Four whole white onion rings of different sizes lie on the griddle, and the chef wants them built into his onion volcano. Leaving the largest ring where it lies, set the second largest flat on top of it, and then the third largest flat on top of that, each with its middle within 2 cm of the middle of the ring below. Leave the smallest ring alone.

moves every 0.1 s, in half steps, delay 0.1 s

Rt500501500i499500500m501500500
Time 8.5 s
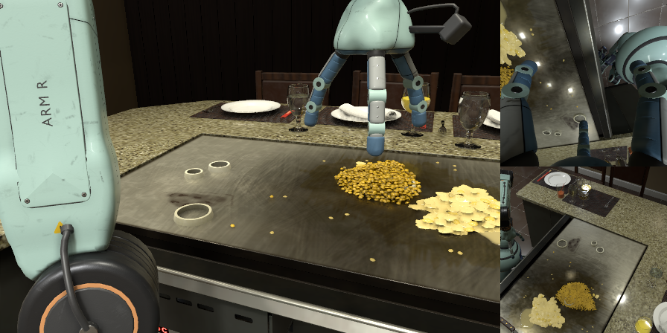C521 R536535375500600500406500466142t500418647i571541647m429541647e452475354

R506500509501498498500t500512500i490494500m510494500
R515500524502494497500
R528500549504488498500t500511499i491495499m509495499
R540500573505484496500t500507499i491495499m509495499
R547502588508482493500t500506500i490495500m510495500
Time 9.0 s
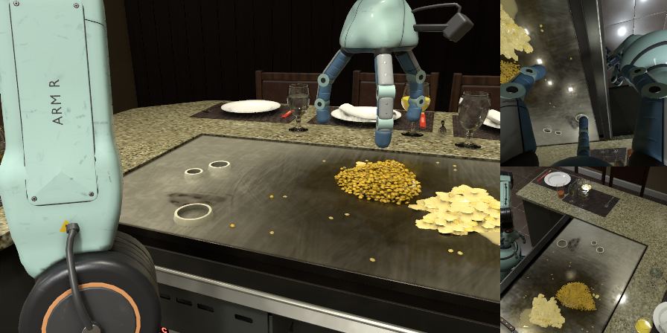C521 R542535386502600502409503458119t500432646i558534647m442534647e459475356

R546502595508482493500t500505500i490494500m510494500
R546500595508482493500t500506500i495497500m505497500
R549502594509482492500t500507500i496497500m504497500
R549502594509482492500t500508500i497498500m503498500
R550500593509482492500t500501501i492495500m508495500
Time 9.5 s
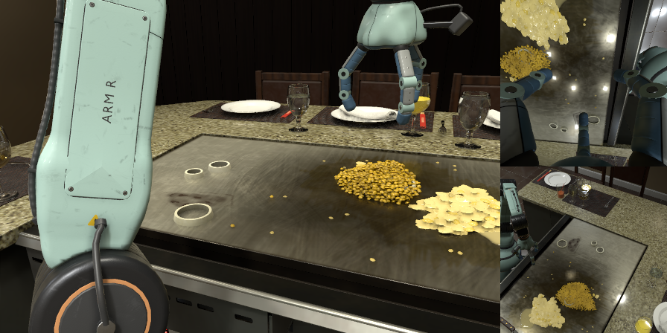C521 R556535412508599509418512443097t500442647i549528647m451528647e475479365

R550500593510482493500t500513500i477487497m523487497
R550502593510480493500t500502500i500501500m500501500
R549502594509480492500i506504500m494504500
R551500596509480492500i512507501m488507501
R550502593509482492500
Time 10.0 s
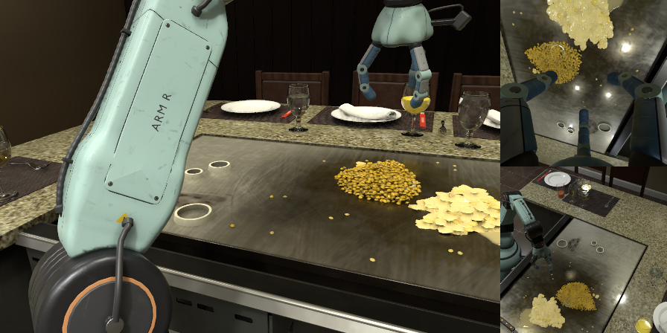C521 R570535438512598518431521431090t500446647i545526647m455526647e493490377

R551504591509482492500
R548520586510480493500
R541546578509480494500
R533570560508482493500
R523590540509482492500
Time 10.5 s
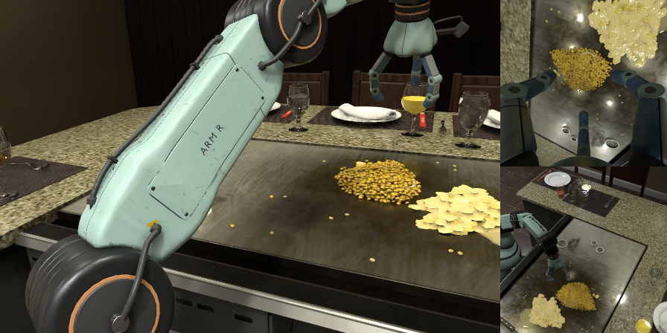C521 R581545459514596526446529421093t500446647i547527647m453527647e510508388

R514598525510480493500
R513602520509480492500
R513602520509482492500
R511598518508482493500
R509580514506486495500
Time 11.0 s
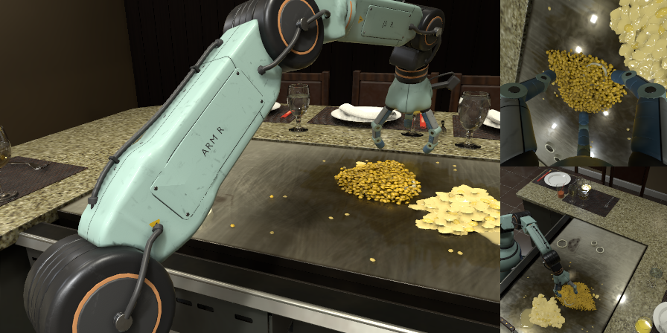C521 R585574467514592536464538415093t500446647i547527647m453527647e508509390

R507558510504490495500
R504532505502494497500
hold
hold
hold
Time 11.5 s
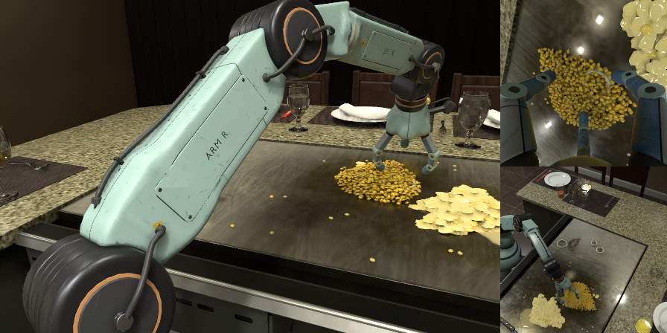C521 R586580468514591538468540414093t500446647i547527647m453527647e510511391

R502502501
R503508510
R504516518
R506526519
R505536516
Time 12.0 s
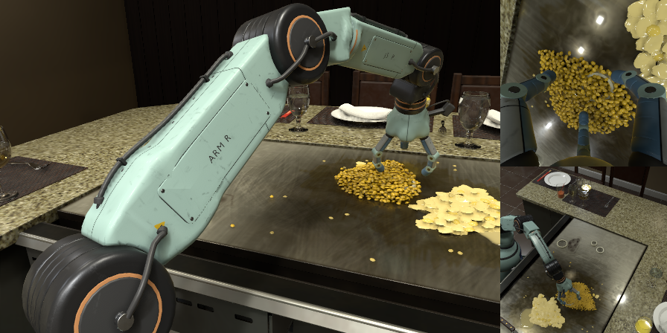C521 R587583471514592538468540414093t500446647i547527647m453527647e511515393

R503534512
R501530506
R500520500
R501512498
R500506500
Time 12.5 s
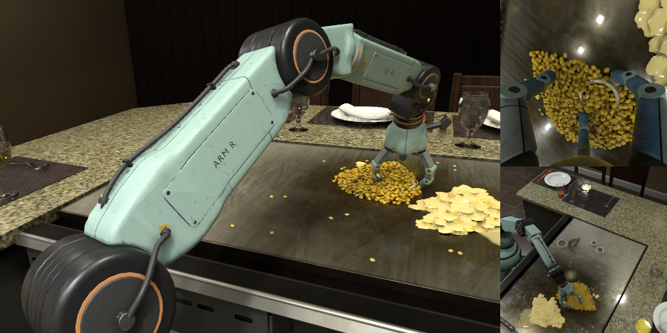C521 R587590472514591538468540414093t500446647i547527647m453527647e513518395

hold
hold
hold
hold
hold
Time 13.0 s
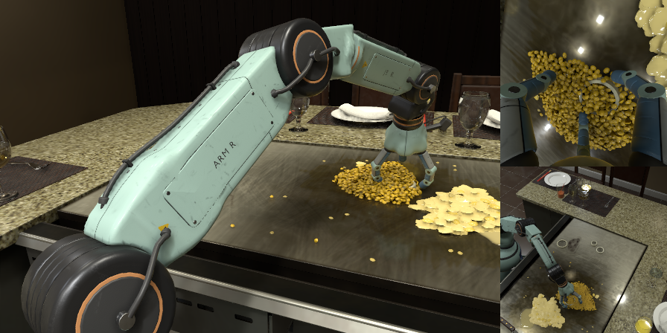C521 R587590472514591538468540414093t500446647i547527647m453527647e512518395

hold
hold
Rt500501500i499499500m501500500
R500502497t500512500i490494500m510494500
R499502494
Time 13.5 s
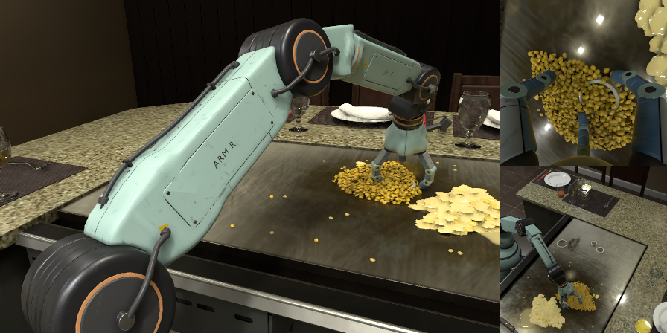C521 R587591472514592538468540414088t500448647i545526647m455526647e512517395

R499502494t500511500i490494500m510494500
R500502497t500502500i497498500m503499500
Rt500505499i492496499m508496499
Rt500509498i487493497m513494497
Rt500509498i486493497m514493497
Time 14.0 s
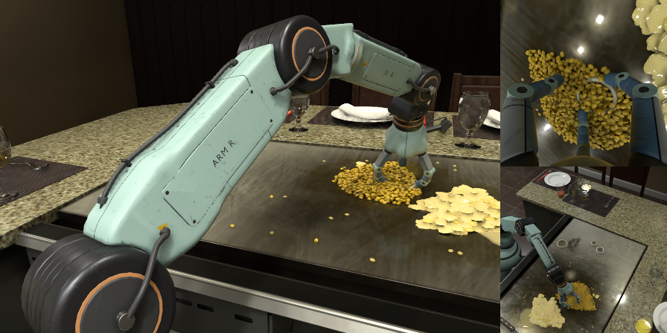C521 R587591471514591538468540414067t500462646i538520647m462520647e512517394

R500500500t500508498i486494497m515494497
Rt500505499i485495497m515495497
Rt500494502i496502501m504502501
hold
Ri495503501m505503501
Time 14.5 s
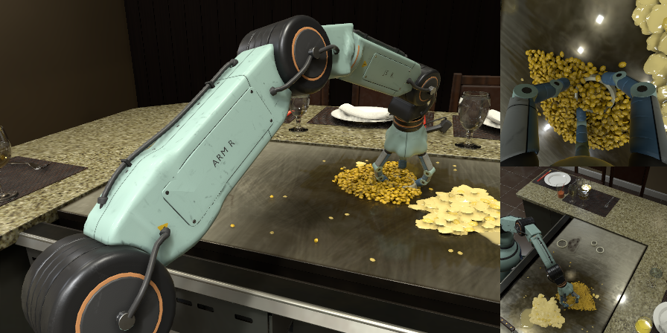C521 R587591471514591538468540414065t500464646i538519647m462519647e512517394

Ri493502499m507502499
Ri492501499m508502499
Ri491501499m509501499
Ri491500499m510501499
R500498500i490500499
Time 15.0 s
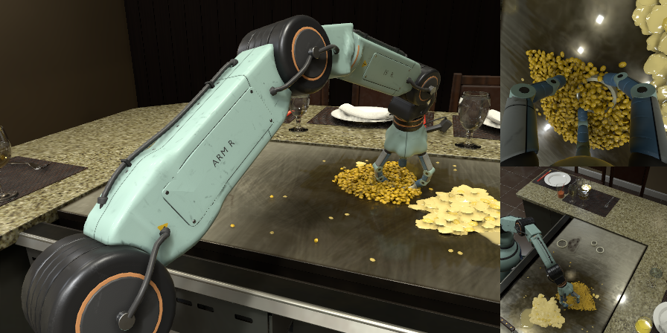C521 R587591471514591538468540414067t500461647i538521647m462520647e512517394

R500492500i489499498m511500498
R500484500i488499498m512499498
R500476500
R500472500i487498498m513498498
R500472500i486497497m514498497
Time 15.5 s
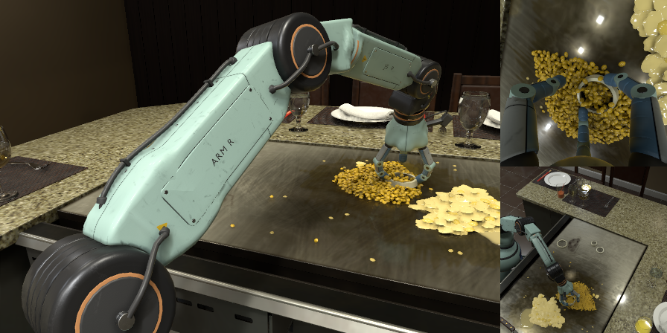C521 R587585471514591538468541414067t500461647i537521647m463521647e512515394

R500472500m515497497
R500472500i485497497
R500474500m516497497
R500478500i484497496
Ri483496496m517496496
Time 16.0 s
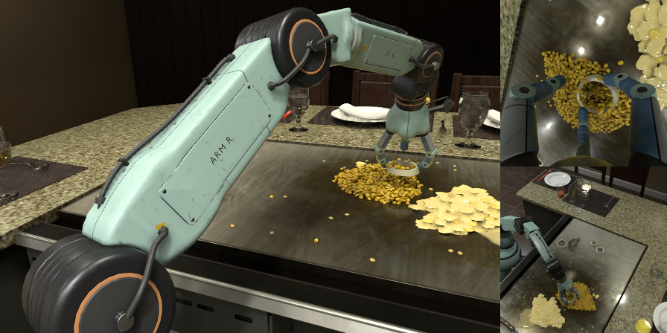C521 R587579471514591538468540414067t500461647i537521647m463521647e511514393

Rm518496496
Ri482496496
Rm519496496
Ri481496495m520496495
Ri480496495
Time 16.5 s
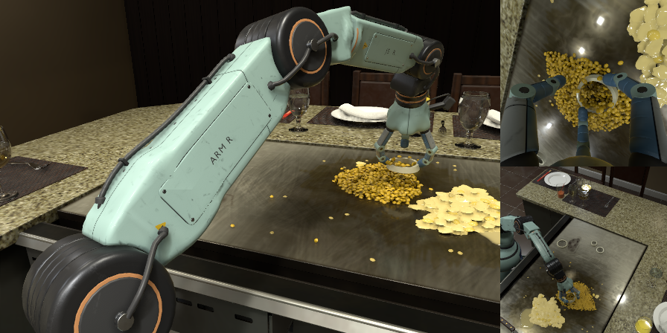C521 R587579471514591538468540414066t500461647i537520647m463520647e511514393

Rm521496495
Ri479496495m522496495
hold
Ri478496495m523496494
Rm524496494
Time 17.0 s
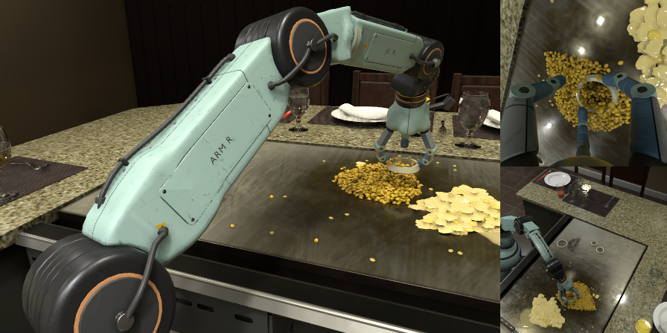C521 R587579471514591538468540414066t500461647i537520647m463520647e511514393

Ri477496495
Rm525496494
Ri476496494
Ri475496494m526496493
Rm526496493
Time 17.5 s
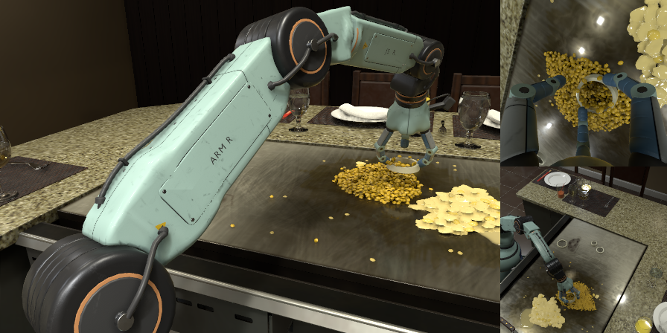C521 R587579471514591538468540414066t500461647i537520647m463520647e511514393

Ri474496494m527496493
Ri473496493
Rm528496492
Ri472496493
Rm529496492
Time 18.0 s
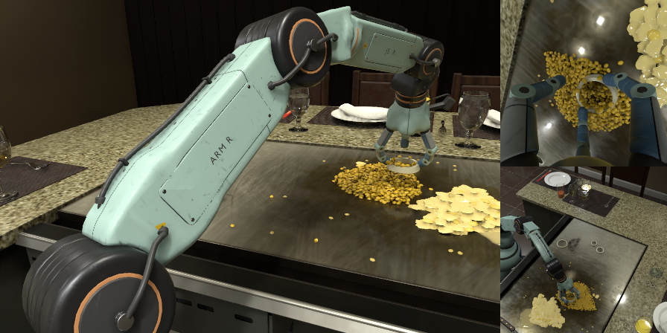C521 R587579471514591538468540414066t500461647i537520647m464520647e511514393

Ri471495492
hold
Ri470495492m530496491
hold
Ri469495491m531496491
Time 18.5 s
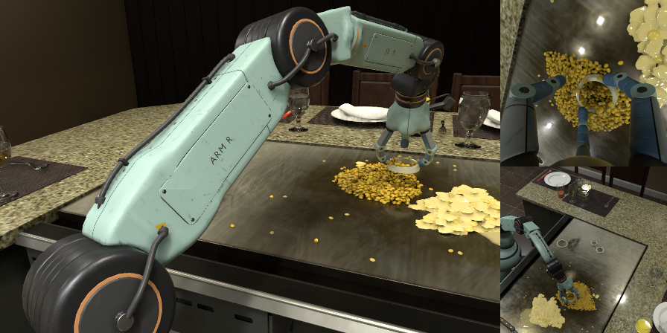C521 R587579471514591538468540414065t500461647i537520647m464520647e511514393

hold
Ri468495491m532496491
Ri468495490m532495490
Ri467495490m533495490
hold
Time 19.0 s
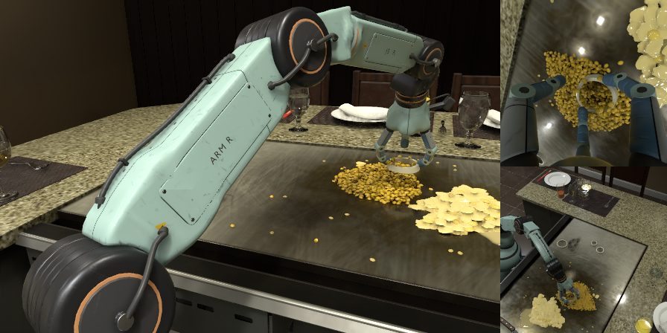C521 R587579471514591538468540414065t500461647i537520647m464519647e511514393

Ri466495490
Ri466494489m534495489
Ri465494489
Rm535495489
Ri464494489
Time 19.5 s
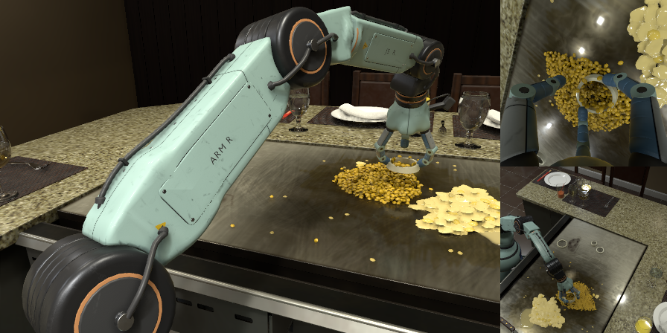C521 R587579471514591538468540414065t500461647i536520647m464519647e511514393

Ri464494488m536495488
hold
Ri463494488m537495488
Ri463494487m537495487
Ri462494487m538495487
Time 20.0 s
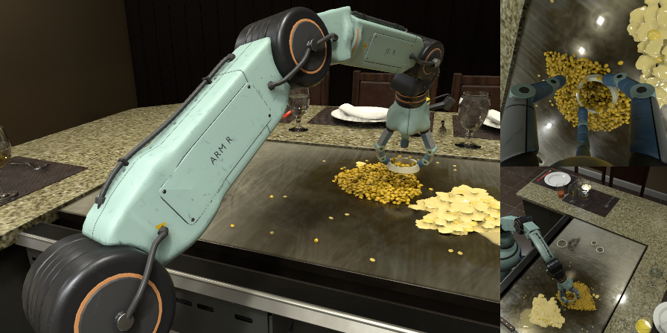C521 R587579471514591538468540414065t500461647i536520647m464520647e511514393

hold
hold
Ri461494486m539495486
hold
Rm540495486
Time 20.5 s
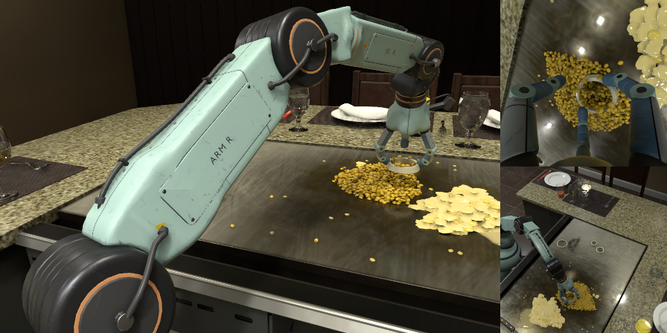C521 R587579471514591538468540414065t500461647i536520647m464520647e511514393

Ri460493486
Ri460493485m540495485
Ri459493485m541494485
hold
Ri459493484
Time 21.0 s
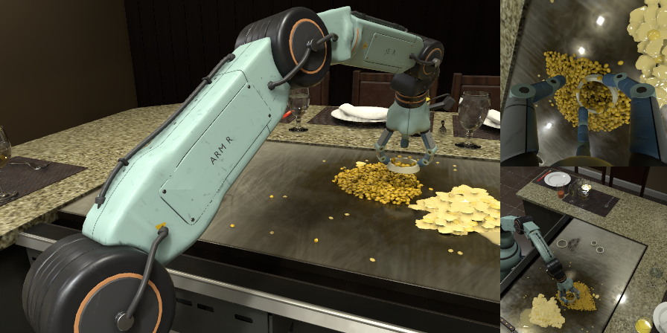C521 R587579471514591538468540414065t500461647i536520647m464520647e511514393

Ri458493484m542494484
hold
hold
Ri457493483m543494483
hold
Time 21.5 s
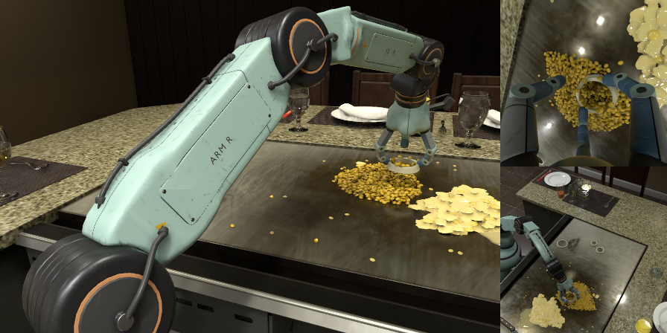C521 R587579471514591538468540414065t500461647i536520647m464520647e511514393

hold
hold
hold
Ri457494483
hold
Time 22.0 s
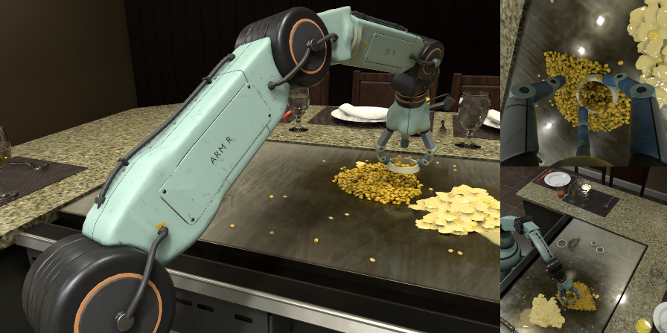C521 R587579471514591538468540414065t500461647i536520647m464520647e511514393

hold
Rm544494483
hold
Rm544495483
hold
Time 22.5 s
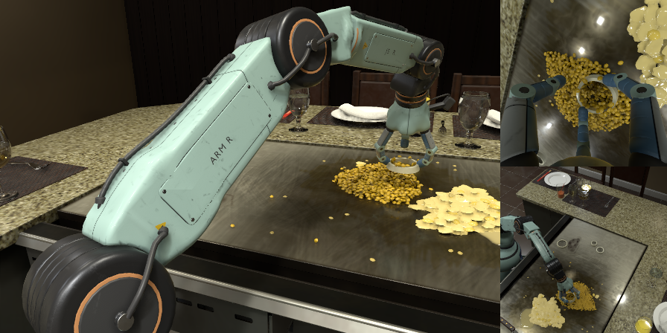C521 R587579471514591538468540414065t500461647i536520647m464520647e511514393

hold
hold
hold
Ri456494482m544495482
hold
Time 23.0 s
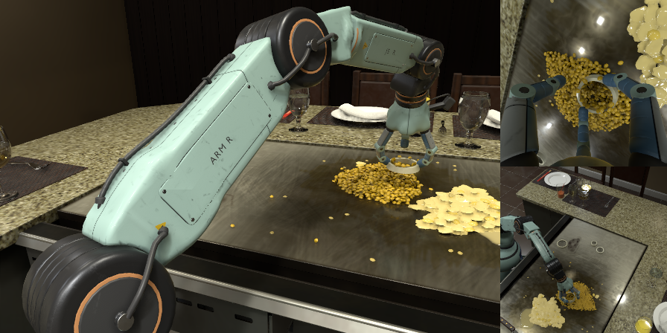C521 R587579471514591538468540414065t500461647i536520647m464521647e511514393

hold
hold
hold
hold
hold
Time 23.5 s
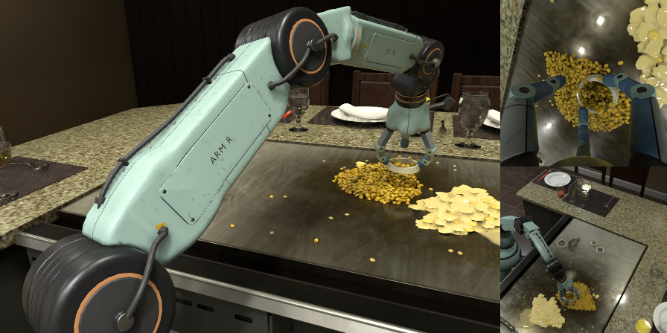C521 R587579471514591538468540414065t500461647i536520647m464521647e511514393

hold
hold
hold
hold
Ri456495482
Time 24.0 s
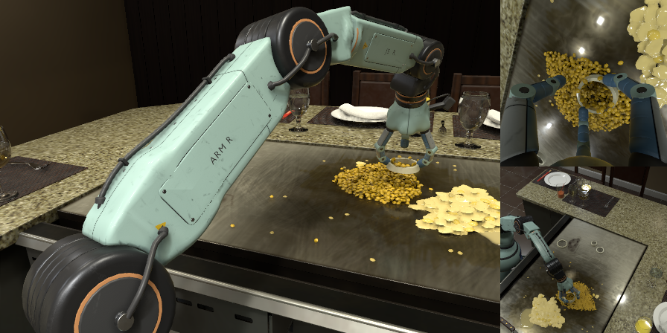C521 R587579471514591538468540414065t500461647i536520647m464521647e511514393

hold
hold
hold
hold
hold
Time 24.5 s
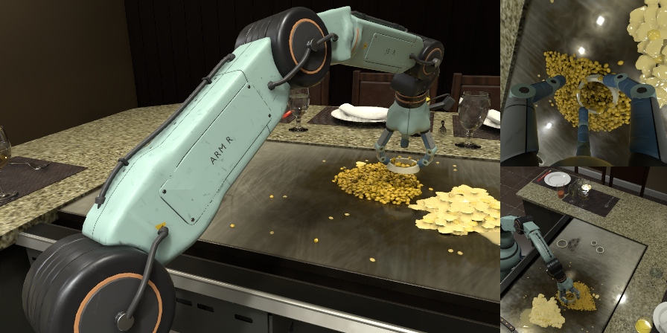C521 R587579471514591538468540414066t500461647i536521647m464521647e511514393

hold
hold
hold
Ri456494482
hold
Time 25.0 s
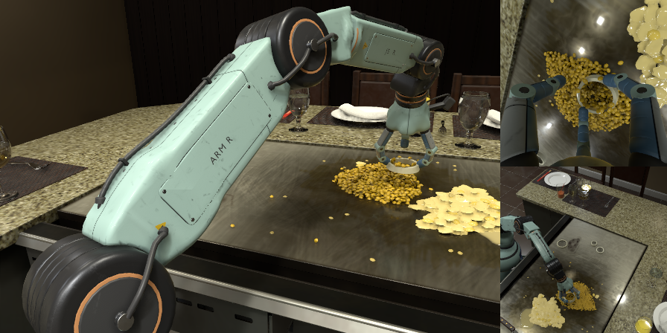C521 R587579471514591538468540414066t500461647i536521647m464521647e511514393

hold
hold
hold
hold
hold
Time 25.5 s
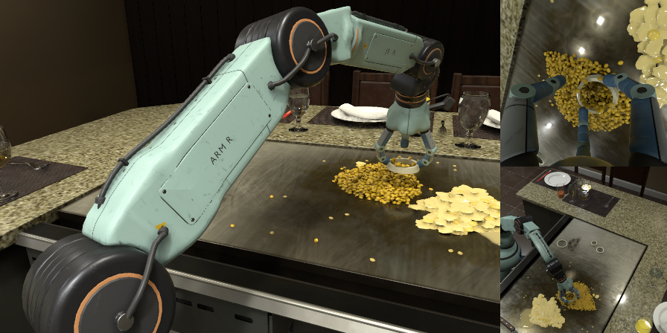C521 R587579471514591538468540414066t500461647i536521647m464521647e511514393

hold
hold
hold
hold
hold
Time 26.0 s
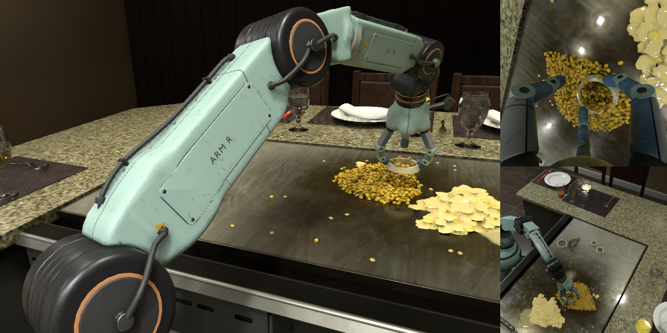C521 R587579471514591538468540414066t500461647i536521647m464521647e511514393

hold
hold
R482498494500498500500
R460496490500494500500
R435494484501490498500
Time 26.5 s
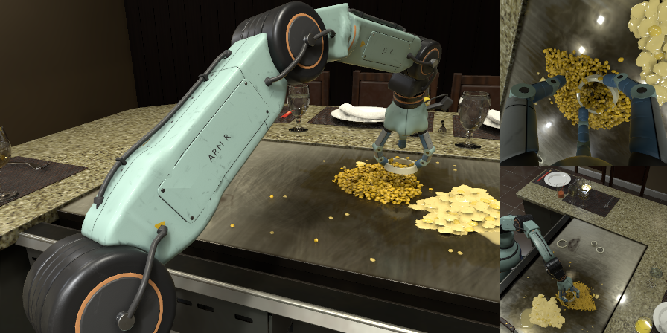C521 R583578470513591538470541414066t500461647i536521647m464521647e508510392

R414496478500486500500
R402494474500484500500
R398494473499482502500
R398494473499482502500
R399494474499482502500
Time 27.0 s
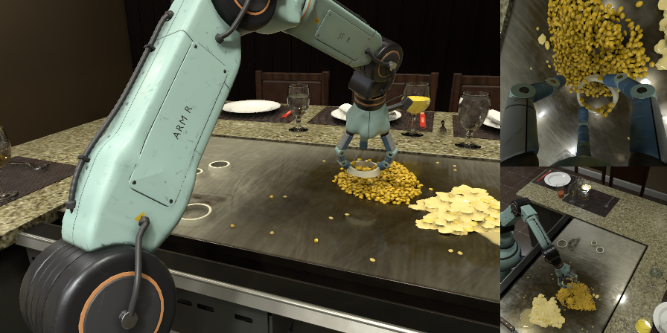C521 R554577463507591541485542410066t500461647i536521647m464521647e489493385

R399494474499484502500
R399494474499484502500
R399494474499482502500m545495482
R401494475497482500500
R401496475499484502500
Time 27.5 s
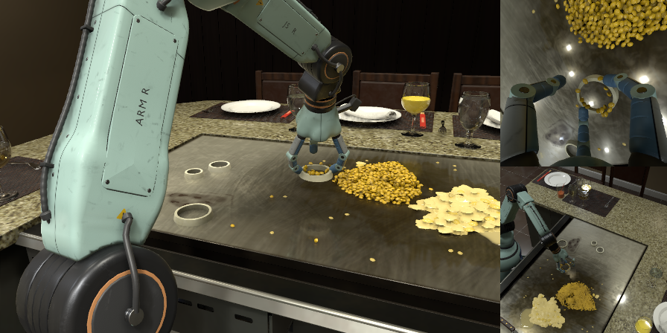C521 R528576456502591541498541409066t500461647i536521647m464521647e472483375

R399496474499484502500
R399494474499482502500
R401494475499482502500
R401494475499482502500i457493482
R401494475499482502500
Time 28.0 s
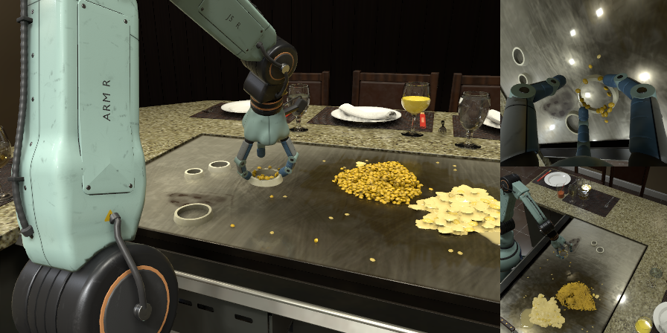C521 R500574450495591541513541410066t500461647i536521647m464521647e458477362

R399496474499484502500
R399500474499484502500
R402508477499482502500
R411516478499484502500
R435516484500488503500
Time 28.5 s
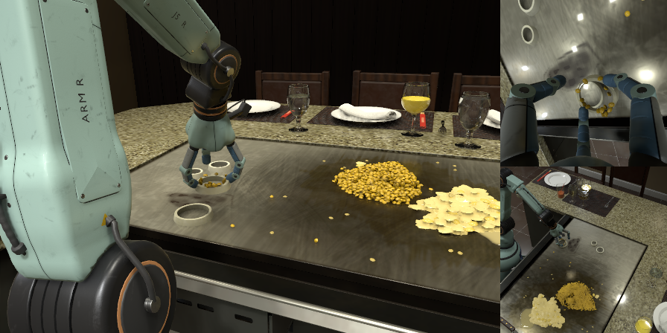C521 R472577442489591539527541413066t500461647i536521647m464521647e451475350

R458514489500492503500
R478508496
hold
hold
hold
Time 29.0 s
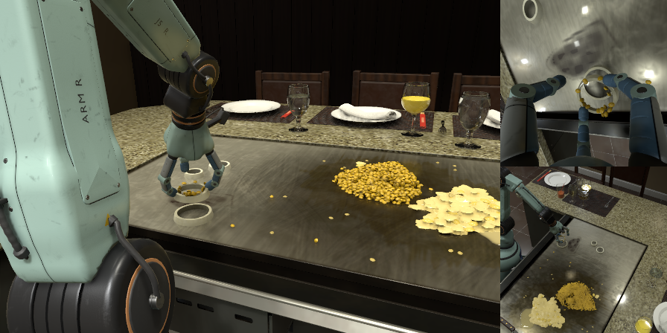C521 R468578441487591539529541414066t500461647i536521647m464521647e451474348

hold
hold
hold
hold
R500502500
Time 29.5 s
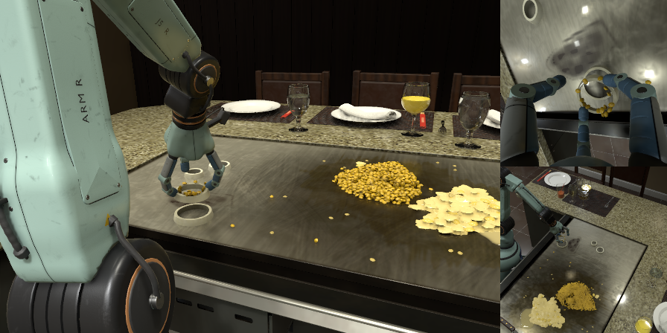C521 R468578441487591539529541414066t500461647i536521647m464521647e451474348

R500514507
R499528512
R499536512
R498538506
R499528502
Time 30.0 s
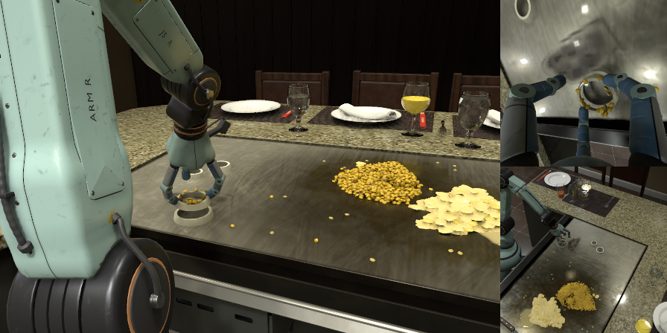C521 R467585444487591539529541413066t500461647i536521647m464521647e453475355

R500516500
R500508500
hold
hold
hold
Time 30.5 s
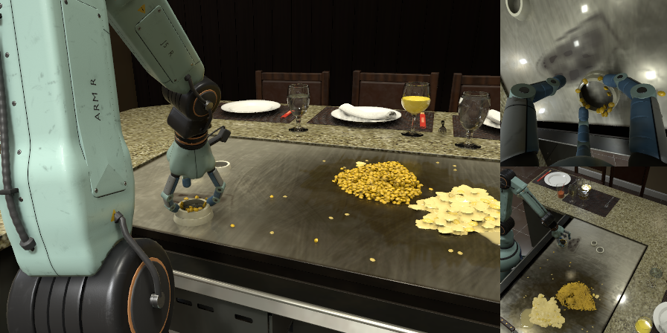C521 R467588444487591539529541414066t500461647i536521647m464521647e453476356

hold
Rt500493500i461497485m540499485
Rt500487500i466501488m535503488
Ri468502489m533503489
Ri468501490m531502490
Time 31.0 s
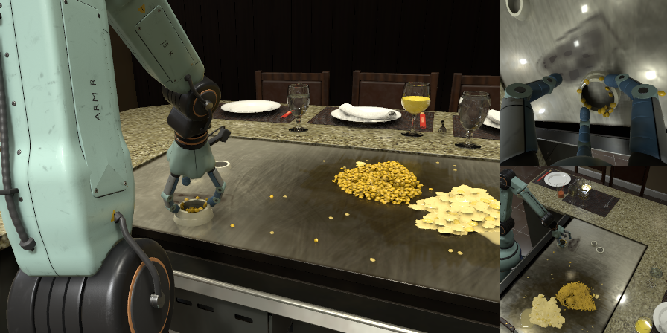C521 R467587444487591539529541414076t500451647i537525646m464525647e453476356

Rt500498500i470499490m530501490
Ri470498491m529501490
Ri471498491m528501491
Ri472498492m527501492
Ri473498493m526500493
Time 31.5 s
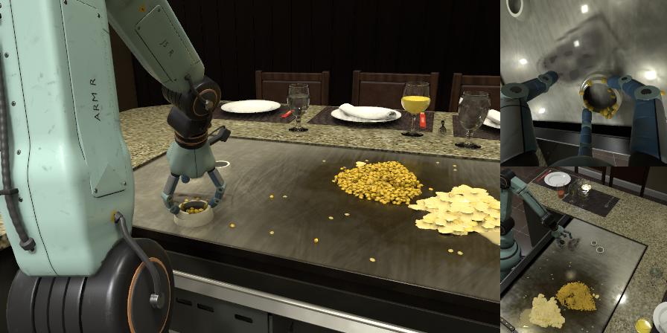C521 R467587444487591539529541414080t500449647i537528646m464529646e453476356

Ri474498494m525500494
Ri476498494m523499494
Ri477498495m522499495
Ri478498495m521499495
Ri479497496m520499496
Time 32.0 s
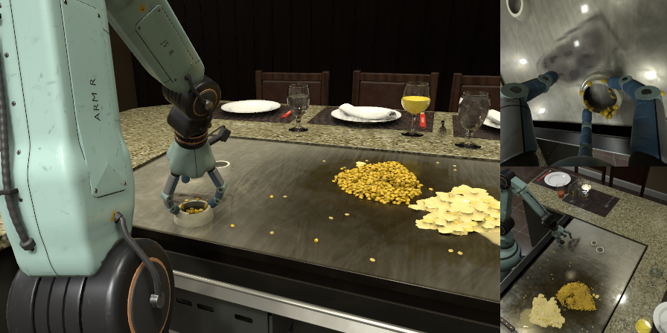C521 R467587444487591539529541413080t500449647i537528646m464529646e453476356

Ri481497496m518498496
Ri482497497m517498497
Ri483497497m516498498
Ri484497497m514498498
Ri485497498m513498498
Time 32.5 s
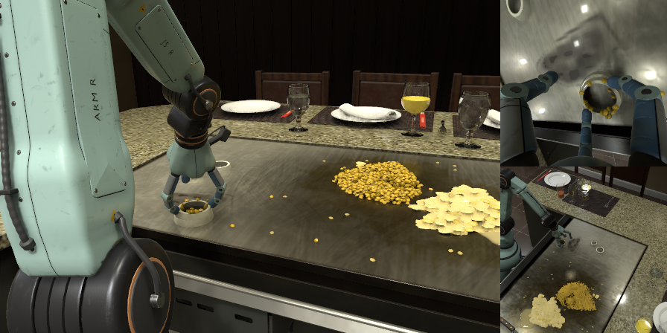C521 R467587444487591539529541413080t500449647i537528646m463528646e453476356

Ri487497498m512498499
Ri488497499m511498499
Ri489497499m510497499
Ri490497499m508497499
Ri491497499m507497500
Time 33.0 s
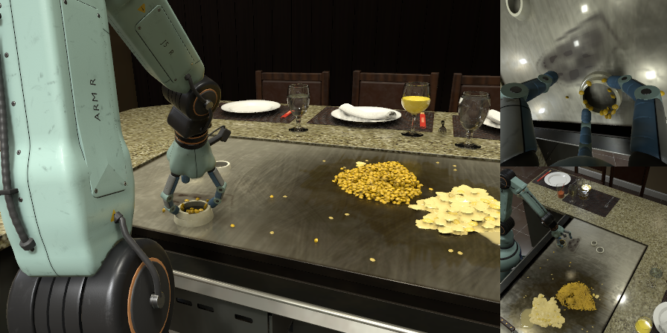C521 R467587444487591539529541413080t500449647i537527646m462527646e453476356

Ri493497499m506497500
Ri495497500m505497500
Ri496497500m503497500
Ri498497500m502498500
Ri499498500m501499500
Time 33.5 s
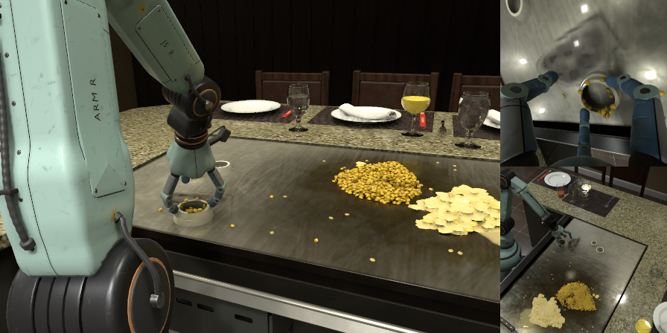C521 R467588444487591539529541413079t500449647i537525646m461524647e453476356

Ri500499500m501500500
Ri501500500m499501500
Ri503500500m498501500
Ri503501500m497501500
Ri504501500m496501500
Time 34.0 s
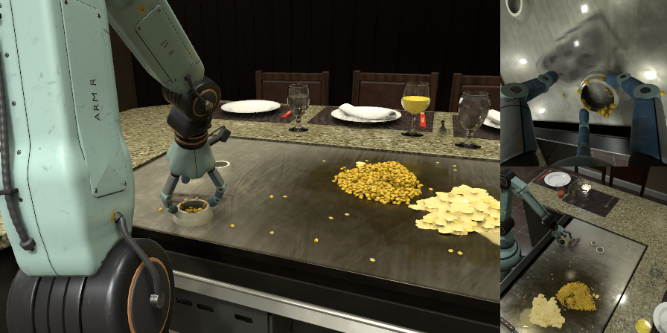C521 R467588444487591539529541414081t500449647i540524646m460524647e453476356

Ri504502500m496501500
Rm497501500
hold
hold
Ri501500500
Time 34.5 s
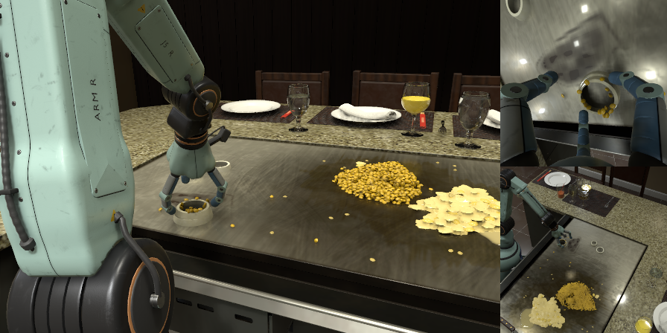C521 R467588444487591539529541414086t500449647i544526646m456525647e453476356

R500496500
R500480500500502500500
R501462506500504500500
R503444530500506500500
R508440559500508500500
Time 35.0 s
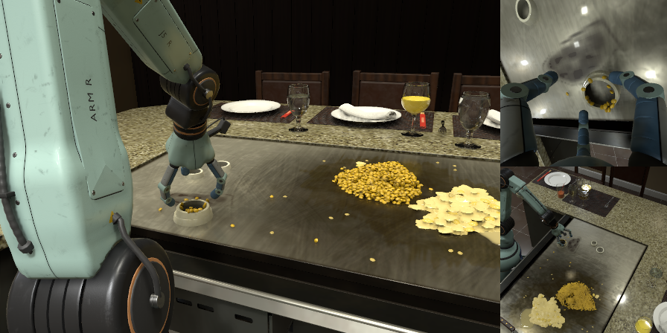C521 R468580446488591539526541413086t500448647i544525646m456526647e452475353

R511462586498510499500
R515486604500510500500
R515498609502510501500
R514500608502512501500
R514502608501512498500
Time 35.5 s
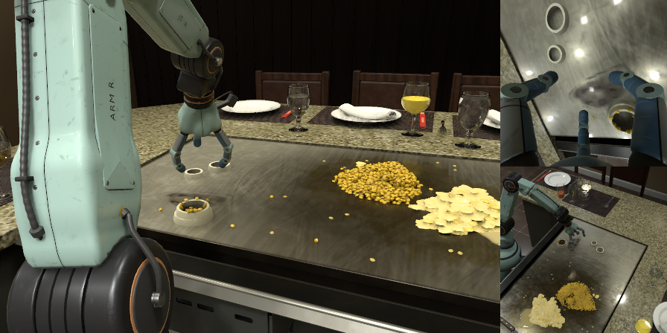C521 R472574473492592539518540410086t500448647i544525646m456526647e457481373

R514502611501510498500
R514502611503510500500
R515506606503510500500
R513514605503510500500
R514520598503510500500
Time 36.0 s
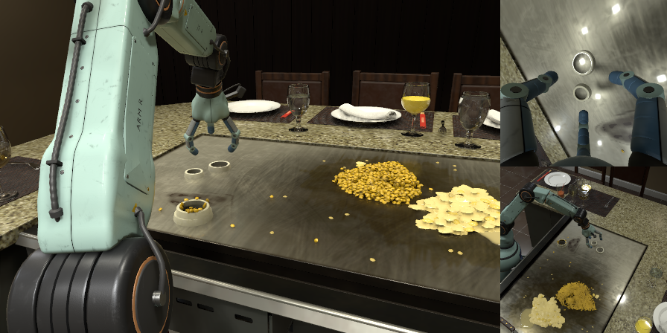C521 R476576503496592539509540409086t500448647i544525646m456526647e462496396

R510520573503508500500
R505516546
R503508522
R502504507502502501500
R500500500
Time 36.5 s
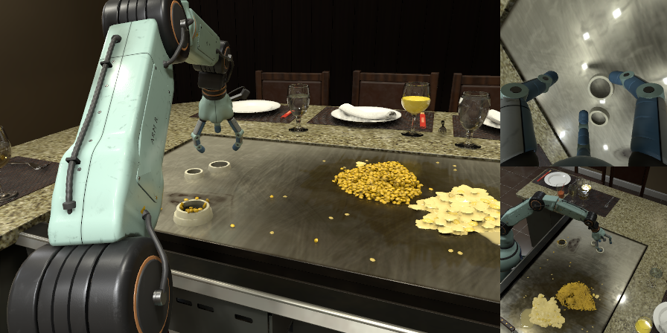C521 R478579514498592540505540409086t500448647i544525646m456526647e464506406

hold
hold
hold
R502516501t500502500i497498500m503498500
R500534503t500506500i492496500m508496500
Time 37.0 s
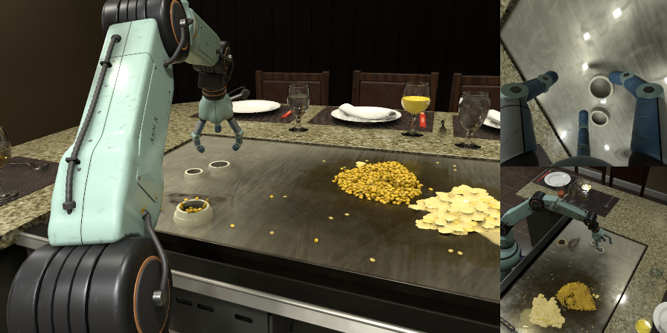C521 R478580514498591540505541409086t500449647i544525646m456525647e464506406

R499546502t500502500i498499500m502499500
R500548500t500506499i493496499m507496499
R500536500t500499500i503501500m497501500
R500522500
R500510500
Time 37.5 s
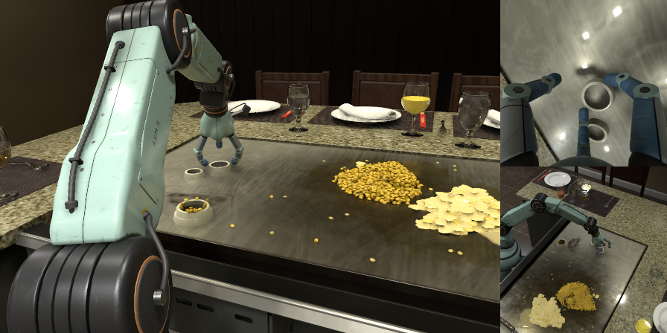C521 R478591515498591540505540409078t500453647i540523646m460523646e464509408

hold
R500500500
hold
Rt500506500i495497500m505497500
R500500497t500512500i489494500m511494500
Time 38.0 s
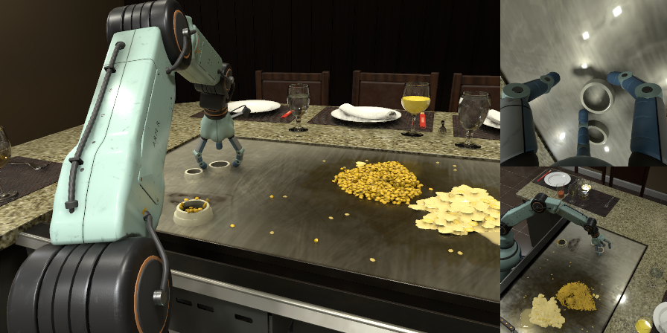C521 R478591515498591540505540409076t500454647i540523647m460523647e464509408

R501502496t500512500
R501502496
R501502496t500503499i496498499m504498499
Rt500504498i492496498m509496498
Rt500506498i489495497m511495497
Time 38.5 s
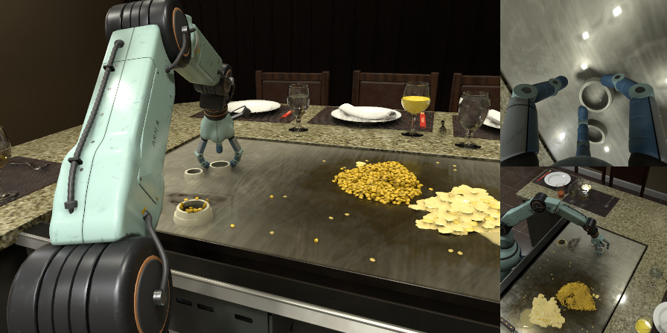C521 R478591514498591541505541409058t500465646i534518646m466518647e464508407

hold
hold
hold
hold
R500482500
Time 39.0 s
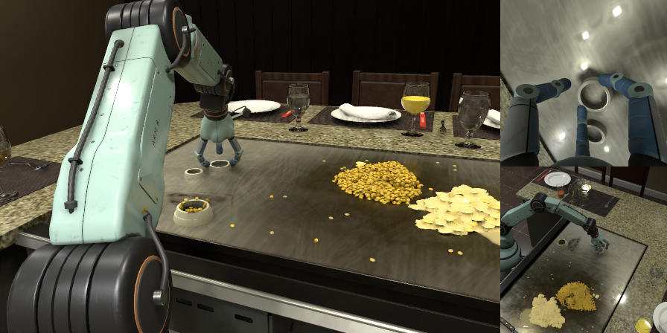C521 R478591514498591540505541409053t500470645i533515646m467516646e464508407

R500458497
R500430493
R500414483
R496426452
R496450419
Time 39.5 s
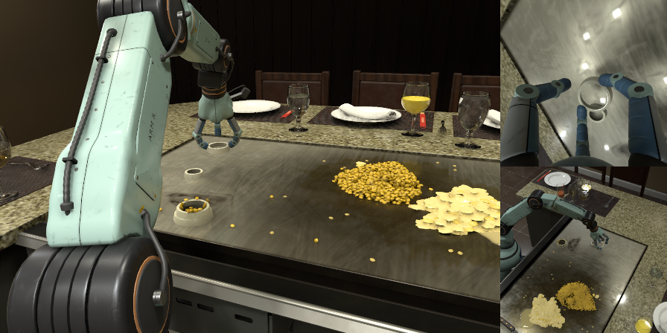C521 R478574508498591541505541409053t500470645i533515646m467516646e463499400

R495474401
R494492395
R493500392
R495500391
R495502391
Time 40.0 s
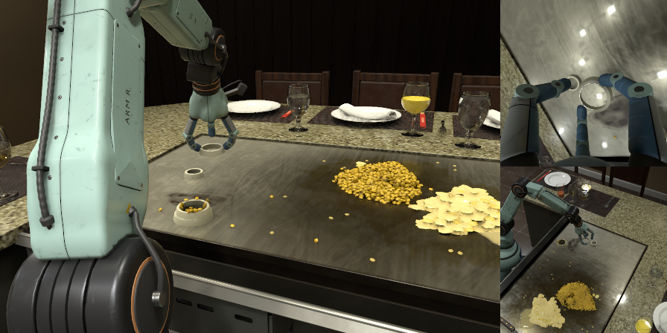C521 R476571480498591541505541409053t500470645i533515646m467516646e458483376

R495506391
R494512398
R495518406
R497520428
R496516455
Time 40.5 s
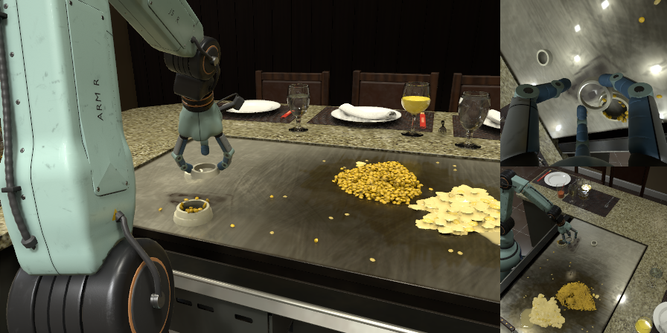C521 R474575453498591541505541409053t500470645i533515646m467516646e453476356

R498510479
hold
R500500500
hold
R498500499
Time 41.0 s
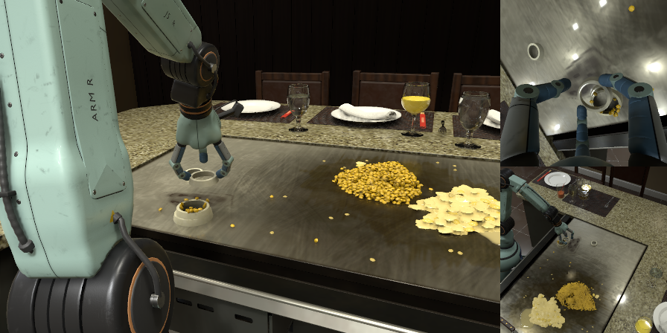C521 R474576451498591541505541409053t500470645i533515646m467516646e453475354

R491506486
R482512474
R478520466
R478526466
R484530478
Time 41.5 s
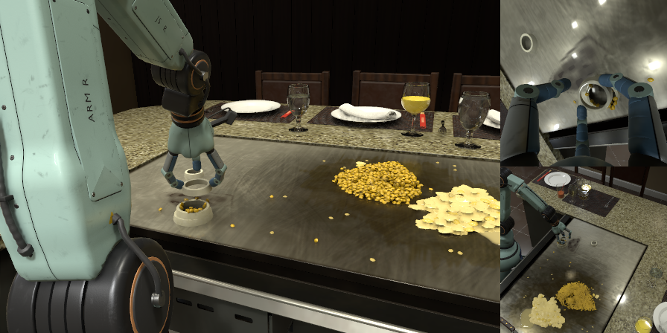C521 R470580445498591541505541409053t500470645i533515646m467516646e452474350

R493532490
R498526496
R498516499
hold
R500502500
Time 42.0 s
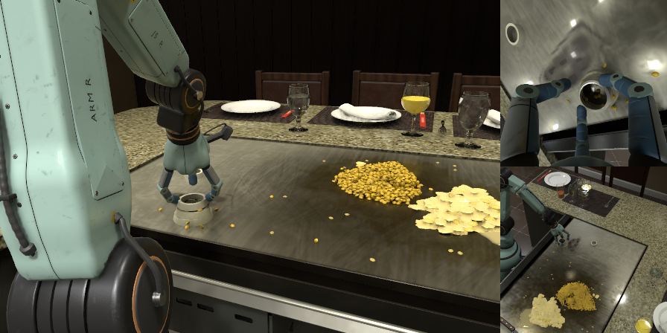C521 R469585443498591540505541409053t500470645i533514646m467515646e452475352

hold
hold
hold
hold
hold
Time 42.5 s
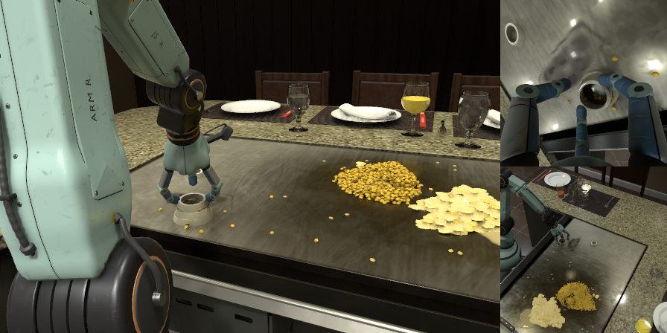C521 R469585443498591540505540409053t500470645i533514646m467515646e452475352

hold
hold
hold
hold
hold
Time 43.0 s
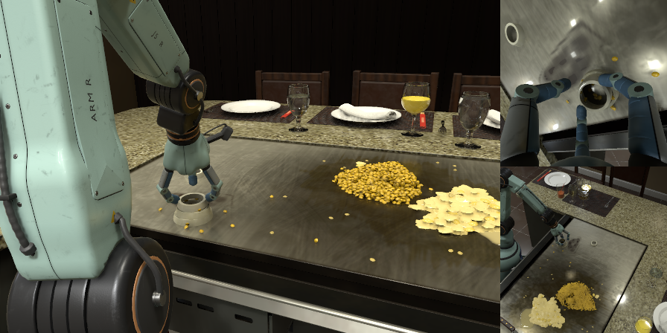C521 R469585443498591540505541409053t500470645i533514646m467515646e452475352

hold
hold
hold
hold
hold
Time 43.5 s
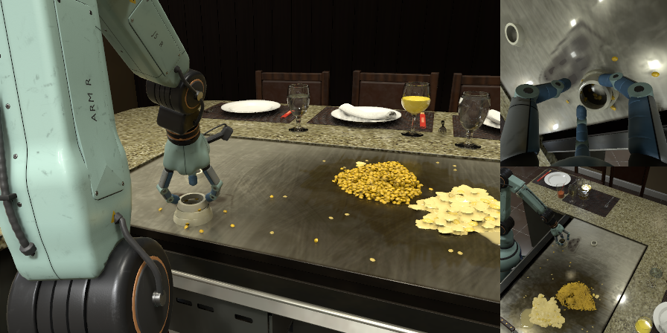C521 R469585443498591540505541409053t500470645i533514646m467515646e452475352

hold
hold
hold
hold
hold
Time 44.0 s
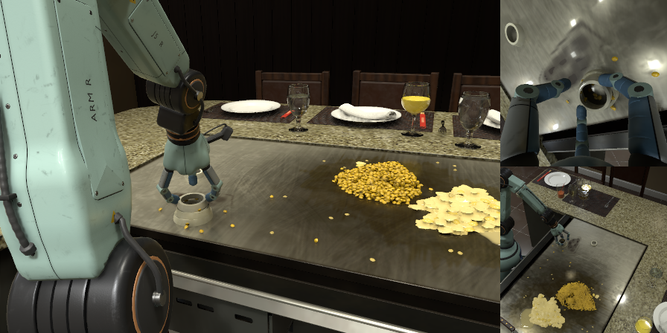C521 R469585443498591540505541409053t500470645i533514646m467515646e452475352

hold
hold
hold
hold
hold
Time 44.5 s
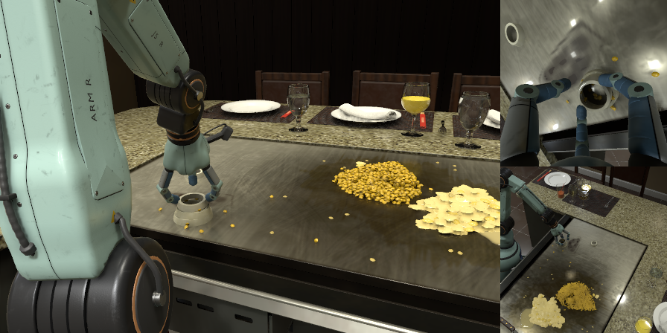C521 R469585443498591540505541409053t500470645i533514646m467515646e452475352

hold
hold
hold
hold
hold
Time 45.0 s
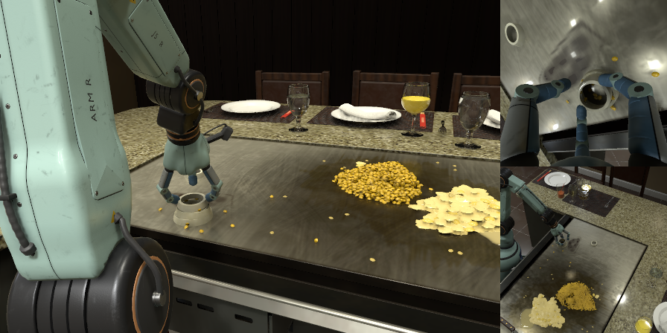C521 R469585443498591540505541409053t500470645i533514646m467515646e452475352

hold
hold
hold
hold
hold
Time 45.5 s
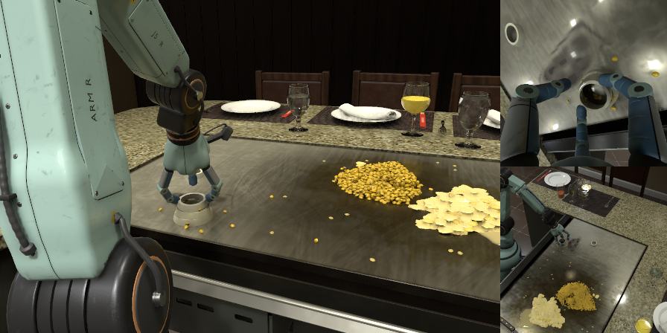C521 R469585443498591540505541409053t500470645i533514646m467515646e452475352

hold
hold
hold
hold
hold
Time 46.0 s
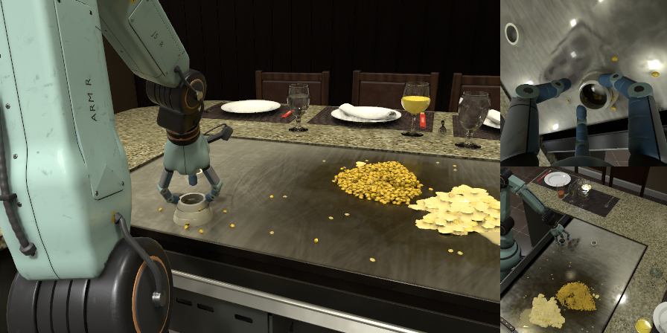C521 R469585443498591540505541409053t500470645i533514646m467515646e452475352

hold
hold
hold
Ri491498498
Rt500495501i495501499m505501499
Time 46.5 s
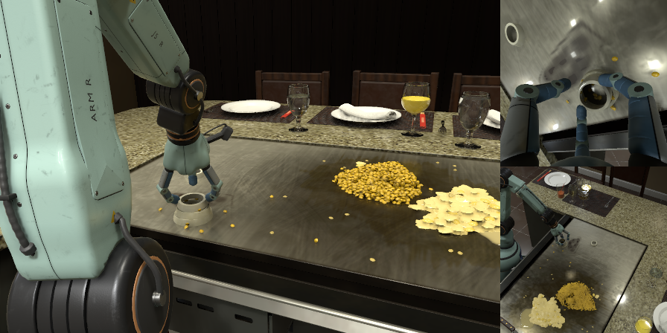C521 R469585443498591540505541409053t500470645i533514646m467515646e452475352

Rt500487502i504506501m496506501
Rt500483502i509509501m491509501
Rt500486501i509509501m491509501
Ri507507500m493507500
Ri503503500m497503500
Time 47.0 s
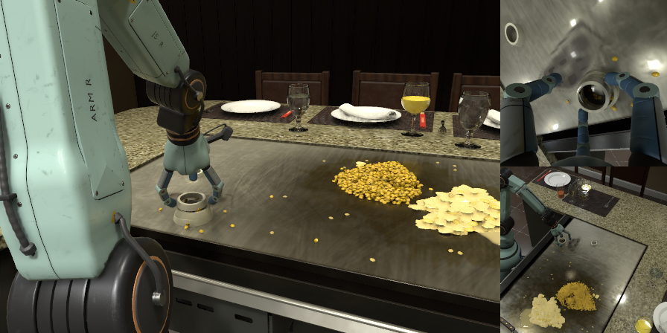C521 R469585443498591540505540409080t500452647i542523647m458524647e452475352

Ri500501500m500501500
R500496500
R500482500
R501464498
R502440491
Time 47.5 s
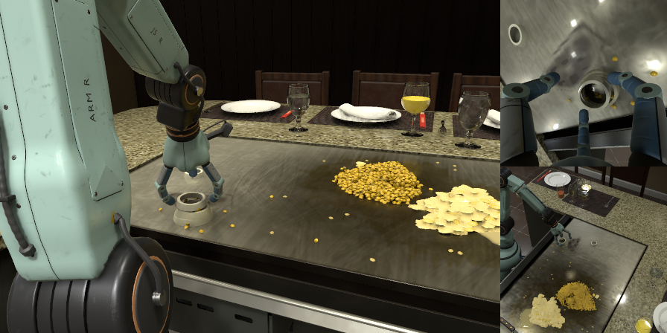C521 R469581443498591541505541409082t500451647i542524647m458525647e452474349

R500418483
R502412471
R502424467
R502444474
R500468483
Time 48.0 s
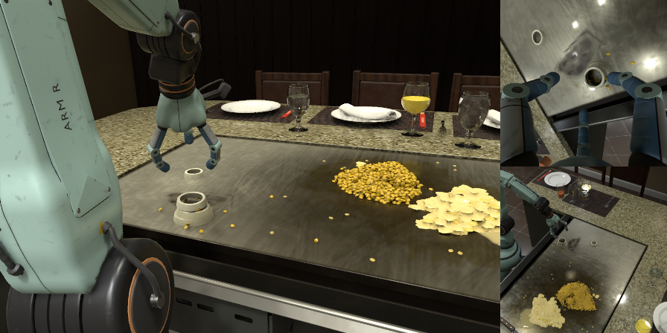C521 R469561436498591541505541409082t500451647i542524647m458525647e447474333

R500486493
hold
hold
hold
hold
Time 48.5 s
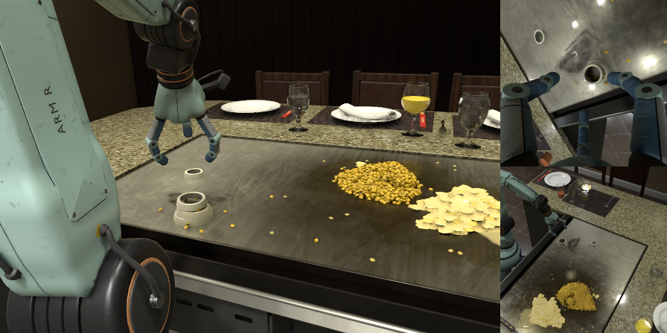C521 R469559435498591540505541409082t500451647i542524647m458525647e447474331

hold
hold
hold
hold
hold
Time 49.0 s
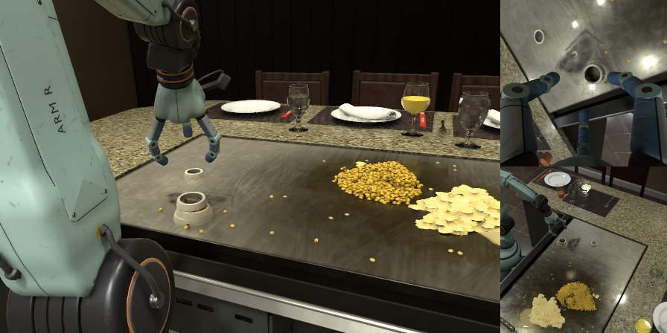C521 R469559435498591540505540409082t500451647i542524647m458525647e447474331

hold
hold
hold
hold
hold
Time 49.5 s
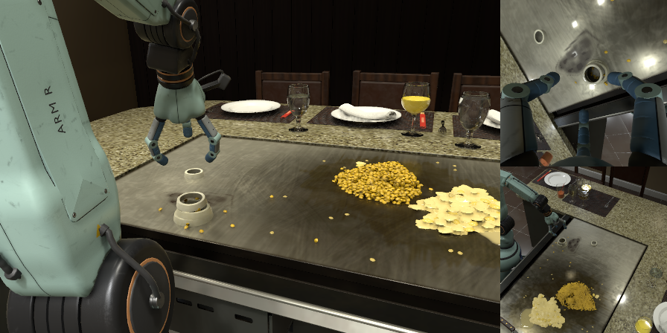C521 R469559435498591540505540409082t500451647i542524647m458525647e447474331

hold
hold
hold
hold
R500512507
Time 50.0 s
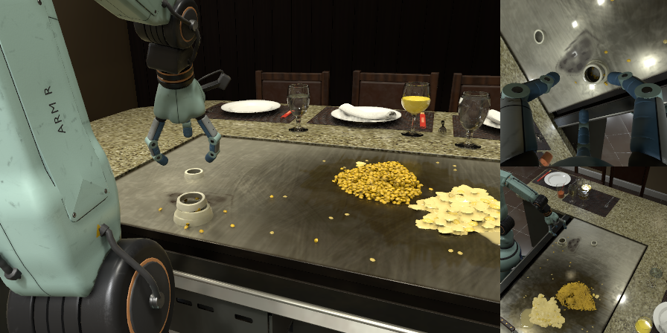C521 R469559435498591541505541409082t500451647i542524647m458525647e447474331

R498526519
R498546533
R496564539
R495570534
R498568523
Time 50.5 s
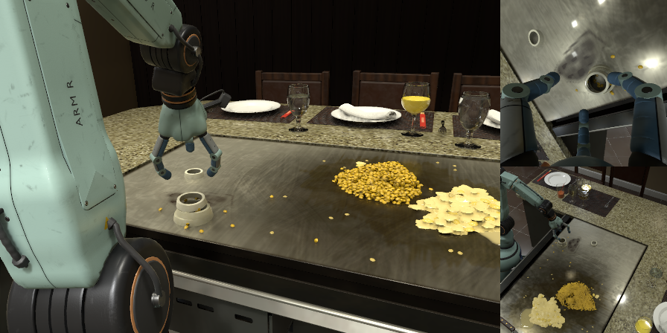C521 R468573443498592540505540408082t500451647i542524647m458525647e451474344

R499558512
R499546504
R500532500
R501520498
R500508500
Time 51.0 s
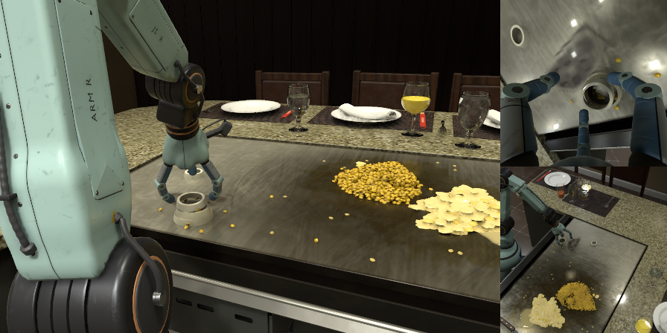C521 R468584445498591540505540409082t500451647i542524647m458525647e452475352

hold
hold
R500500500
hold
hold
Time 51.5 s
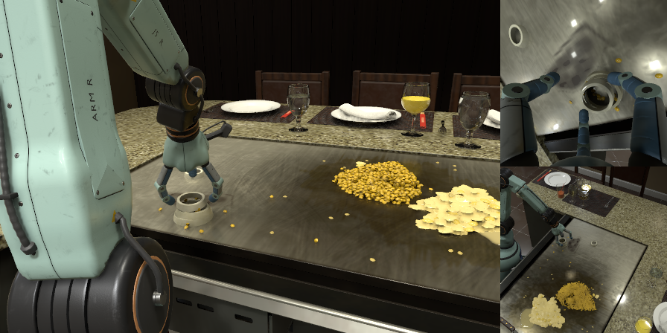C521 R468584445498591540505541409082t500451647i542524647m458525647e452475352

hold
R500500497t500512500i490494500m510494500
R499502494
R499502494t500512500i490494500m510494500
R499500494t500502499i498498499m502498499
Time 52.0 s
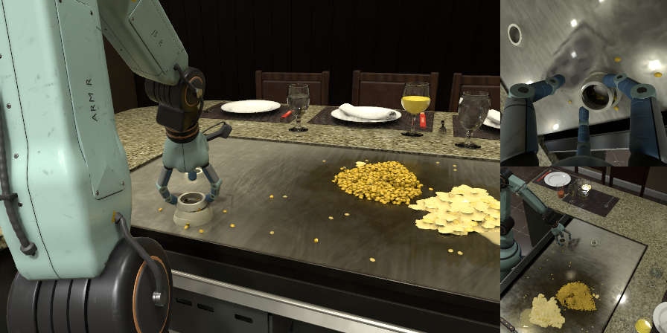C521 R468585444498591541505541409062t500462647i535519647m465520647e452475352

R500500497t500502499i494497498m506497498
Rt500505498i490495497m510495497
Rt500506498i489495497m511495497
Rt500505499
hold
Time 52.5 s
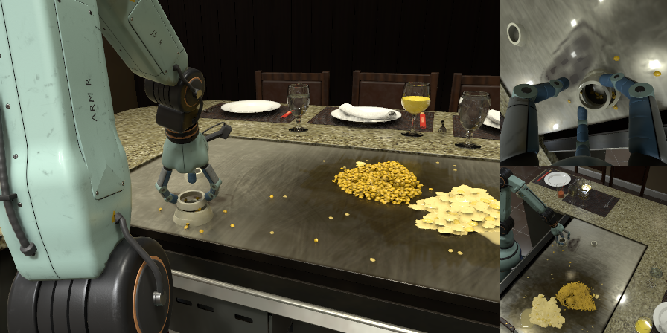C521 R468585444498591540505541409055t500469645i534515646m466517646e452475352

Rm510497498
hold
hold
hold
R499494502496500499500
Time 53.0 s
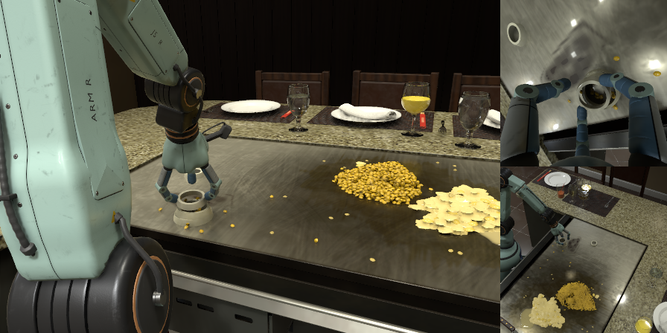C521 R468585444498591540505541409054t500470645i534515646m466516646e452475352

R500486500491500498500
R502482494485500496500
R506482489481500496500
R507488488484500498500
R507494490488500499500
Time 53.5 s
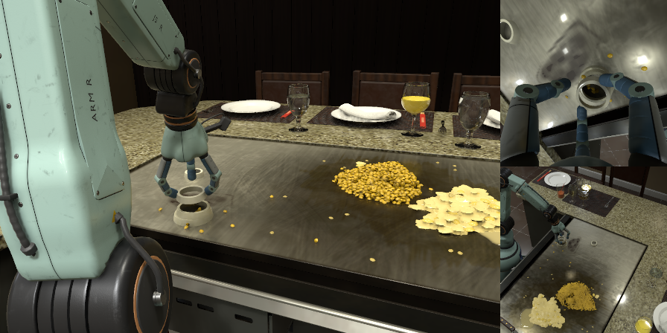C521 R469581441500596527506527404054t500470645i534515646m466516646e452475352

R505498494
hold
hold
hold
hold
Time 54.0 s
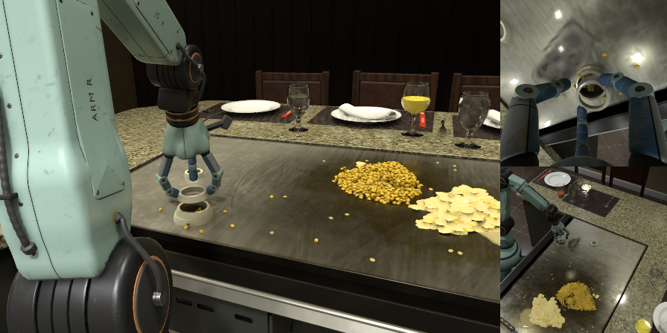C521 R469580440500597526506526404054t500470645i534515646m466516646e452475352

hold
hold
hold
hold
hold
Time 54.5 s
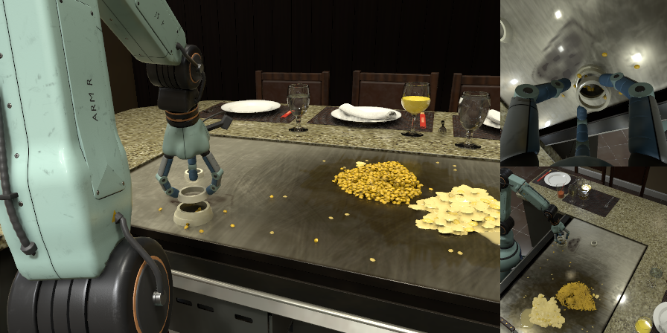C521 R469580440500597526506526404054t500470645i534515646m466516646e452475352

hold
hold
hold
hold
hold
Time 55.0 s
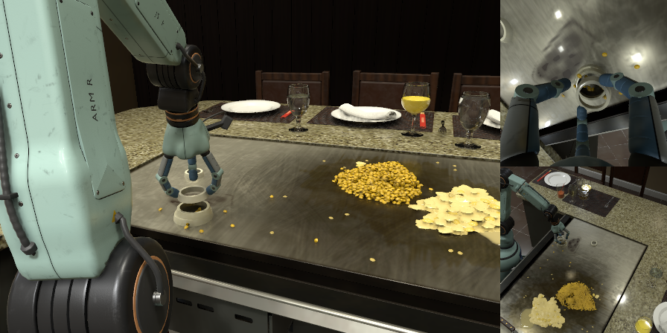C521 R469580440500597526506526404054t500470645i534515646m466516646e452475352

hold
hold
hold
R497510498
R496522495
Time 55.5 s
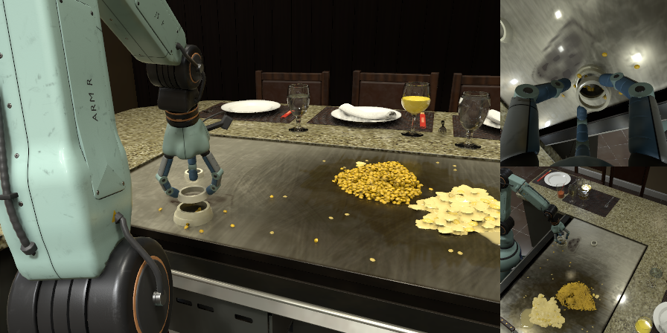C521 R469581440500597526506526404054t500470645i534515646m466516646e452475353

R498524496
R500520500
R499516502
R500510503
R501504506
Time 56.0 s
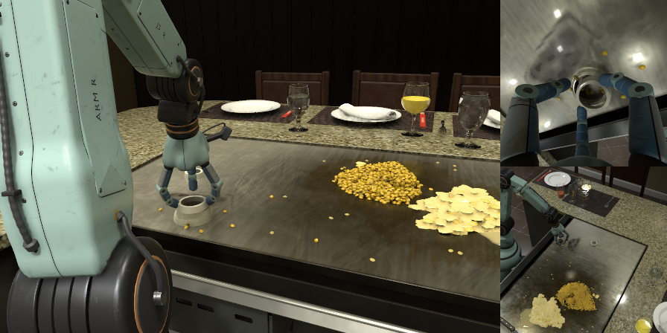C521 R469586440500597526506526404054t500470645i534515646m466516646e453475355

R500502510
R499500512
R500500510
R500500507
R500500507
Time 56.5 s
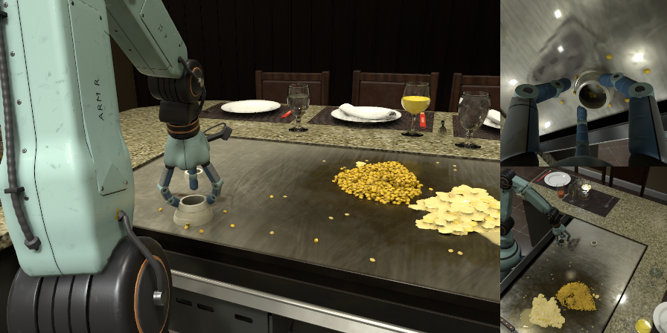C521 R469586443500597526506526404054t500470645i534515646m466516646e453476358

R500500503
R500502497
hold
R500502497
R500502497
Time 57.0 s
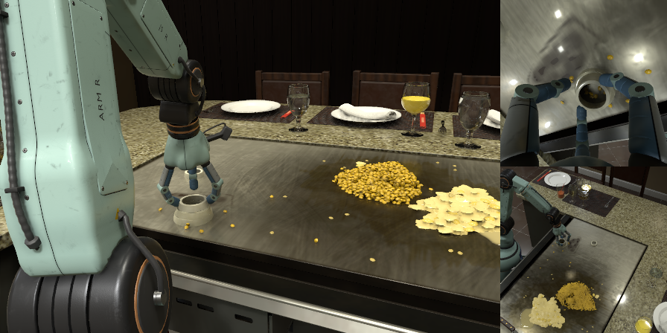C521 R469587443500597526506526404054t500470645i534515646m466515646e453476358

hold
hold
hold
hold
hold
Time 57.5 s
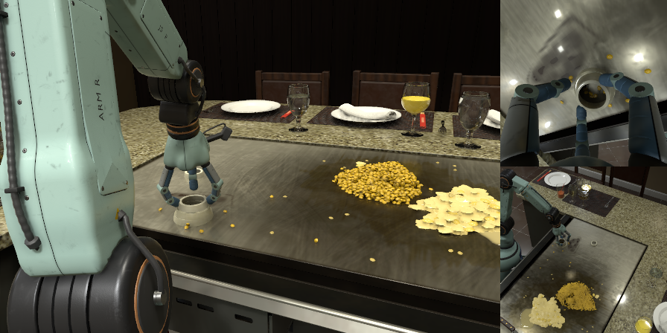C521 R469587442500597526506526404054t500470645i534515646m466515646e453476358

hold
hold
hold
hold
hold
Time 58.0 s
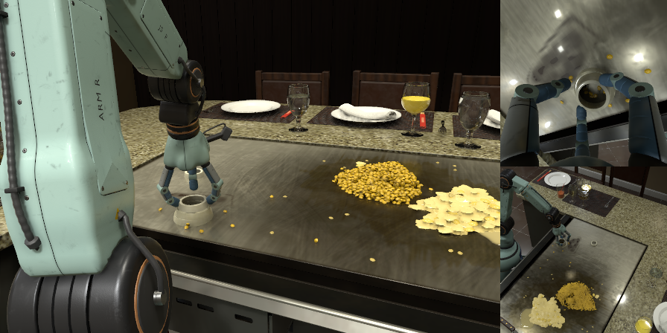C521 R469587442500597526506526404054t500470645i534515646m466515646e453476358

hold
hold
hold
hold
hold
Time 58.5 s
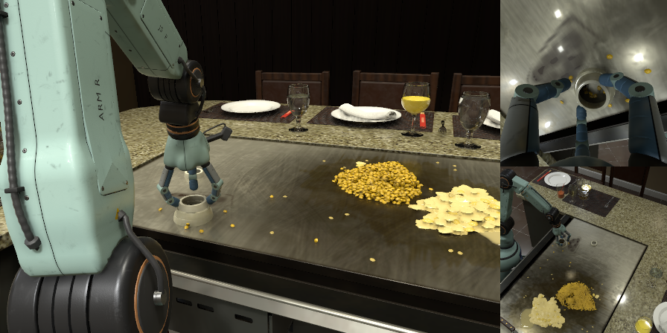C521 R469587442500597526506526404054t500470645i534515646m466515646e453476358

hold
hold
hold
hold
hold
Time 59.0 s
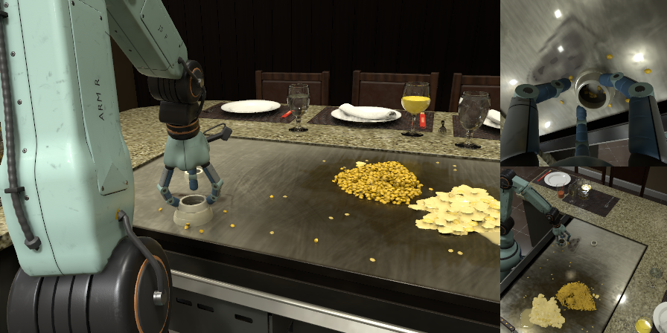C521 R469587442500597526506526404054t500470645i534515646m466515646e453476358

hold
hold
hold
Rt500498500i491499498m508499498
Rt500492501i497502500m502503500
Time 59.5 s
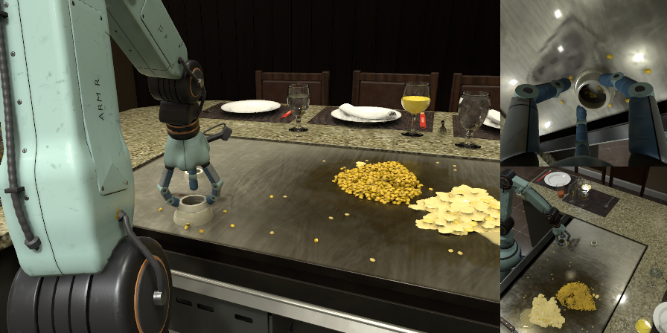C521 R469587442500597526506526404054t500469645i534515646m466514645e453476358

Rt500485502i505507501m494507501
Rt500484502i508509501m491509501
Rt500489501i508509501m491510501
Rm495506500
Ri502502500m498502500
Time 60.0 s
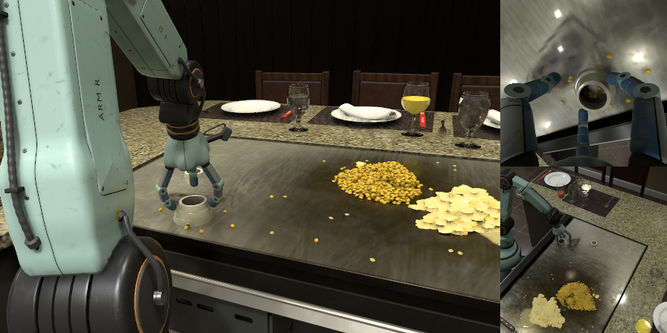C521 R469587442500597526506526404081t500452647i542524647m458524647e453476358

hold
R500494500m500499500
R500480500
R501456498
R500430493m501500500
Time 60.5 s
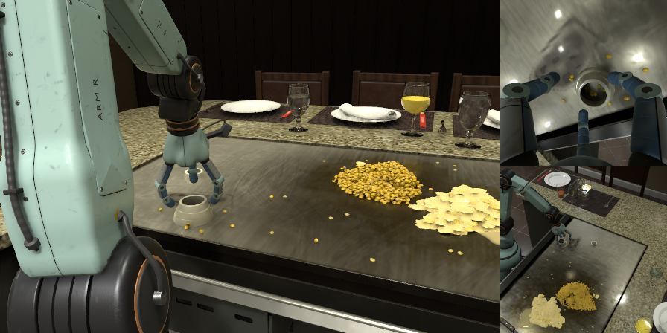C521 R469582442500597526506526404082t500451647i542525647m457524646e453475355

R500416487
R500416483
R500428483
R499450484
R500472490
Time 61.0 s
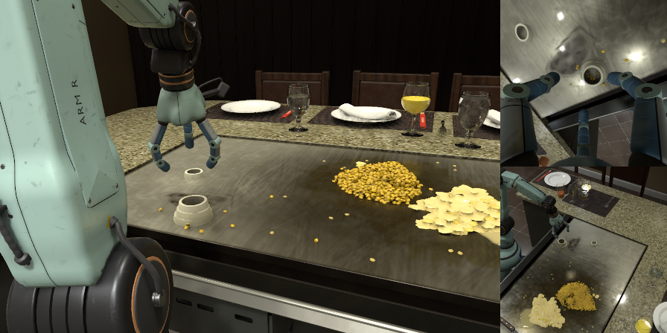C521 R469562438500596526506526404082t500451647i542525647m458524646e450474342

hold
hold
hold
R500500500
hold
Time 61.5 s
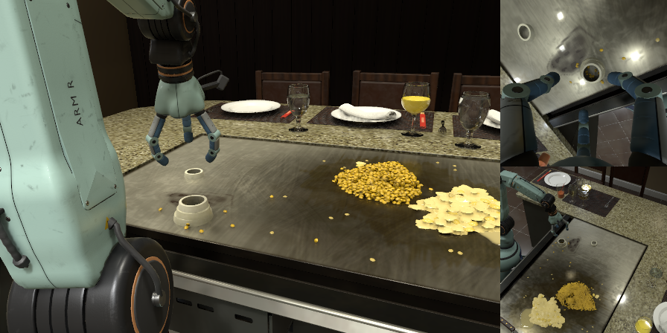C521 R469561437500597526506526404082t500451647i542525647m458524646e450474341

hold
hold
hold
hold
hold
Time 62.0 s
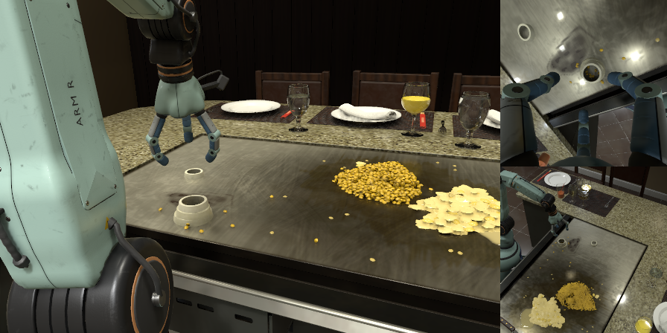C521 R469561437500597526506526404082t500451647i542525647m458524646e450474341

hold
hold
hold
hold
hold
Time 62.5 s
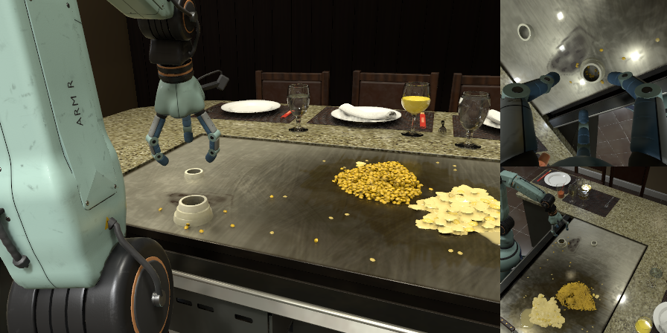C521 R469561437500597526506526404082t500451647i542525647m458524646e450474341

hold
hold
hold
hold
hold
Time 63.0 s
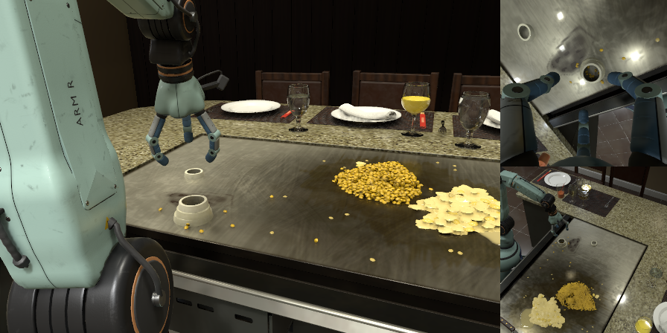C521 R469561437500597526506526404082t500451647i542525647m458524646e450474341

done
